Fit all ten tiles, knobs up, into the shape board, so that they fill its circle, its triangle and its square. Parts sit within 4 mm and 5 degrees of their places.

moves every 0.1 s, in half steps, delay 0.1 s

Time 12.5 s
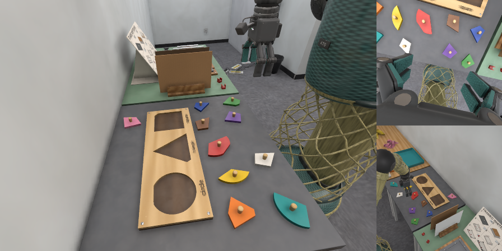C540 R553561396500600500492500600112e595416468

hold
B502500506
B507500521
B513500539
R496502495 B517501551
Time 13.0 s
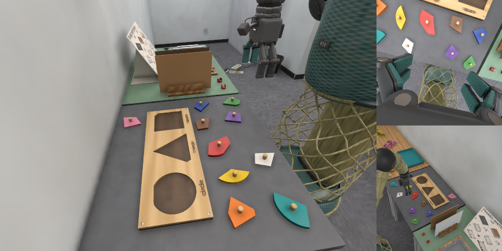C540 R553560391500600500488500599112e593416466

R499502496 B518501554
B516501546
B511500531
hold
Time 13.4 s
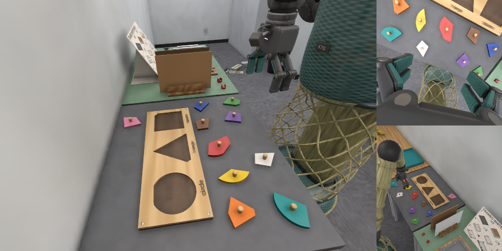C540 R554561372500600501474499597112e583416452

R501498504
hold
hold
hold
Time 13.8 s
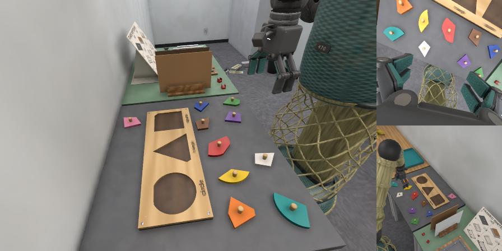C540 R555560371500600500473500596112e581416449

hold
hold
R493510500500496500460
R482522496500490500460
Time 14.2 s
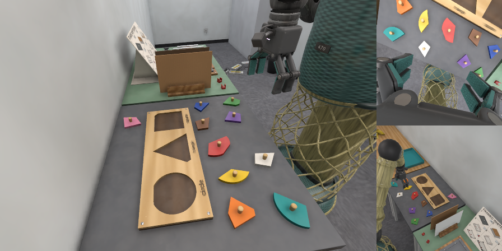C540 R554561371500600500473500596112e581416450

R465542493500480500460
R453558492500472500460
R441572491500466500460
R436580490498462501474
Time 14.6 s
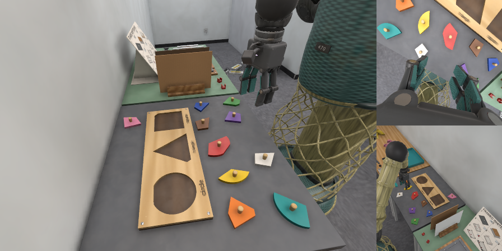C540 R546571370501600501457500590057e572422447

R433584489498458501500e417574484
R433586489500458503500e418578485
R439584490500460503500e428576486
R449578490498464501500
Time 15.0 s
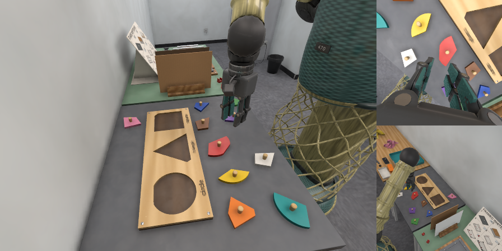C540 R532589367501600500432500573036e554438443

R464570494498470501500
R476562498500476503500
R486548498500486503500
R496532498500494503500
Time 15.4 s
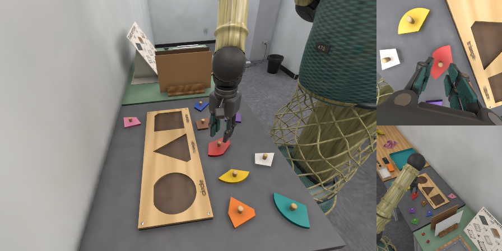C540 R525604366501600500418500558036e543451440

R497516500
R500504500500500500500
hold
hold
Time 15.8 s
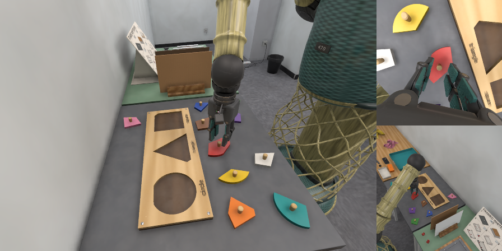C540 R524607366500600500418500557036e542454438

hold
hold
R501506502
R500512503
R500520503
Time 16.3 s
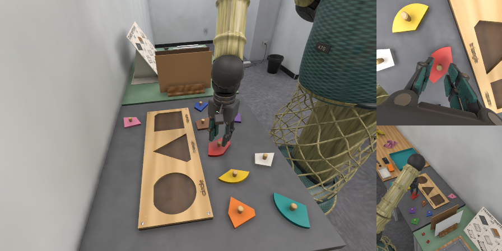C540 R524608366500600500418500557036e542454438

R498526501500500500490
R500526500
R500520500
R500510500
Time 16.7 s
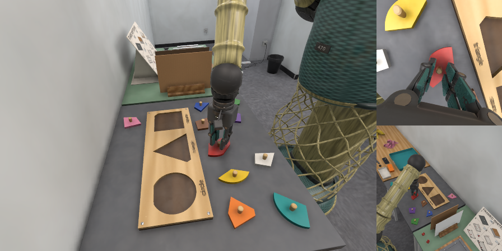C540 R524613366500600500418500557026e541457435

hold
hold
R500500500500500500474
hold
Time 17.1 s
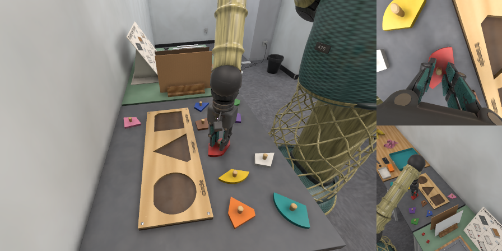C540 R524613366500600500418500557026e541458435

hold
hold
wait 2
R502490499
R499476498500502500500e502488513
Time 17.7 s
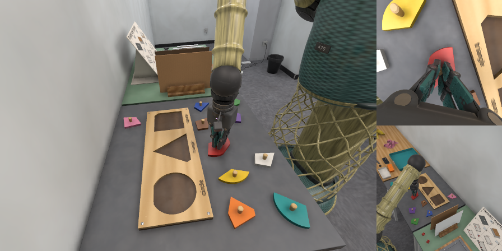C540 R524614366500600500418500557008e541458435

R491460491500514500500e506480515
R483452483500528500500e513476508
R471452469500546500500e519480492
R461460459500562500500e521490475
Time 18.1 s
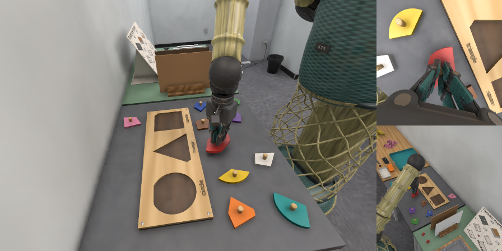C540 R522606364500600500424500565008e543454437

R452476451500576500500e521504458
R446492445500584500500
R442498443498588501500
R442500443498588501500e506532454
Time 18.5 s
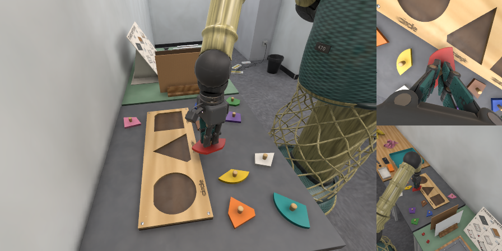C540 R512601354501600501469500595008e547455429

R445498444498588501500e484546475
R443500445498588501500e474552484
R443500445498590501500e471558484
R445500444498590501500e471562487
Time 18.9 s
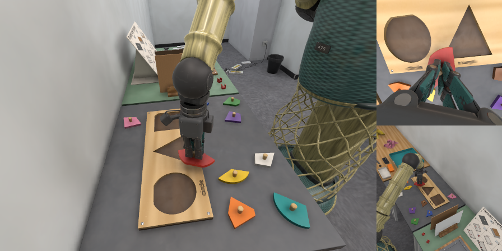C540 R500601342501600500534500594008e545464421

R445500444498588501500e472566486
R446500445498584501500e477568482
R450504452498576501500e485564476
R460510458500566503500e497556468
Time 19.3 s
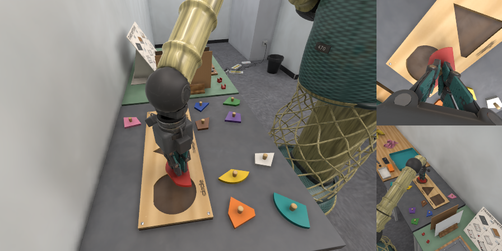C540 R488600330501600500584499554008e539479418

R469518468500552503500e496552474
R479526478498536501500e491548484
R487528489498520501500e491536491
R495520496e495520494
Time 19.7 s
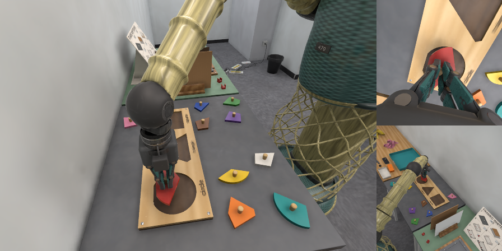C540 R481604322500600500599500516008e538491413

R502510499e497508500
R502502499500500500500
hold
hold
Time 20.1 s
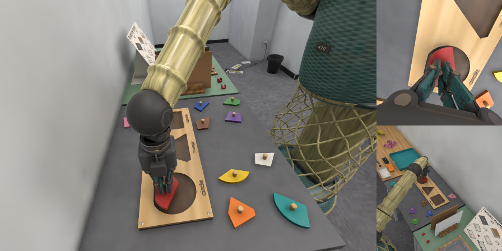C540 R480607322500600500599500513008e537494412

R500498500
hold
hold
hold
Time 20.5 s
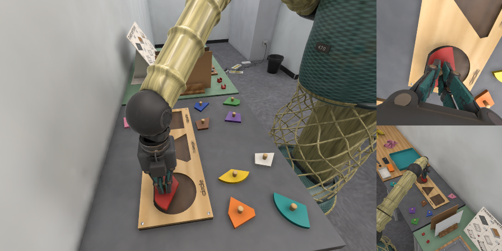C540 R480607322500600500599500513008e537494412

R500502500
R502504499501502502500
R502508499
R500510500
R498510501
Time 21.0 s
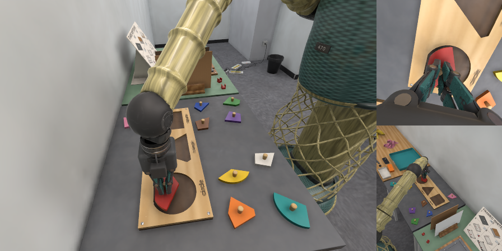C540 R480608322500600500599500512008e538494411

R500510500
R501510502
R501510502
R498508501
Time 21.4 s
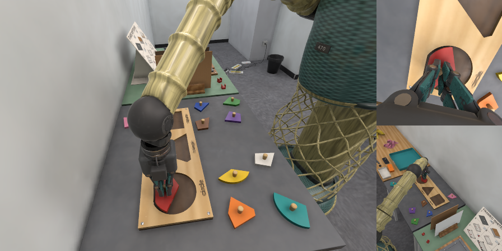C540 R480610322500600500599500512008e538496411

R497504500
R494502499
R494500499
R494498499
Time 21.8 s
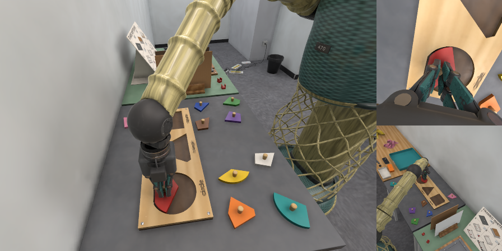C540 R480612322500600500599500512008e537497411

R494498499500500500500
R496498501
hold
hold
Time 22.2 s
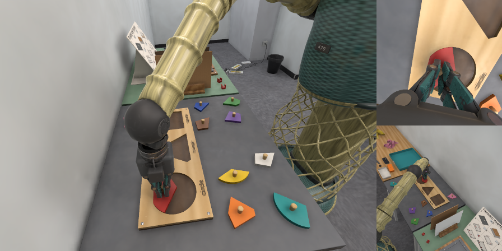C540 R479612322500600500599500512008e537498411

R501498502500500500528
hold
hold
hold
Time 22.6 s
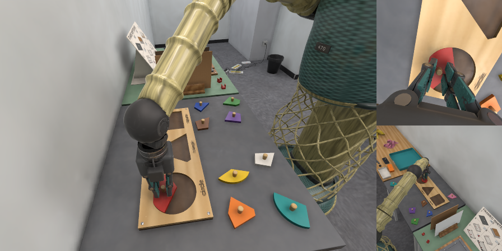C540 R479611322500600500599500512032e537498411

hold
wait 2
R502490499
R504478499
R515466504500490500500
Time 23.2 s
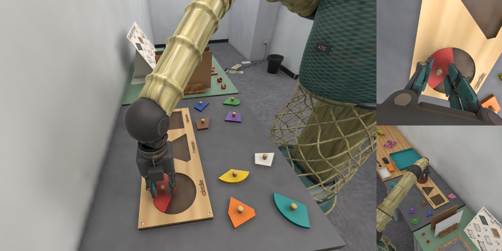C540 R479610322500600500599500512036e537496411

R533462508500476500500
R558470515500456500500e503438528
R582484517500440500500e500438534
R600494522502426499500e501442536
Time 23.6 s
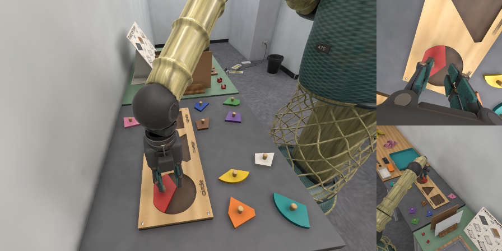C540 R488604324500600500593500536036e538483416

R609498525502418499500e501446536
R616500527500414497500e500452534
R615500526500414497500e501460532
R606500524502420499500e500470527
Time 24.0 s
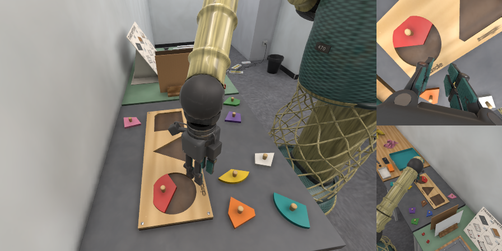C540 R508603329499600500563500578036e539474422

R594500521502430499500e498478524
R575502515500444497500
R553504511500460497500
R527508507502478499500
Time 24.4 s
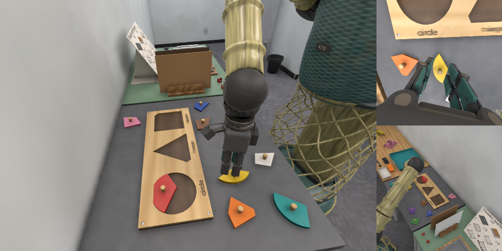C540 R528603334499600500515500599036e539469426

R510512503
R503512500
R500512500
hold
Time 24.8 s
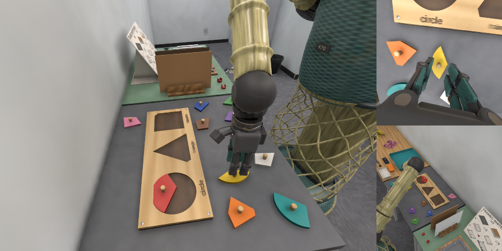C540 R532605334500600500505500600036e539469426

R500502500
hold
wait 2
R502506499
R502512499
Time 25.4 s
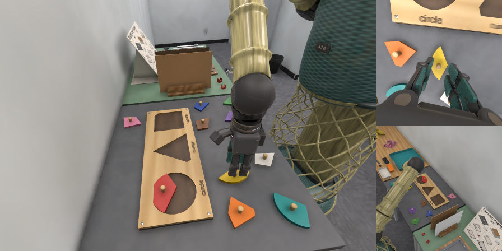C540 R532607334500600500506500600036e539470425

R500522500e493518497
R500528500500500500490
R500528500
R500520497
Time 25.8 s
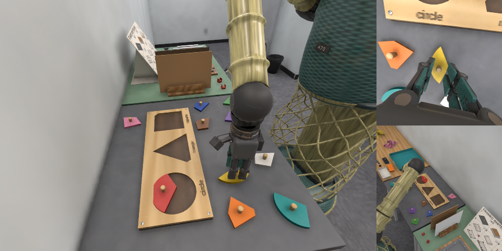C540 R532612334500600501506499600026e538474424

R502512499
hold
hold
R500498500500500500474
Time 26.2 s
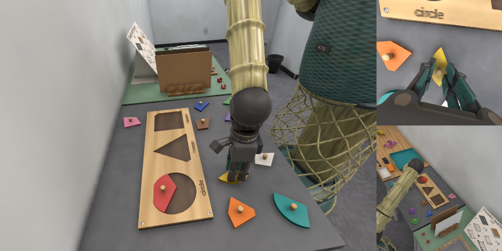C540 R532614334500600500506500600026e538475423

R500500500
hold
hold
hold
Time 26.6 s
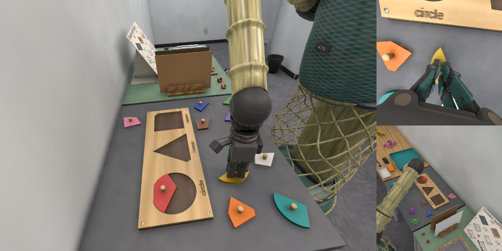C540 R532613334500600500506500600008e538475423

hold
R500492500
R500478500500496500500
R493460500500486500500
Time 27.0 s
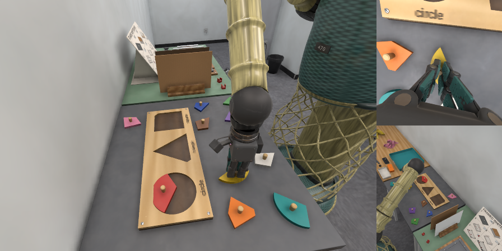C540 R532612334500600500505500600008e538474423

R484450499500472500500e485490533
R473452497500454500500e473504542
R463462497500440500500e469518539
R456478497500426500500e465534537
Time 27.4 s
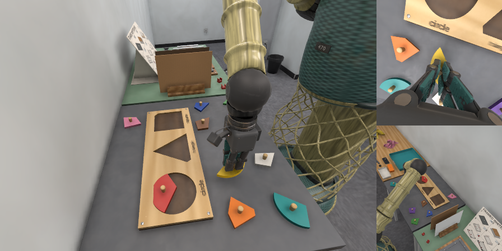C540 R528603334500600500479500598008e535472429

R454492494500418500500e463546531
R450500496500414500500e464552526
R448500496500412500500e469550522
R449500495500410500500e472550520
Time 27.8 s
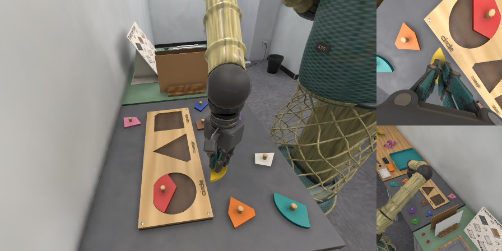C540 R517601333500600500426500568008e528481436

R450500496501412502500e477548516
R450500496500412503500e479546515
R450500496498412501500e482542513
R450500496500414500500e486540508
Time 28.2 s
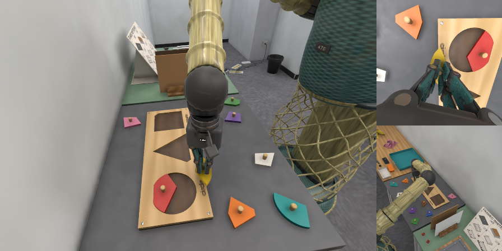C540 R506600332500600500400500508008e522492440

R452502495500416500500e489538505
R456504494500424503500e491536504
R463510497500434503500e493532500
R473518497500450500500e496530501
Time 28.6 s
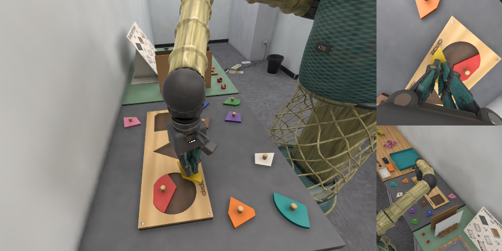C540 R496601331500600500413500451008e519501442

R482526498500464500500e495532496
R489526498500480500500
R497520500498492501500
R500510500
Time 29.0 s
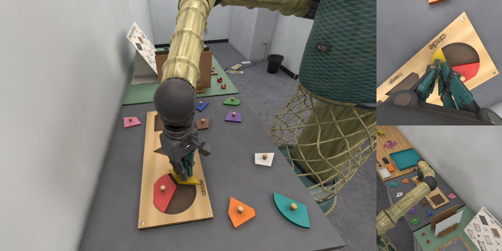C540 R493606331501600500426501433008e518507441

hold
hold
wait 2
R500500500502502499500
R499502498502506499500
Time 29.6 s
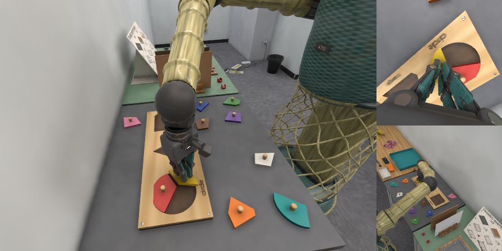C540 R493607331500600500426500432008e518508441

R498506497500506500500
R497508500501504502500
R498508501
R500506500500500500500
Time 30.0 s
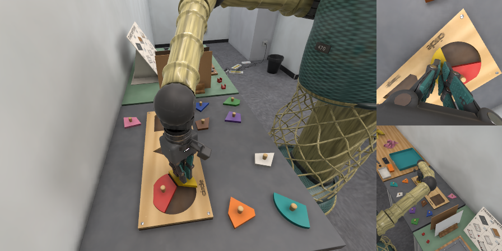C540 R492608330500600500424501435008e519508440

R499504498
R495502496
R495504496
R499506498
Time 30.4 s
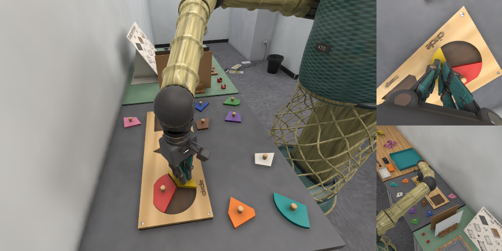C540 R492609330500600500424501435008e519509439

R500508500
R500508500
R501506502
R502502503
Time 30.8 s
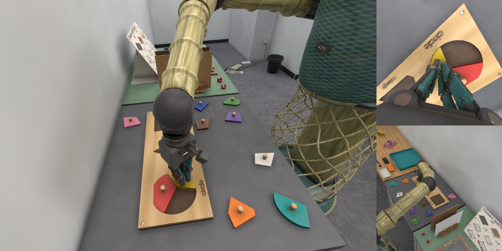C540 R491611330500600500424501435008e519510439

R502500506
hold
hold
R501500502500500500528
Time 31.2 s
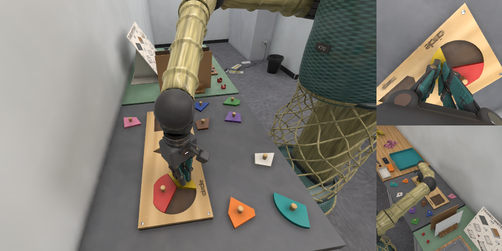C540 R491611330500600500424500435008e519510439

R501498502
hold
hold
hold
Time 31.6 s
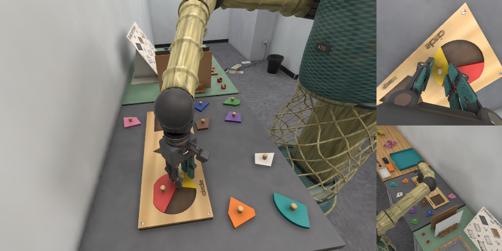C540 R491611331500600500424500435036e519510440

hold
hold
R502490499
R503478498500502500500
R518466494500510500500e501482502
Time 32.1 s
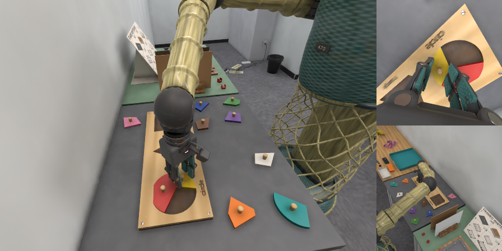C540 R492610330500600500424500435036e519509440

R536462489500520500500
R562472480500534500500
R589486473502548499500
R610494465502560499500e525462462
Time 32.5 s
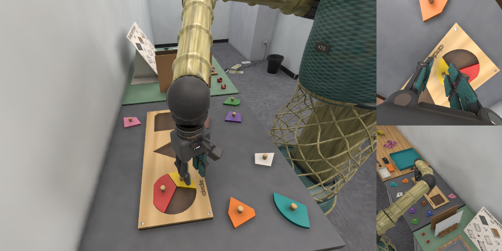C540 R502604327500600500413500451036e520503439

R622498461500568500500e529462454
R628500459500572500500e536460447
R630500458500572500500e543460440
R630500458499570498500
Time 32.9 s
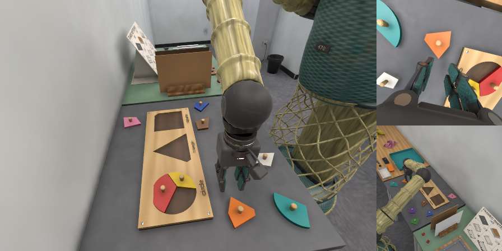C540 R528603319500600500400500500036e526494429

R624498460499568498500
R613498465499564498500e553464440
R601498469500556497500e549472448
R577500477500544497500e538482460
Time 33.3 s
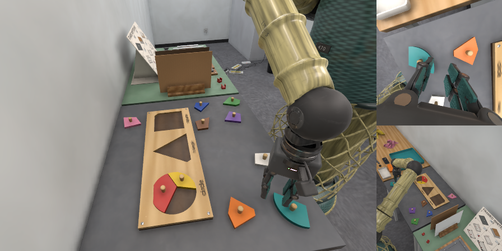C540 R554603311500600500412500547036e538485416

R553502484500532500500e518500477
R530506491500516500500e499518491
R510512497499506498500e487526499
R502512499e488520504
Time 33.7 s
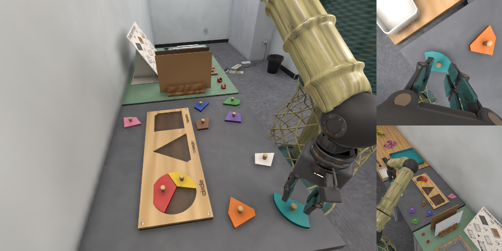C540 R564604308500600500423500563036e543484409

R500510500
R500506500
hold
R500500500
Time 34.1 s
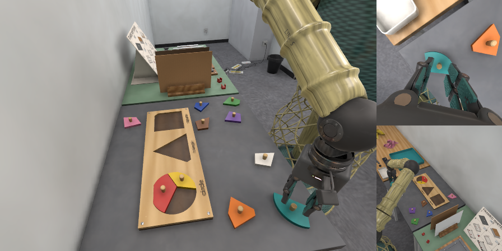C540 R564606308500600500423500564036e542487410

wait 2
R500506500
R500512500
R499522498
R499528498500500500490
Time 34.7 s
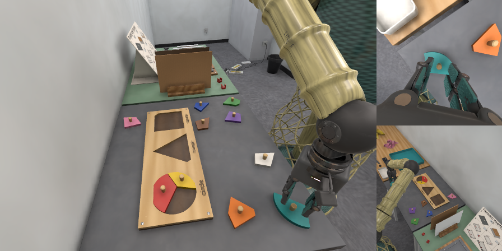C540 R564607308500600500423500564036e542488409

R500528500e493524497
R500522500e488530501
R500512500e491520501
Re497508500
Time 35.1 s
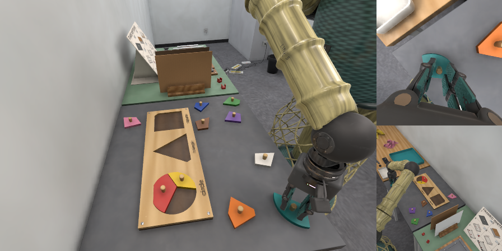C540 R564613308500600500423500564026e541493408

hold
R501500502500500500474
hold
R500502500
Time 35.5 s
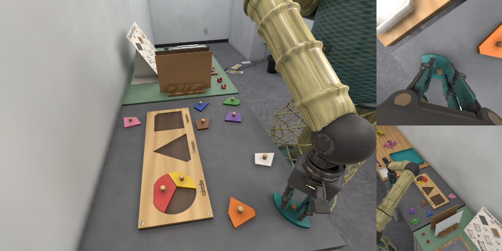C540 R564613308500600500423500564023e540493409

hold
hold
hold
R500490500
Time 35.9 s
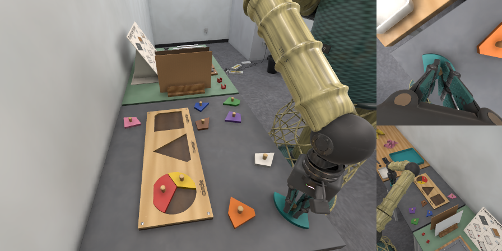C540 R564613308500600500423500564008e540494408

R496478501500498500500
R480460502500486500500
R459448505500470500500e479490532
R431450508500452500500e468506541
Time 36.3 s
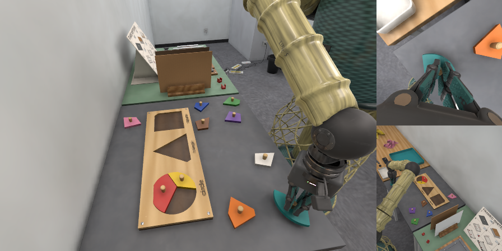C540 R562609308500600500420500560008e540491410

R409462511500438500500e463518544
R397480511500428500500e455546547
R389492511501422502500e457558543
R387500510501420502500e467552536
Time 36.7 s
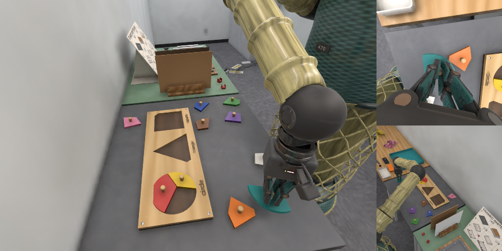C540 R544600310501600500402501521008e531496420

R388500509498422501500e474544526
R392502511498422501500e479540522
R391500512500422503500e483540517
R394502510500424503500e488538511
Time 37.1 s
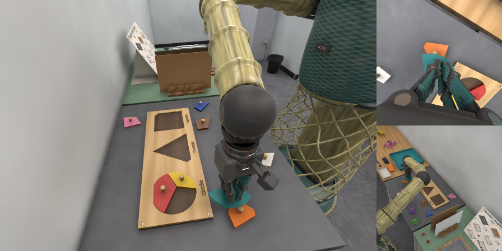C540 R520601312501600500407501463008e525506427

R400506508500428503500e492538503
R413512509500436503500
R433520506500452503500
R455526503501468502500
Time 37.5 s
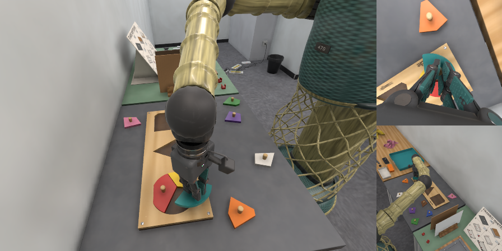C540 R498602314501600500439500421008e523514428

R478524501500484500500
R494518499498494501500
R500508500
hold
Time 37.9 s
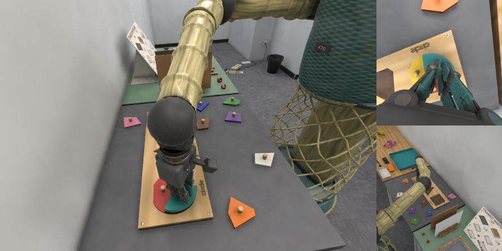C540 R492607315500600500451500413008e523519427

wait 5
R502500499
hold
R502498499
hold
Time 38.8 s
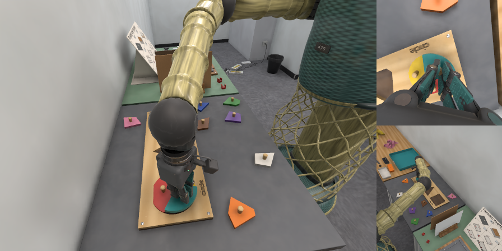C540 R492607314500600500451500413008e523519427

hold
R500500500
R500502500502498499500
R499504498502494499500
R499506498
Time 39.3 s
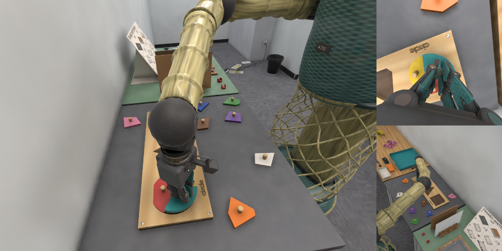C540 R492607314500600500452500412008e524519427

R499506498
R500506500
R500506500
R498504504
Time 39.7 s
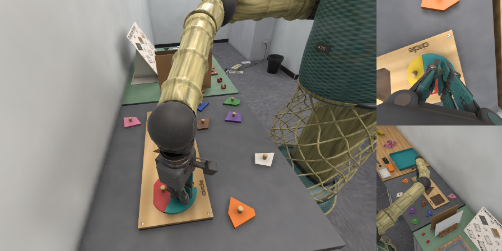C540 R492609314501600501454501411008e524520426

R496502508e495506506
R496504508e496506508
R500508503e498508501
R500510500
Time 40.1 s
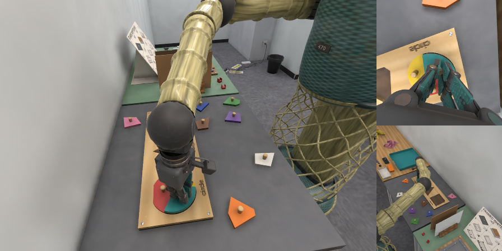C540 R491609315501600500454500411008e523521427

R500508500
R500504500
hold
R502500499
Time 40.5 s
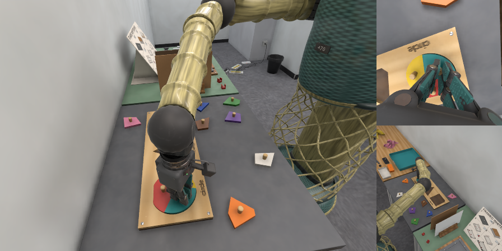C540 R491611315501600500454501411008e523522427

hold
hold
R500498500500500500528
R503498500
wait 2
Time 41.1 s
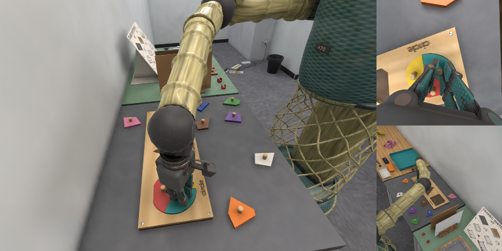C540 R492611315501600500454501411024e523522427

hold
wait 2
R500490500
R502480499
R513468498500502500500
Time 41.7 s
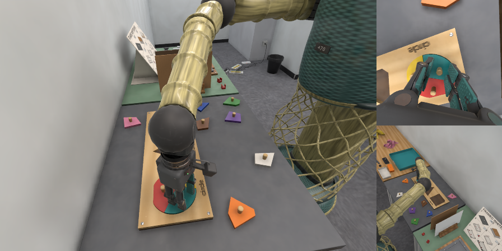C540 R492610315501600501454501411036e523521427

R531464495500504500500
R555470487500506500500e501474502
R574482483500510500500e502482496
R591492479500512500500e506480488
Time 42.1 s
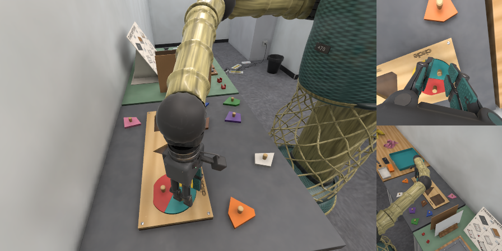C540 R498604314500600500451500413036e523516427

R597496477500512500500e509480486
R600500477500512500500e512484482
R591500479500512500500e513484481
R570500484500510500500e512488482
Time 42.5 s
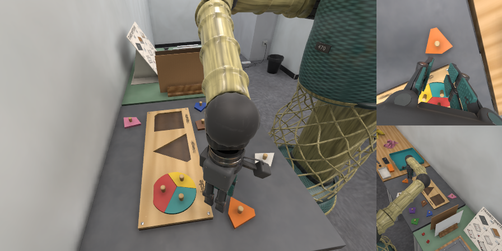C540 R518603309500600500443500418036e525512425

R549502489499506498500
R528508494500504497500
R509512499
R500512500
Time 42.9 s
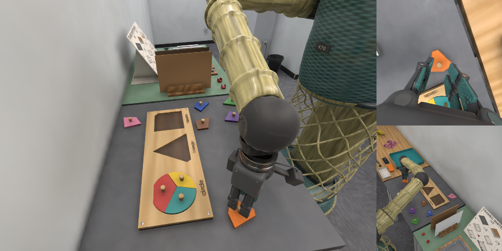C540 R530604307500600500439500421036e527510422

R500510500
R500506500
hold
hold
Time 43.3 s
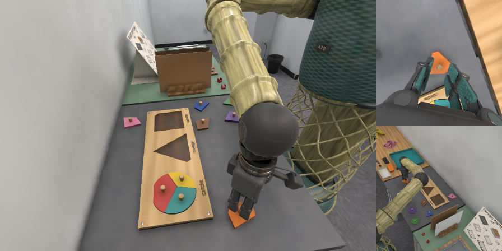C540 R530606307500600500439500421036e527511421

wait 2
R500504500
R500512500
R500522500
R498530501500500500490
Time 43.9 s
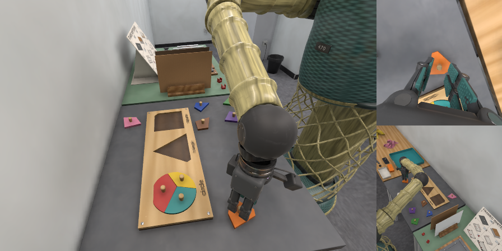C540 R530607307500600500439500421036e527512421

R500528500e499522498
R500522500
R500512500
hold
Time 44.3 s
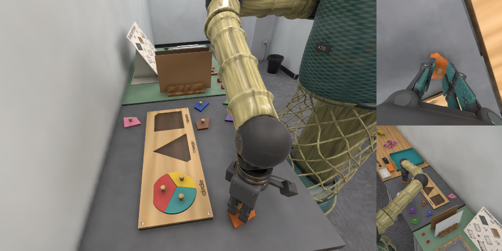C540 R530613307500600500439501421026e527516420

hold
R500500500498500501474
hold
hold
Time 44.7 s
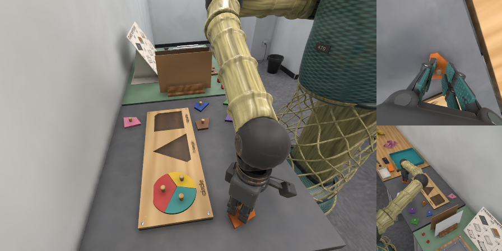C540 R530613307500600500439500421016e527516420

hold
hold
hold
R501500502
hold
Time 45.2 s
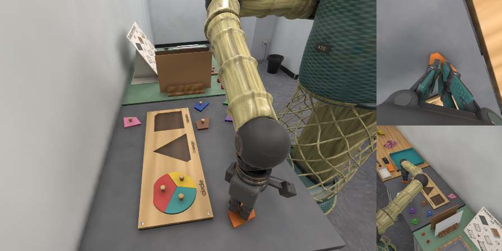C540 R530613307500600500439500421008e527516420

R500500500
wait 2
R500488500
R498474504500502500500
R487458519500508500500
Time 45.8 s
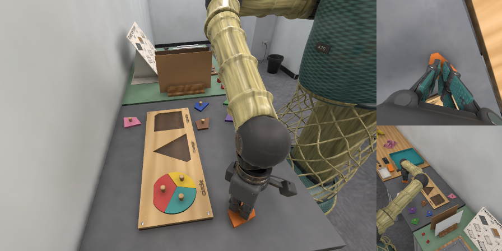C540 R529611307500600500438500421008e527514421

R473450537502516499500e482468543
R453452561502528499500e472466564
R438464582500538500500e467464578
R426480596500544500500e465472592
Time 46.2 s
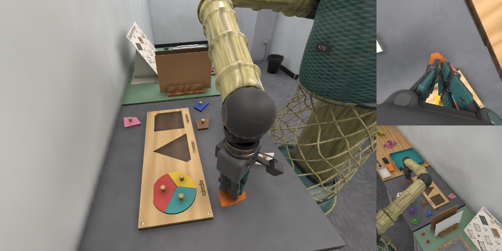C540 R522602317500600500427500432008e524508429

R420492605502546499500e468478595
R420500607500548497500e470484595
R420500605500548500500e477480591
R427502597502544499500e483484579
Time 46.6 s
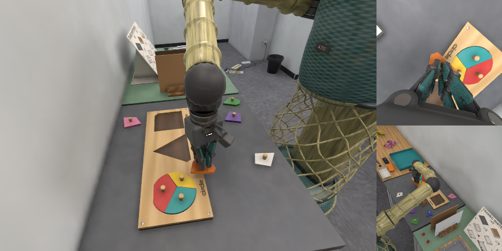C540 R505601339500600499408500461008e516503449

R437506583502538499500e486494569
R449518566502530499500e489504553
R464526549501522502500e493506535
R480526527501514502500e496510518
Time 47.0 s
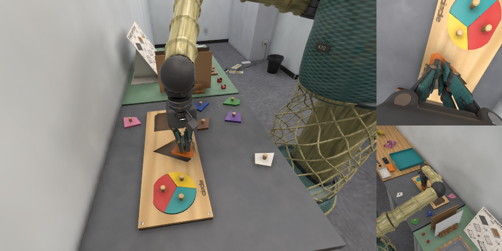C540 R492603355501600500401501486008e513501465

R493520507
R498512501
hold
hold
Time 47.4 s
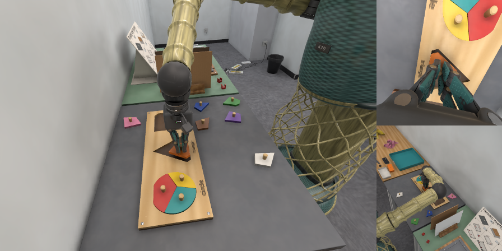C540 R490607358500600500400500490008e512503467

hold
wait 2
R499502498
R499504498498500501500
R502508499
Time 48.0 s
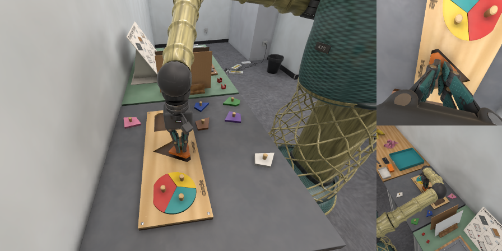C540 R490607358500600500400500490008e512503467

R502508499
R500510500
R500510500
R500510500
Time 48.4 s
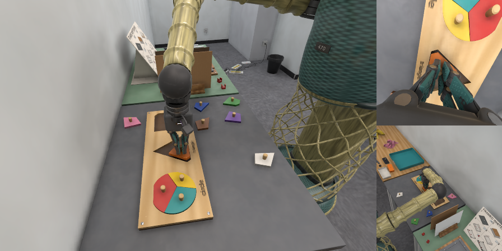C540 R490609357500600500400500490008e512504466

R500508500
R502506499
R504504495
R504500495
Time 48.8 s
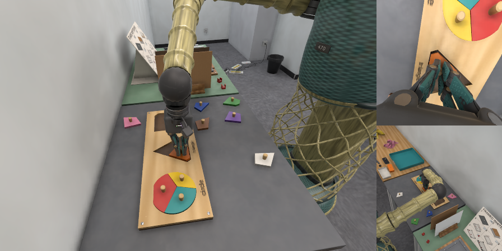C540 R490611357500600499400500490008e512505466

R504500495
R505500496
R505500496
hold
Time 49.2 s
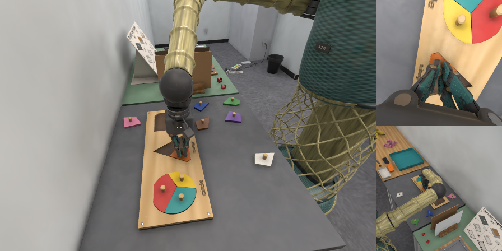C540 R491611356499600500400499490008e512505465

hold
R502498499500500500528
R501498502
R501498502
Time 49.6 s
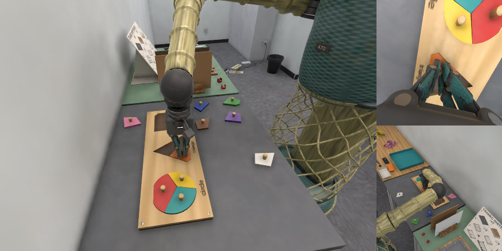C540 R491611356499600500400499490018e512504465

hold
hold
hold
hold
R500490500
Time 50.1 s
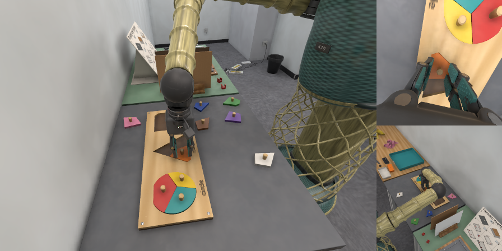C540 R491611356499600500400499490036e512504465

R503480500e500494507
R516468498e501486509
R534464495
R559470492
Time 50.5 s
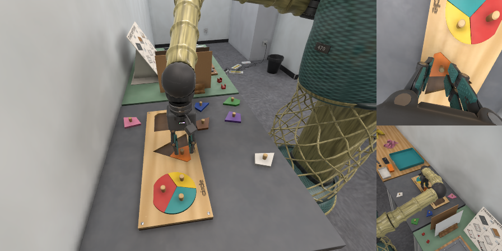C540 R493606356499600499400499490036e512503466

R585484491e506474495
R605494488e507476490
R618498489500500497500e509476481
R627500487e512474472
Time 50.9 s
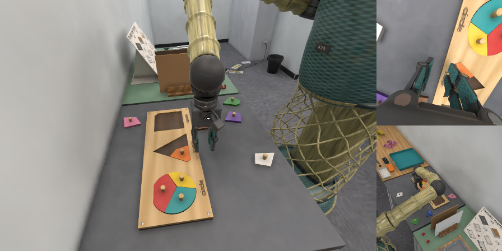C540 R516603354499600500400499490036e515495464

R628500486e513478466
R627500487e513482463
R621500489e515482459
R609500490e515484459
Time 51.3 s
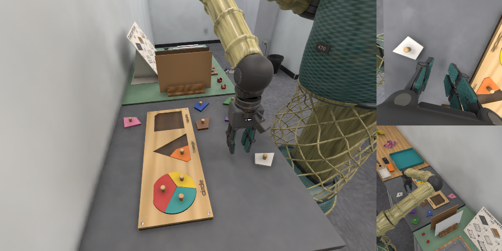C540 R539603352499600500400499490036e517491458

R595500491e513490461
R570500491e511494470
R548502495e508498477
R526506498
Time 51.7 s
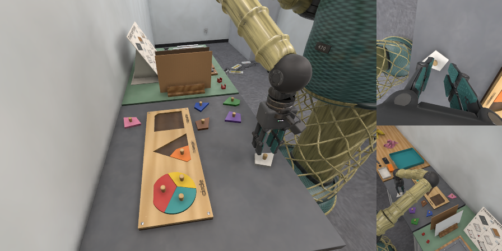C540 R558603350499600500400499490036e520488450

R509510499
R502514499
R500512500
R500506500
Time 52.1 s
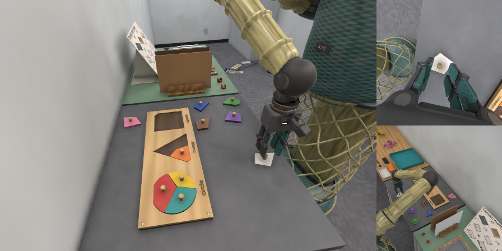C540 R560606350500600500400500490036e521488448

hold
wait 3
R500506500
R500512500
R498522501
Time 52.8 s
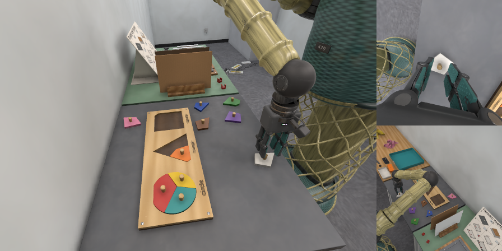C540 R560606350500600500400500490036e520489447

R498528501500500500490e497522492
R500526500
R500520500
R500510500
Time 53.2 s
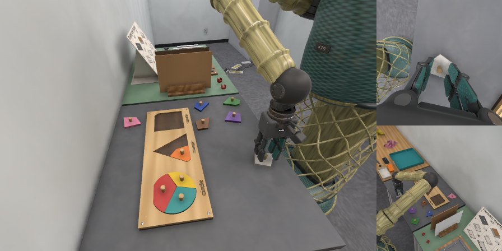C540 R560612350500600500400500490036e520493446

hold
hold
R502500499500500500471
hold
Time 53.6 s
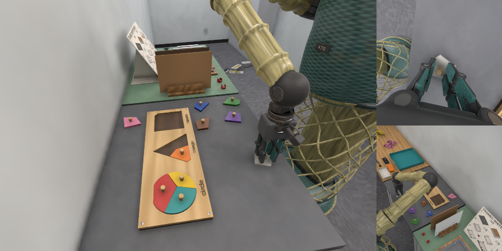C540 R560613350500600500400500490026e520493446

R500502500
hold
hold
hold
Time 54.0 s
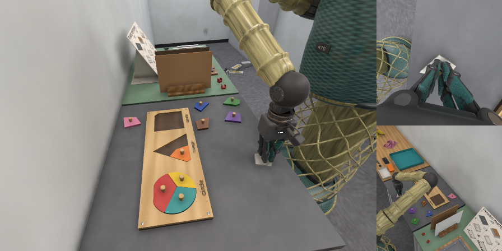C540 R560613350500600500400500490008e520493445

R500490500
R496478501500498500500
R480460507500494500500e498482524
R459450512500490500500e492482543
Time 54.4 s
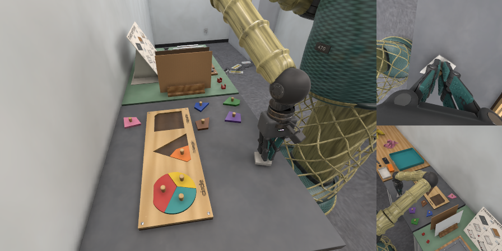C540 R559610350500600500401500489008e520491446

R434452521500484500500e488486558
R411462527502478499500e484498566
R393476533502474499500e482508570
R381490537500472500500e482516567
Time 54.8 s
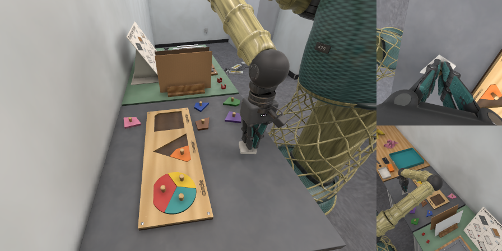C540 R543601355501600500403501476008e517489458

R376500540501470502500e482522565
R375500539500470503500e485526558
R377500537500470503500e489522553
R381500537501472502500e490524544
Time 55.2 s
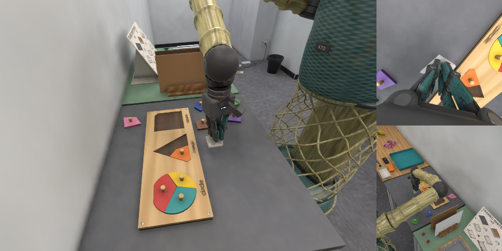C540 R516600363501600500411501455008e514494472

R393504533501474502500e491526536
R407508528500476503500
R429518522500482503500
R449524515500488503500
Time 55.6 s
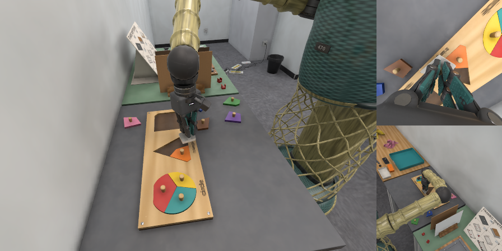C540 R493602371500600500421500438008e511500481

R473526507500492500500
R490520503
R498512501
Re498508501
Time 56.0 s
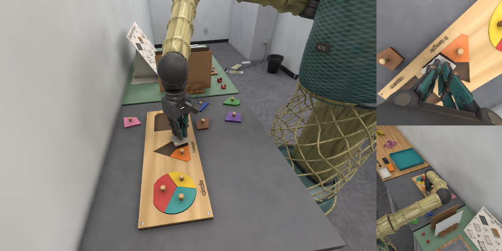C540 R489607372501600500424501435008e511503481

hold
hold
hold
hold
R500500497498502501500
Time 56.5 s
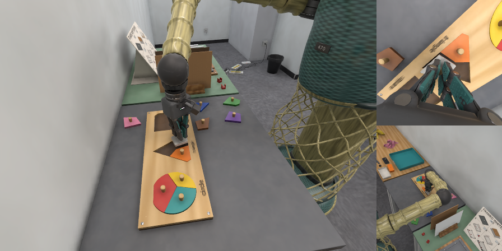C540 R489607372501600500424501435008e511504481

R499504498498504501500
R499508498500504500500
R499508498
R500508500
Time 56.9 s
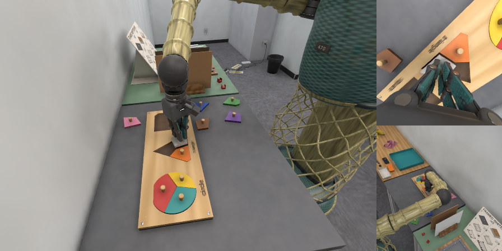C540 R489608371500600500422500437008e511504481

R501506502
R503504498
R503502493
R503504493
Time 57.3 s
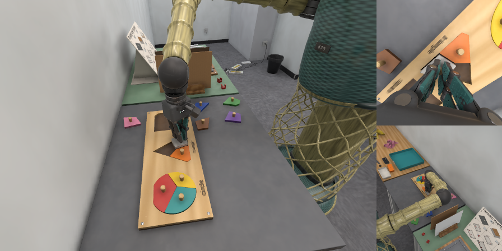C540 R489609371500600500422500437008e511505480

R502506496
R502508499
R502508499
R503506500
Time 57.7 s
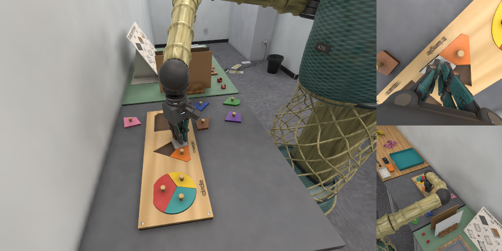C540 R489611371500600500422500437008e511505479

R504502502
R504500502
R502500503
R502500503
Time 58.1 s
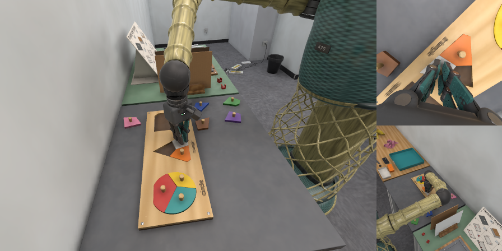C540 R489611371500600500422500437008e510505480

R502500503
hold
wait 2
R503498500500500500528
hold
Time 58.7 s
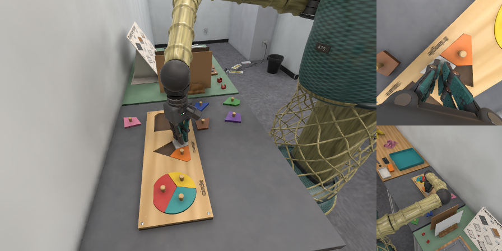C540 R489611371500600499422500437008e510505480

hold
hold
hold
hold
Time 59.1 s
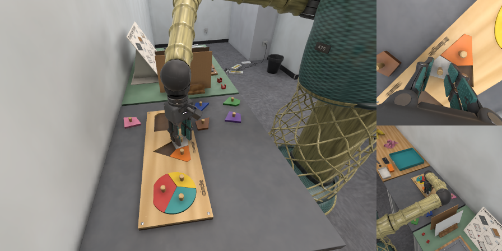C540 R490611371500600499422499437036e511505480

hold
R500490500e500500503
R501480502500502500500e500496507
R504470512500508500500
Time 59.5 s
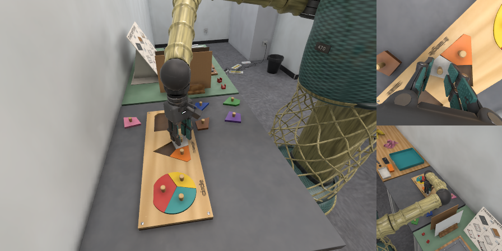C540 R490610371500600499422500437036e510505480

R510466527500518500500
R519472550500534500500
R527482574502548499500e508468569
R534490594502560499500e510470586
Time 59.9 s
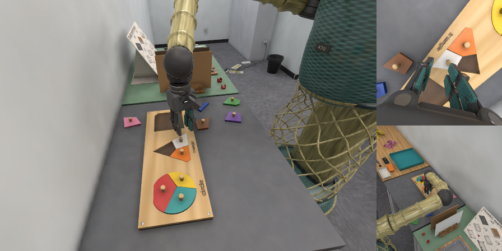C540 R493604379499600499412499453036e511499487

R539498608500570497500e516468597
R542500616499576498500e522468602
R544500619502576499500e526472604
R543500617502576499500e530476599
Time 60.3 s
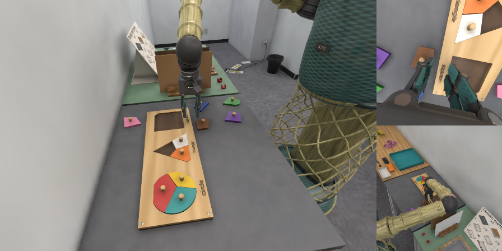C540 R501603403499600499400499503036e515492507

R540500610502572499500e533480600
R536500597500564497500
R531502584500554497500
R523502562502542499500
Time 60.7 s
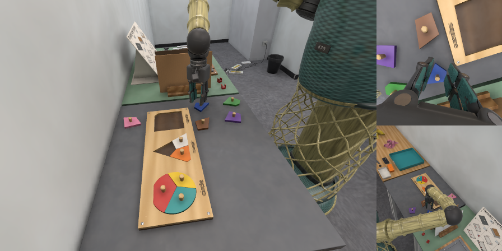C540 R508603425499600499414500551036e521488528

R515502541502528499500e516500535
R508508521502514499500
R503514508
R500514500
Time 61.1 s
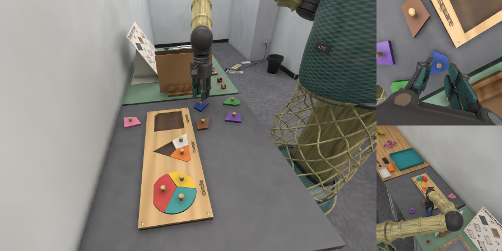C540 R511604433500600499425500566036e525487537

R499510498
hold
hold
R500500500
hold
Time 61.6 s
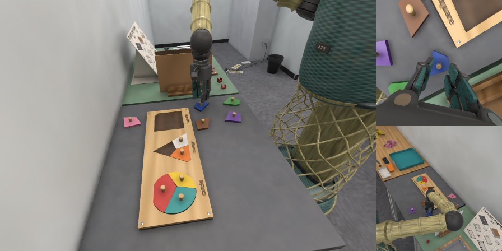C540 R511606433500600500425500566036e525488537

R502500499
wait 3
R502504499
R502512499
R502522499
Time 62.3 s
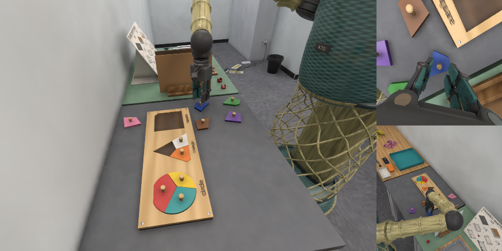C540 R511607433500600500424500566036e525488537

R502528499500500500490
R502526499e492518496
R500520500
R500510500
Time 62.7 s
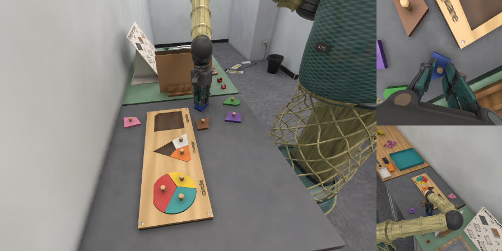C540 R512612433500600500425500566026e523491535

hold
hold
R500500500500500500474
hold
hold
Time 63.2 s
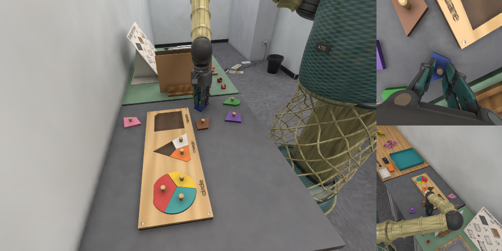C540 R512613433500600500424500566026e523492535

hold
hold
hold
hold
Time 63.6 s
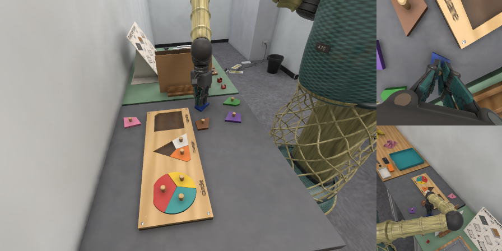C540 R512613433500600500425500566008e523492535

hold
R500488497
R499476496500498500500
R495460486500486500500
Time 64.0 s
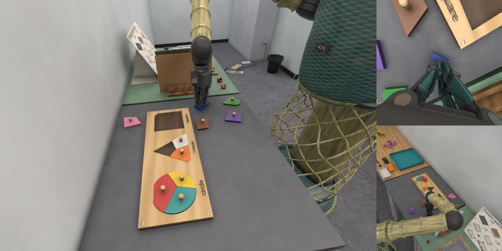C540 R511612433500600500424500565008e523491535

R488452474500470500500e502482489
R478454456502452499500e493488473
R471462442500436500500e486494456
R465478431501422502500e478504442
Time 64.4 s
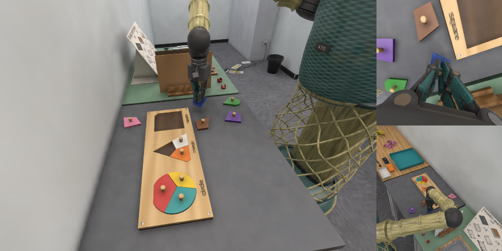C540 R508602426501600500409501542008e523488532

R462494424501414502500e473516436
R463500421500410500500e472524431
R460500420498408501500e476522436
R461500419498408501500e476528433
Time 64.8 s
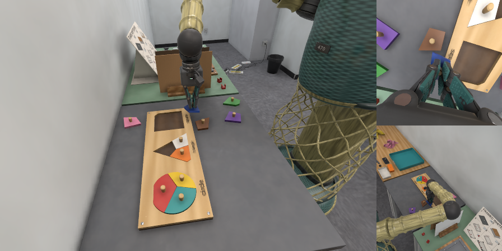C540 R500601410501600501402501479008e518490518

R461500419498410501500e479528434
R460500420498410501500e482528434
R461500422498408501500e484530433
R461500422498408501500e487528431
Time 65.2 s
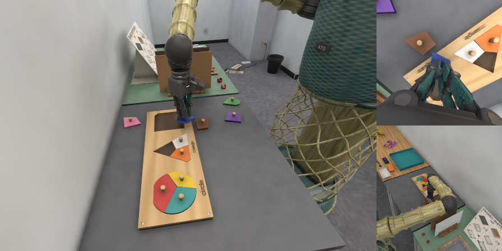C540 R491600392501600500437501422008e513496504

R460500420500408503500e488532429
R461500422500410503500e491532430
R462500424498414501500e494530430
R468504432498422501500e496532436
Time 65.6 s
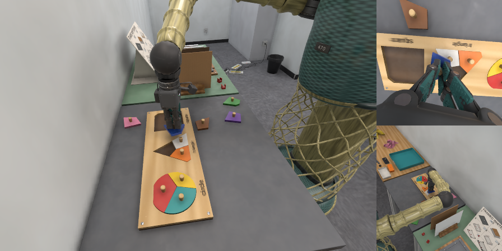C540 R483601376501600501499501400008e511503488

R471508439500430503500e498532442
R477520455500446503500
R481526467498462501500
R490526483498478501500
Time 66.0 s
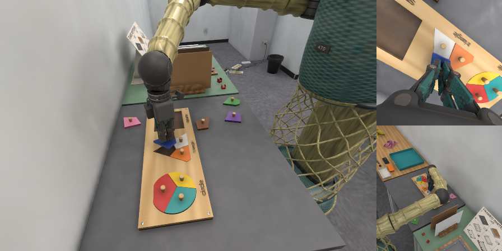C540 R477603364500600501544500410008e510510475

R495520494498490501500
R500510500
hold
hold
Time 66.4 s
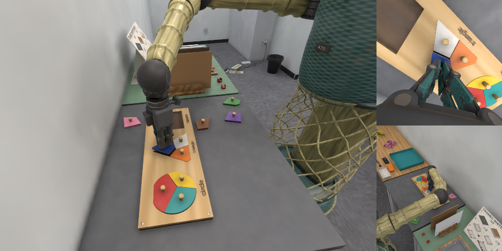C540 R476607362500600500551500414008e510513472

R502500499
hold
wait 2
R500500500501498502500
R502504499503496500500
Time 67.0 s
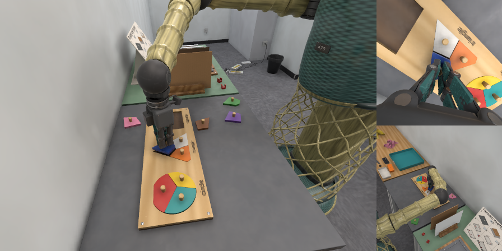C540 R477607362500600500551500414008e510513472

R502506499502494499500
R500508500
R500508500500500500500
R500506500
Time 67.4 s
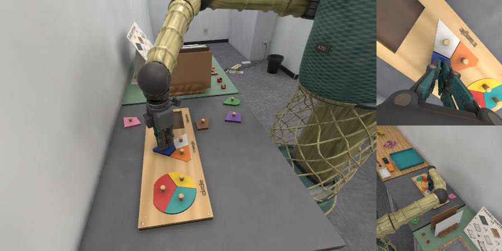C540 R477609362500600501553500415008e510514471

R502504499
R506502501
R508504501e498510504
R506504501e498512504
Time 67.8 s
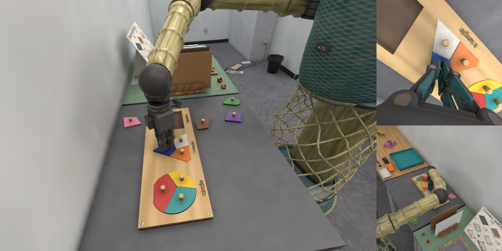C540 R477610362500600501553501415008e510514471

R504508499e499510498
R504510499e500502497
R504508499e500502497
R503504500
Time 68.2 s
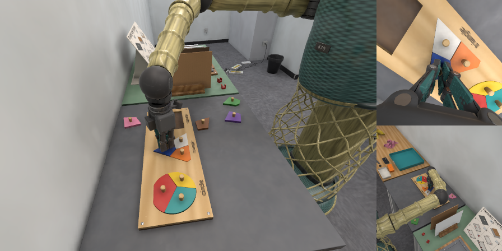C540 R477611362500600501553501415008e510515471

hold
hold
R503498500502500499528
hold
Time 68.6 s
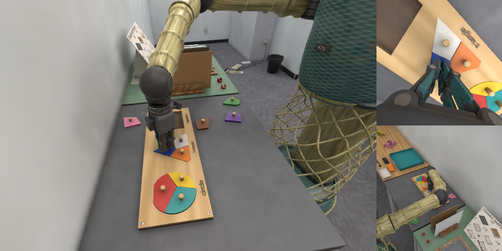C540 R477611362500600501553501415008e510516471

hold
R500498500
hold
hold
hold
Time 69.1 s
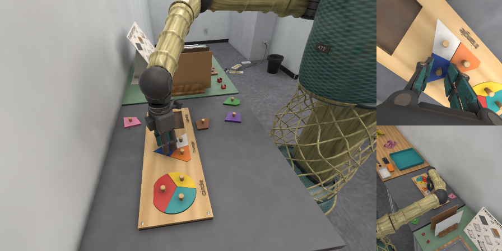C540 R477611362500600501553501415036e510515471

hold
R500490500
R503480500
R513468508498504501500
R527464517500508500500
R549470534500514500500e500472547
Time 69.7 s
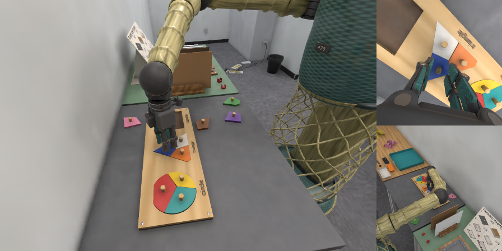C540 R479607363500600501552501415036e510512472

R570482546500520500500e500472562
R587494558500524500500e502470568
R600498566499528498500e504470571
R606500571500532497500e506474570
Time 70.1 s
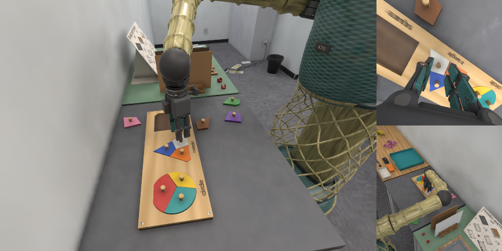C540 R492603372499600501540501408036e510506484

R608500575500532497500e509470567
R610500574500532497500e510476562
R609500572502532499500e511478559
R608502570502530499500e510484552
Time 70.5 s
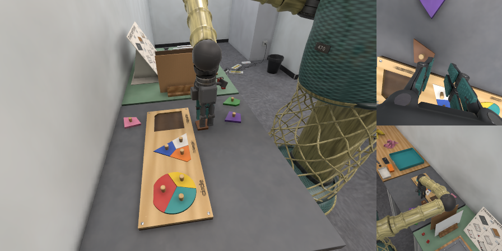C540 R518603390499600500514500401036e513498502

R602502567500528497500e511484549
R592502562500526497500e510486542
R579502551500524497500e509490533
R560500538500518497500e506498523
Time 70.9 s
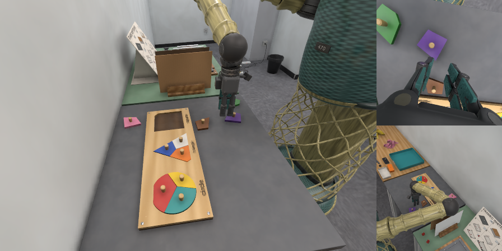C540 R538603404499600500494500400036e515495512

R542502527502512499500
R522508514
R508514504
R503514500
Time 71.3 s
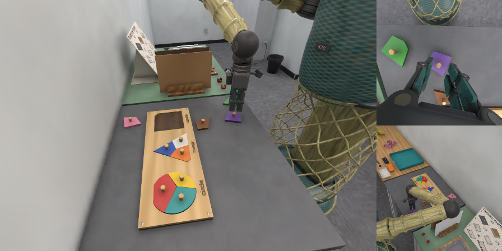C540 R546603409499600500487500401036e515495513

R500510500
R500506500
hold
R500500500500502500500
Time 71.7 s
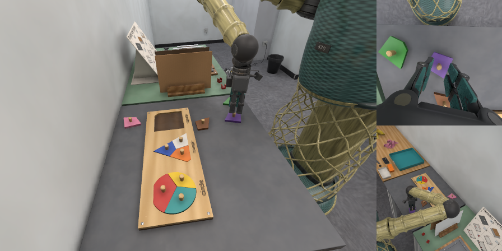C540 R546606409500600500487500401036e515496513

hold
hold
R499504498
R499512498
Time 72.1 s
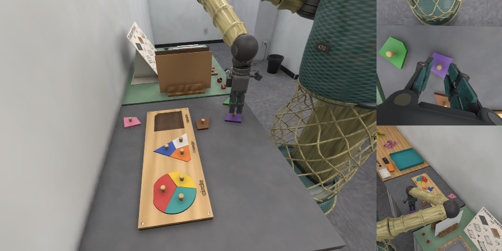C540 R546606409500600500486500401036e515496513

R500522500e494520499
R500528500500500500490
R500528500
R500522500500500500469
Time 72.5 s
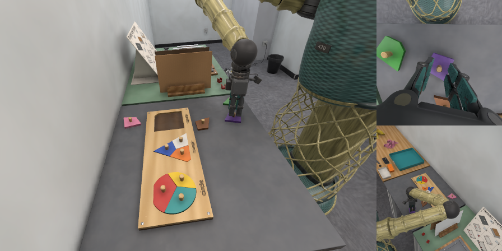C540 R546611409500600500486500401027e514500512

R502514499
hold
R500504500
hold
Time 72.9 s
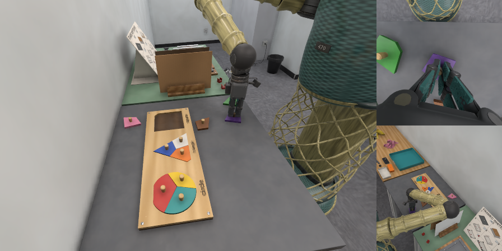C540 R546613409500600500486500401008e513500511

hold
R500492500
R497478500500502500500
R488460497500516500500e508480514
R474448494500532500500e510478520
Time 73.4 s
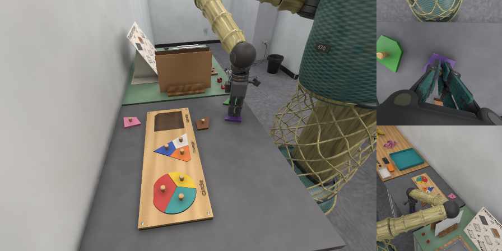C540 R545611409500600500485500401008e514499512

R457450492500550500500e510478517
R443460489500566500500e508480514
R432478488500582500500e505488506
R426492487500588500500e500498500
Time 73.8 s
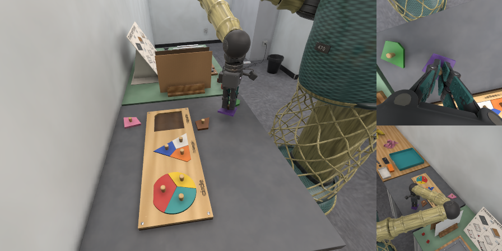C540 R537601408500600500452500412008e516494516

R423500486500590500500e498502494
R422500487500592500500e499500491
R422500487501592502500e497500490
R422498487501592502500e497500485
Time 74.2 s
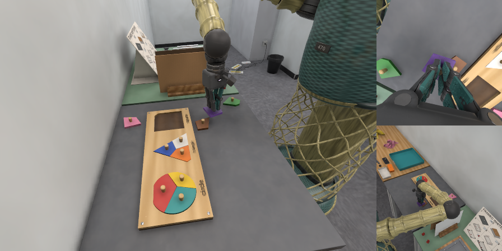C540 R520600405501600500407501462008e516494515

R422500487501592502500e497498485
R422500487500592503500e497498482
R425500488498592501500e497498482
R426498487498590501500e496498478
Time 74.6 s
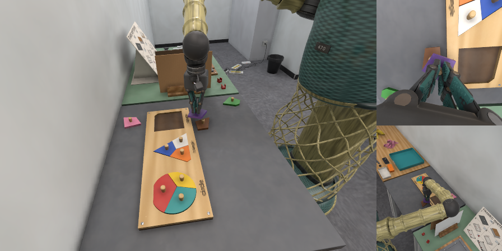C540 R503600402501600500405500530008e515494511

R432502488500582500500e495500476
R440508489501570502500e495502476
R453518492500556503500e495508479
R466524495500540503500e495510484
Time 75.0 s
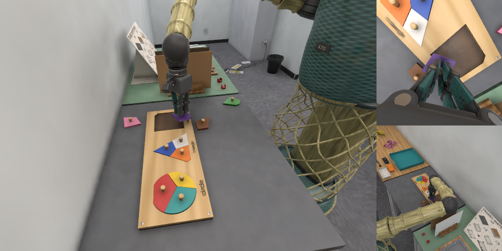C540 R489601399501600500439500579008e514495506

R483524497498522501500e496512491
R494520499500508500500e497508492
R500512500e498506497
hold
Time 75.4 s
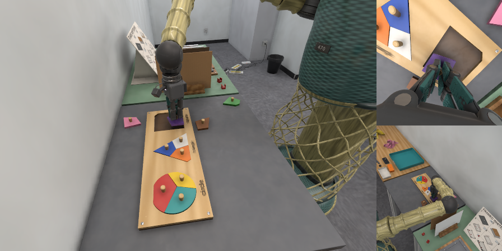C540 R484606398500600500456500590008e513497504

hold
R500500500
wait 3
R499500498
R498504497500502500500
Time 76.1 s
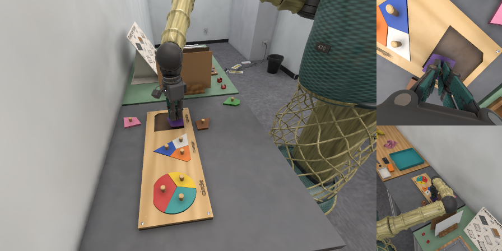C540 R484607398500600500456500590008e513498503

R499508498
R500510500
R500510500
R502510499
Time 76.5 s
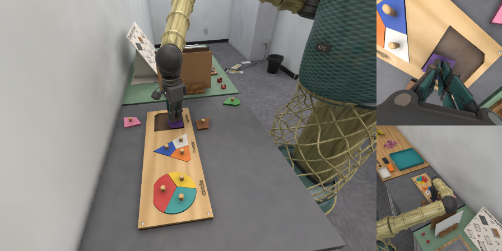C540 R483609398500600500457500590008e513498503

R502510499
R500508500
R502506499
R503504498
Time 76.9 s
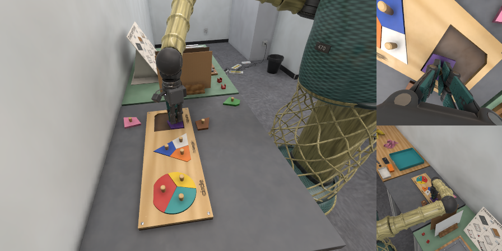C540 R483611398500600500457500590008e512499502

R505502496
R506500495
hold
R503500498
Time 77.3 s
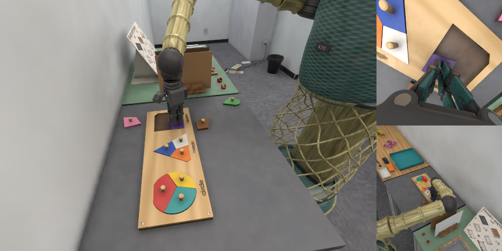C540 R484611398500600500457500590008e512499501

R502500499500500500500
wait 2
R502498499500500500528
R503498500
hold
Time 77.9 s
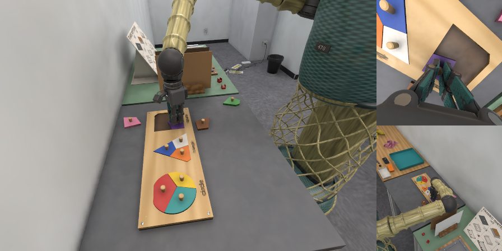C540 R484611397500600500457500590020e512499501

hold
hold
hold
hold
R500490500e501502504
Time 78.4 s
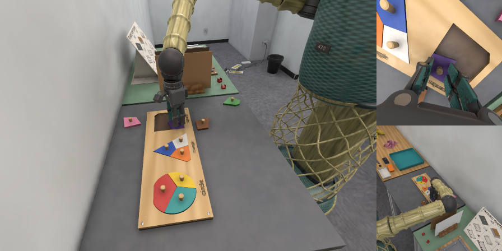C540 R485611398500600500457500590036e512499501

R503478500e503494508
R516468501500508500500e506480508
R532464499500518500500e507472510
R556474502500530500500e509470509
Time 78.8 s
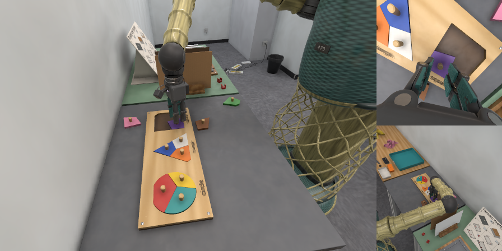C540 R487606398500600500460500592036e513497503

R571486503500540500500e510466507
R582494505500544500500e510470503
R584496503500544497500e508472501
R571500503500538497500e506480498
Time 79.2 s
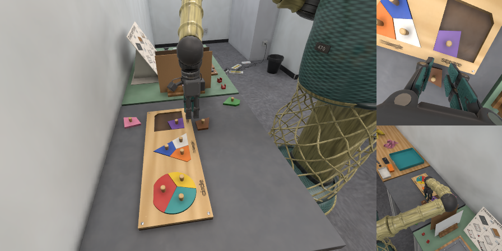C540 R502603399499600500489500599036e515490505

R554502503500530500500e504484499
R530508501500518500500
R512512499
R503514500
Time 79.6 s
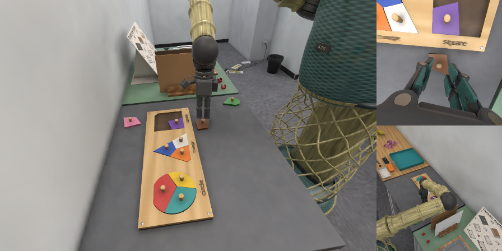C540 R512604399499600500508500600036e516487504

R500512500
R500506500
hold
R500500500
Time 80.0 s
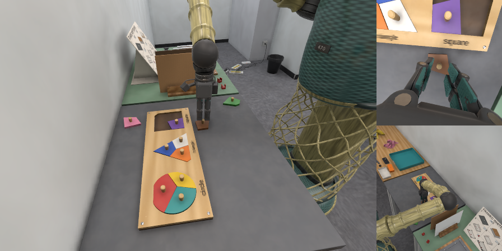C540 R512606399500600500507500600036e516487503

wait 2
R500506500
R500512500
R500522500
R500528500500500500490e494520495
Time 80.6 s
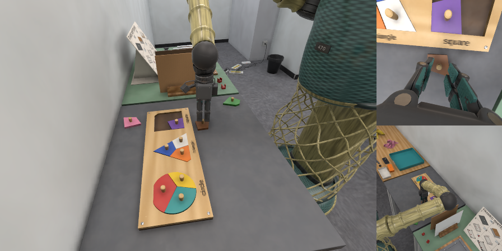C540 R512608399500600500507500600036e515488503

R500526500
R499520498
R499512498
hold
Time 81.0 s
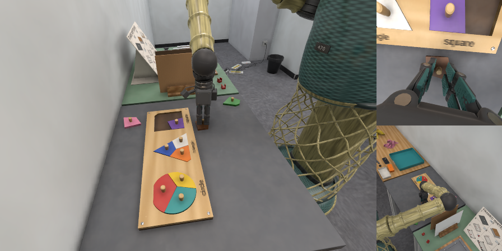C540 R512613399500600500507500600026e514491502

hold
R501498502500500500474
R502500499
hold
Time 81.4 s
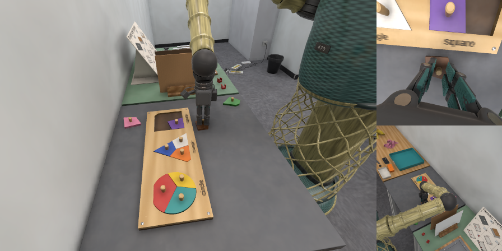C540 R512613399500600500507500600023e514492501

hold
R500500500
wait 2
R500490500
R500476500500498500500
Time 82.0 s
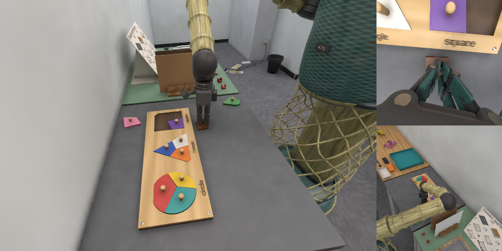C540 R512614399500600500507500600008e514492501

R497460502500486500500e506486515
R491450504500472500500e508486524
R483452507500454500500e507488527
R479460508500436500500e506494525
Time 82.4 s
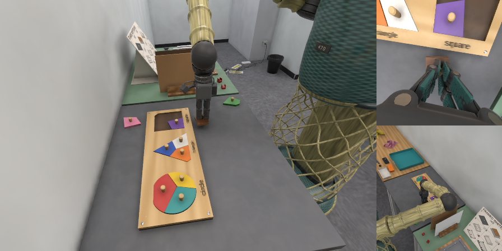C540 R510605400500600500493500600008e516488506

R475476510502424499500e502508523
R472492513502416499500e498518521
R469500512500412500500e497520517
R469500512500412500500e498520521
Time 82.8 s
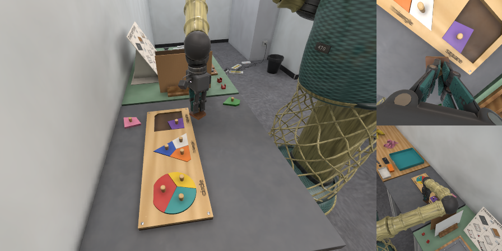C540 R505600402500600500445500584008e516490510

R472500513500410500500e498522518
R472500513500410500500e498518518
R469500512500410503500e499518516
R469500512500410503500e499518516
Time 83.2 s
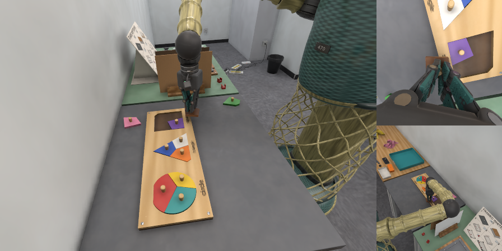C540 R499600405501600500405501532008e515494514

R471500514500410500500e500516517
R469498512500410500500e499516513
R469500512501410502500e499518513
R471500514501412502500e499518513
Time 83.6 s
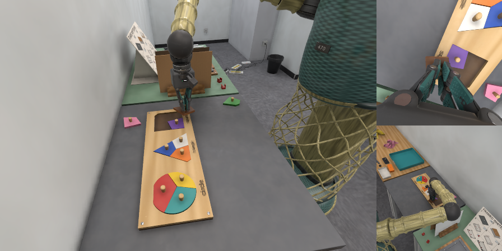C540 R492600408501600500406500466008e515498517

R471500514500412500500e499516513
R473500510500414500500e500514510
R474504509500424500500e499518508
R477510509500434500500
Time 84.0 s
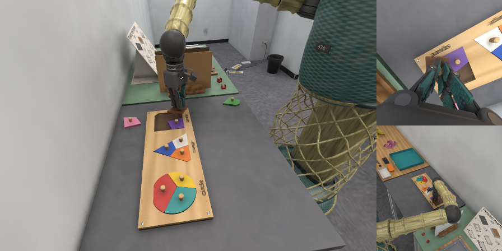C540 R486600410500600500446500416008e515501519

R483518507498448501500
R489524505500462503500
R495524504501478502500
R498520501
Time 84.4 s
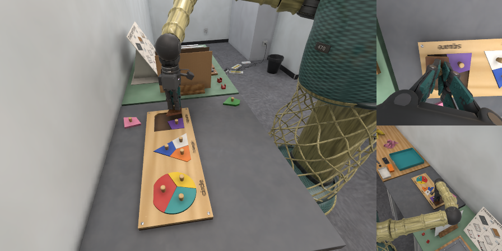C540 R482604412500600500483500401008e515505520

R500512500e498514501
Re500510503
hold
hold
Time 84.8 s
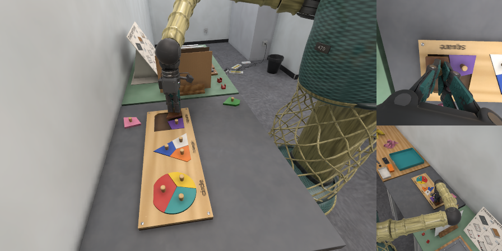C540 R481607412500600500486500401008e514507520

hold
hold
R499502498499498498500
R499504498
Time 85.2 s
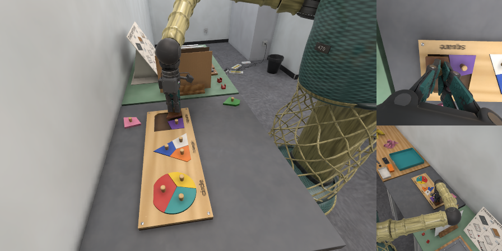C540 R481607412500600500486500401008e514507520

R500508500
R500508500
R502506499
R502506499
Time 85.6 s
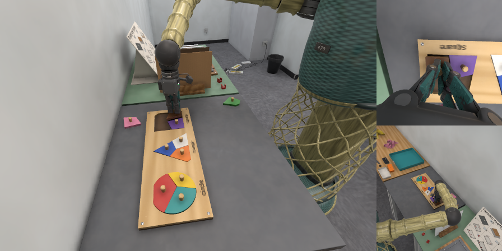C540 R481609412500600500487500401008e514508520

R502504496
R503502493
R504504495
R502506499
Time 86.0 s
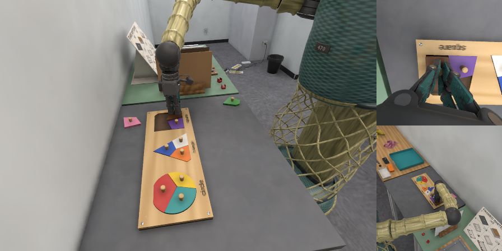C540 R482609411500600500487500401008e514508519

R502508499
R502508499
hold
R504502499
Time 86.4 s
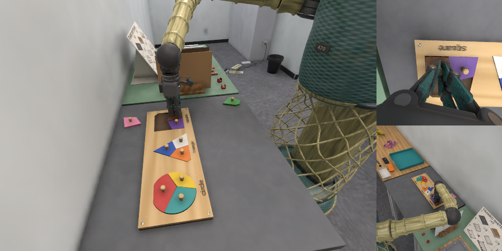C540 R482611411500600500487500401008e514509519

R506500501
R506500501
hold
hold
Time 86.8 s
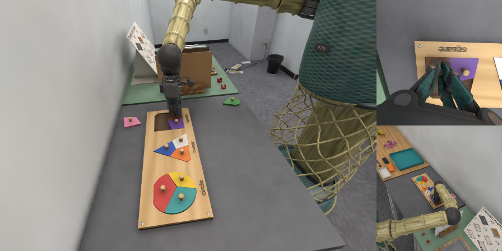C540 R482611412500600500487500401008e514508519

R502498499500500500500
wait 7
R500500500500500500528
R502498499
R503498500500500497500
hold
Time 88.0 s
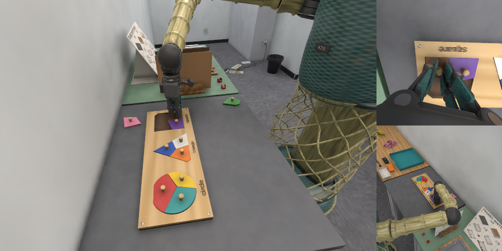C540 R482611412500600500487500401029e514508519

hold
hold
R502488499
R503478500
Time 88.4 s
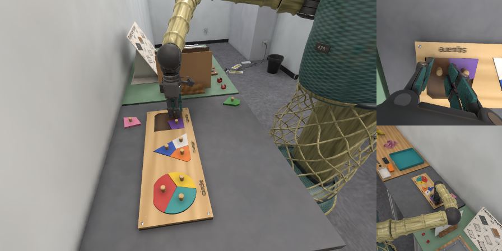C540 R483611412501600500487500401036e514508519

R516466505
R535462514e512476526
R560470525e516480543
R583484533e518486549
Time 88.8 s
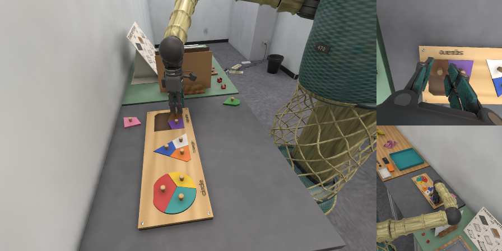C540 R488604414501600500487500401036e516503524

R602494542500500500500e521486554
R616498547e524488557
R622500550e525490556
R625500550e525492551
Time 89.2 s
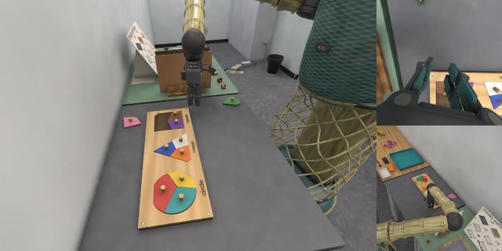C540 R507603422500600500487500401036e520501534

R622502550e523498545
R618500548e522500544
R609502545e519502536
R595500540e516502528
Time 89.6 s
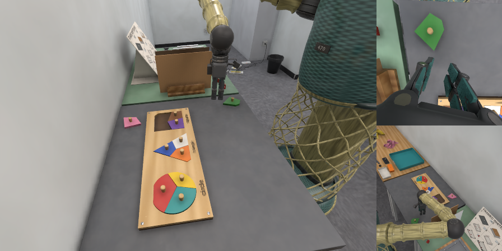C540 R533603433499600499487499401036e525500544

R573500529502500499500e510502517
R551502520e505504511
R527508510
R510512503
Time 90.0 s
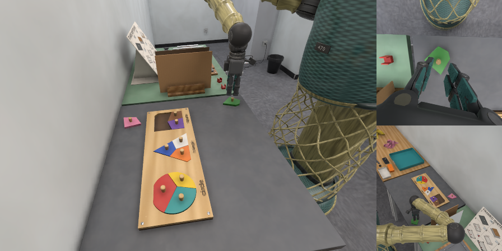C540 R549603440499600500487500401036e528500549

R503514500
R502512499
hold
hold
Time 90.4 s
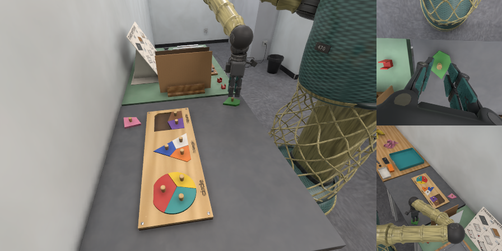C540 R550605440500600500487500401036e527502549

R500500500
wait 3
R499506498
R499512498
R499522498
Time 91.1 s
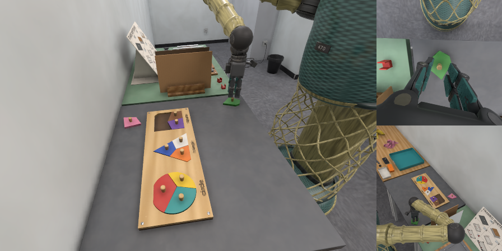C540 R550606440500600500487500401036e527502549

R500528500500500500490e494522492
R500528500
R500522500
R500512500
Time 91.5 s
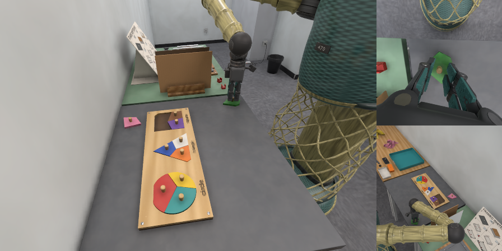C540 R550612440500600500487500401026e525505547

R502504499
hold
R502498499500500500474
R500500500
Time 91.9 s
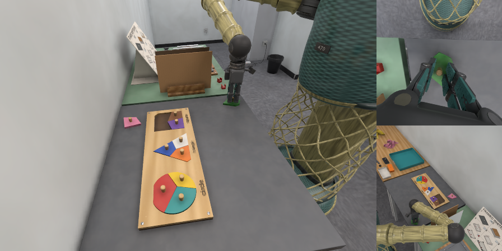C540 R550613440500600500487500401026e525506547

hold
hold
hold
hold
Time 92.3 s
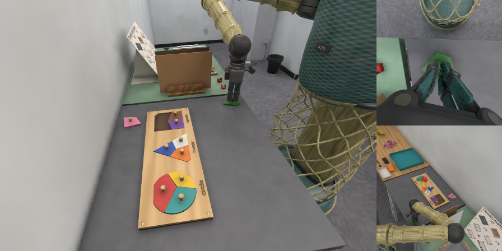C540 R550613440500600500487500401008e525506547

R502490499
R498478497500502500500
R485460493500514500500e509482509
R470450489500528500500e510478510
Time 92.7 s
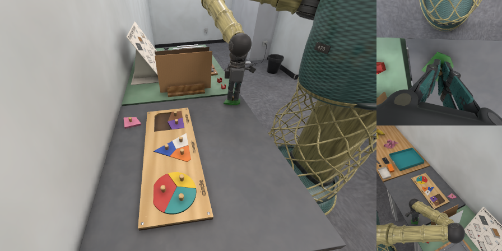C540 R550611440500600500486500401008e525505547

R451452484500548500500e507478503
R434462476500564500500e501482494
R421478469500576500500e493492483
R412490467500584500500e488496477
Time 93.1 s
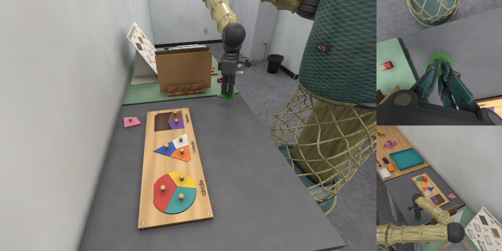C540 R538601436500600500448500414008e526500547

R408498468500588500500e486500473
R407500466501588502500e483500466
R407500466501588502500e483500466
R407500466500590503500e483502463
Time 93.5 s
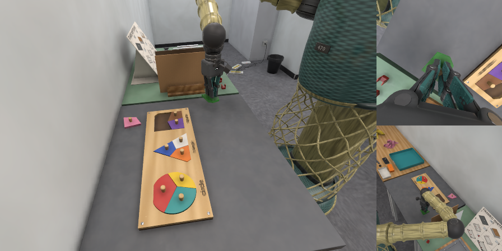C540 R520600430501600500410501456008e524500542

R408500468500590503500e483502463
R408500468500590503500e482500458
R407498466498590501500e483500456
R407498466500590500500e482500451
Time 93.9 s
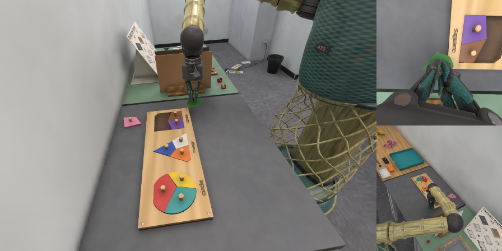C540 R500601422501600500402500522008e520500533

R408500468501588502500e483502453
R412500470500584503500e484502450
R422502470500576503500e485504452
R432506475500568503500e486506453
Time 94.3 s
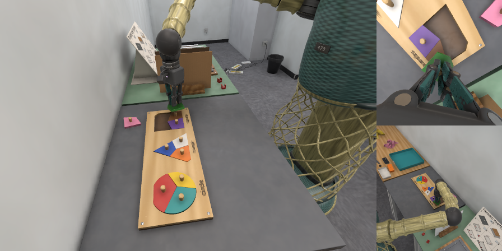C540 R481601415501600500436501577008e516501522

R447518481500552503500e489512464
R463526487500536503500
R480526492500520500500
R493520497
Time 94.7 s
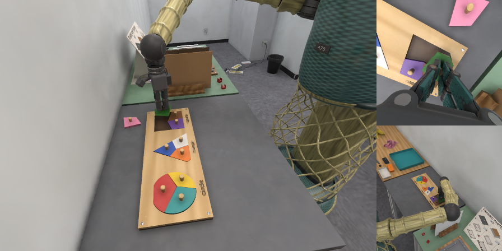C540 R469604411500600500472500596008e514503514

R500512500
R503504500500500503500
hold
R500498500500500500500
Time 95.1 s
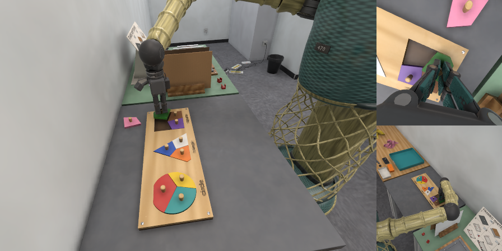C540 R468607411500600500475500597008e513504513

hold
hold
hold
R502500499500502500500
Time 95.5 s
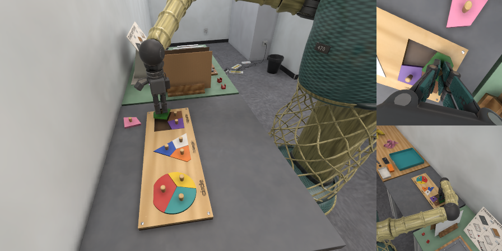C540 R467607411500600500475500597008e513504513

R500504497500504500500
R499508498500504500500
R500508500
R500508500500502500500
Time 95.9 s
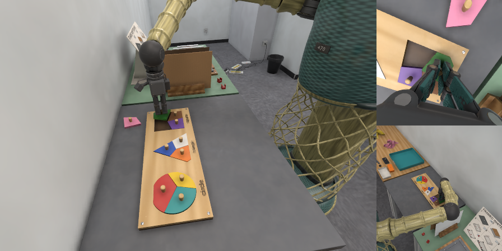C540 R467608411500600500478500597008e513505512

R500506500
R504504499
R507502500
R507502500e500506503
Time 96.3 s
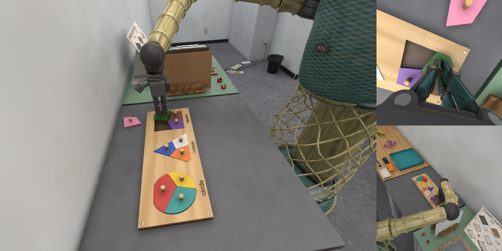C540 R468609411500600500478500598008e513505512

R504506499e498510501
R502510499
R502508499
R503504500
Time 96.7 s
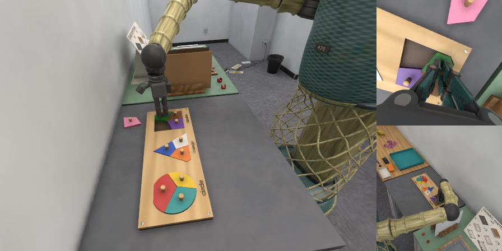C540 R468611411500600500478500598008e513506512

R502502503
R501502504
hold
hold
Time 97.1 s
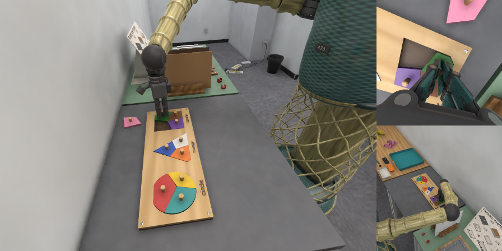C540 R468611411500600500478500598008e513507513

R503498500500500500528
hold
hold
hold
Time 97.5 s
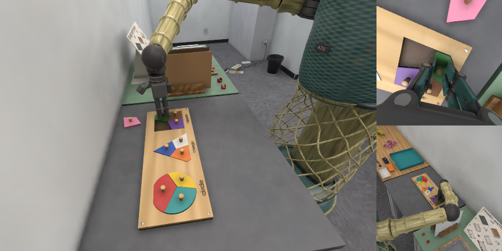C540 R469611411500600500478500598036e513506513

hold
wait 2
R500490500
R499480498
R488468497
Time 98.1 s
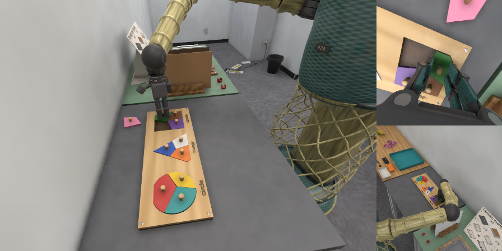C540 R469611411500600500478500598036e513506513

R475464496e500490493
R451470494e495502484
R431482490e492508469
R415492488e490520458
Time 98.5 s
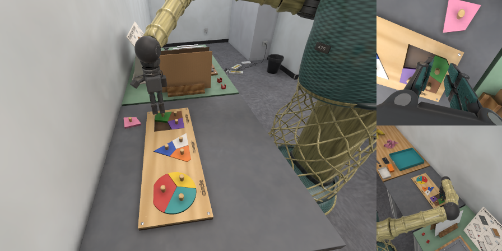C540 R463604410500600500478500598036e513504512

R408496485e488526449
R409500490e489526447
R419500490e490522445
R437502491e493522456
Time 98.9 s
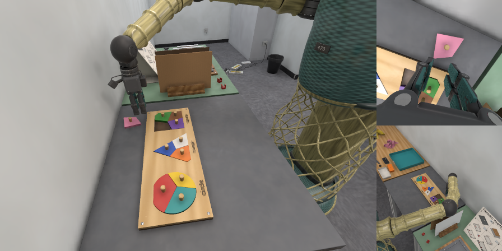C540 R444603408501600500478501598036e510509501

R455502493e495520469
R478506496
R492510499
R500512500
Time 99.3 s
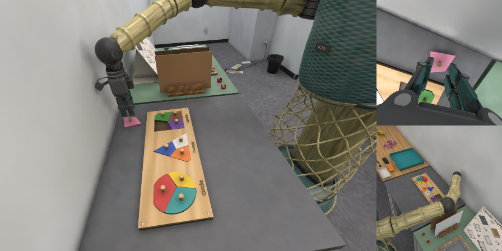C540 R433604406501600500478501598036e509513494

R502510499
R502506499
hold
hold
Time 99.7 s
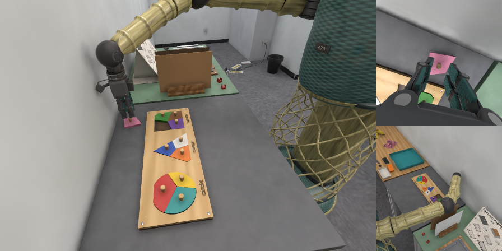C540 R433606406501600500478500598036e509514494

hold
hold
R500506500
R502512499
R500522497
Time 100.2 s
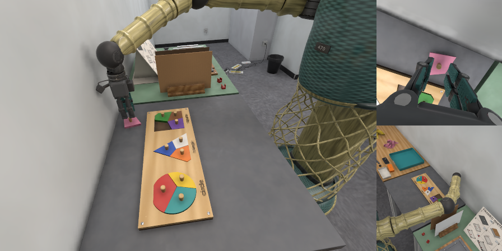C540 R433607407500600500478500598036e509514494

R500530497501500502490
R500530500
R501522502500500500464
R500510500
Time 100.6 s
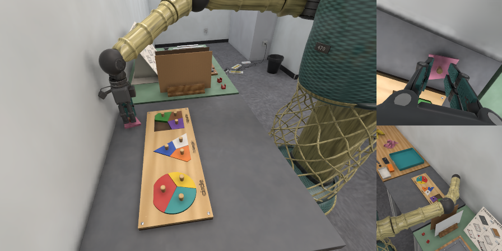C540 R433613406500600500478500598036e509517492

R500504500
hold
hold
hold
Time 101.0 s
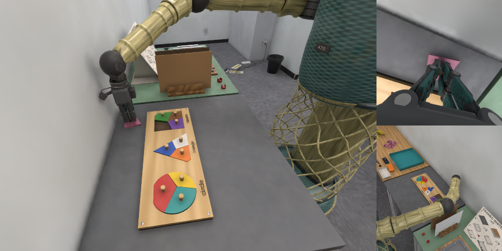C540 R433614406500600500478500598008e509518492

hold
hold
R502488499
R506474498e500490507
R524454492500502500500e503474518
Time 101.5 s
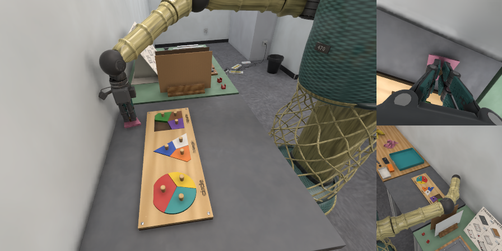C540 R433612406500600500478500598008e509517492

R547446483500506500500e505458521
R572448473500510500500e508452524
R591464469502512499500e508458521
R601484466500512497500e507466517
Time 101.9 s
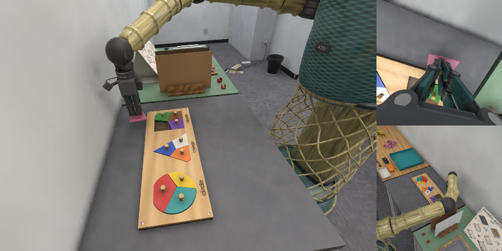C540 R448601401499600500485500599008e510507498

R599500466500512497500e505478511
R585516471499510498500e501488502
R567526476499508498500e499496496
R539528486e498506494
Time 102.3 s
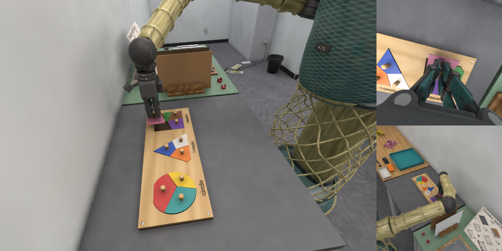C540 R464603396499600500491500600008e511503499

R517524493e498510494
R504514499e498510497
R502504499500502500500
hold
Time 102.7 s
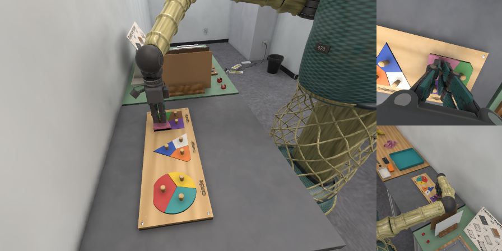C540 R468607395500600500493500600008e511505498

R500500500
hold
hold
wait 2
R500502500500498500500
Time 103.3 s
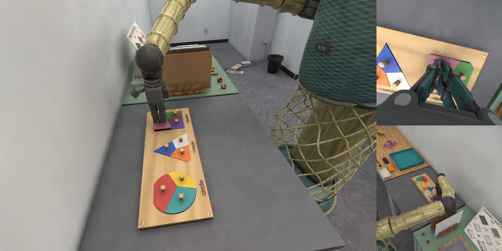C540 R468607395500600500493500600008e511505498

R500506500
R500510500
R499508498
R500506497
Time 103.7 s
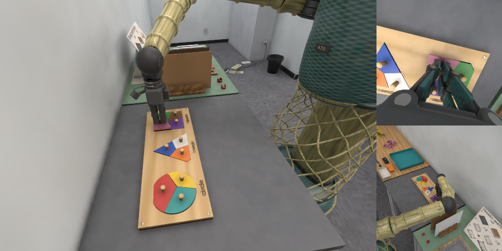C540 R468609395500600500493500600008e511506498

R502506499
R504504505
R505502506
R504504505
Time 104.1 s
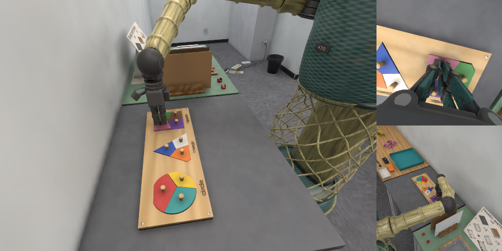C540 R468610395500600500493500600008e511506498

R503506500
R503508500
R503508500
hold
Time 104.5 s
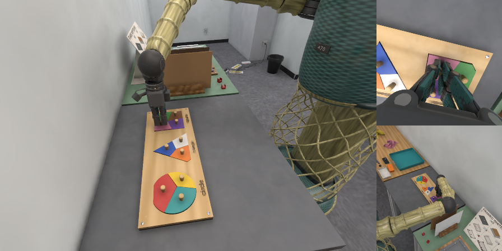C540 R468611396500600500493500600008e511506498

R502502499
hold
hold
R502500499500500500528
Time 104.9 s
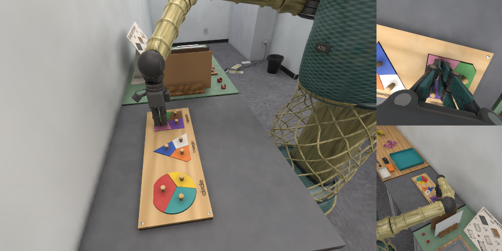C540 R468611395500600500493500600008e511506498

R503498500
hold
hold
hold
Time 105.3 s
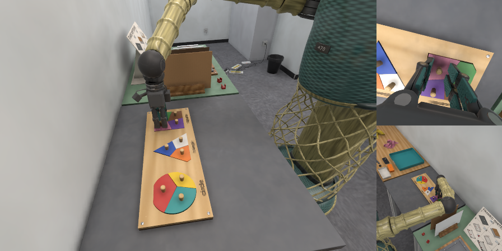C540 R469611396500600500493500600036e511506498

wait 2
R502488499e501498504
R504474499e502490506
R517454503e505476514
R535438504e509464523
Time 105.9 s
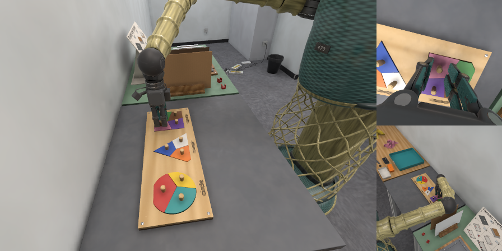C540 R469609395500600500493500600036e511505499

R562426507e515448531
R587424511e519442536
R608432513e521444539
R619446515e521450539
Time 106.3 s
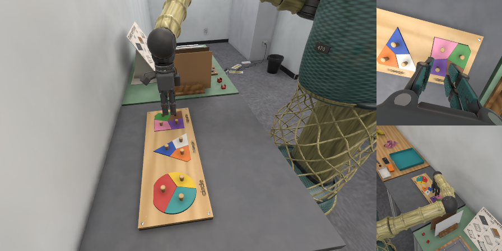C540 R481594397499600500493500600036e514495506

R622468515e518462532
R619486515e514472522
R605496513e509480513
R586500510e507484510
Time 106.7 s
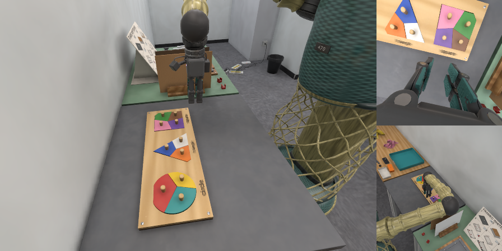C540 R507586401499600499493500600036e518486513

R556500506e504494505
R534502503
R516502501500500497500
hold
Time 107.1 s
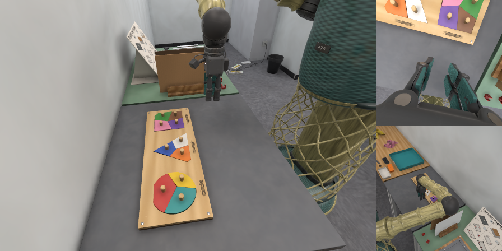C540 R520586402499600500493500600036e519483514

hold
hold
hold
hold
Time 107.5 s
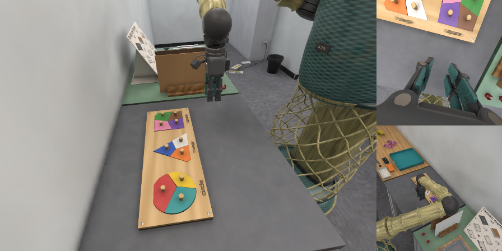C540 R521586403500600500492500600036e519483514

hold
hold
hold
hold
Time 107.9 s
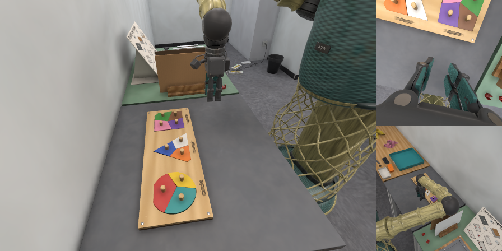C540 R521586403500600500492500600036e519483514

done
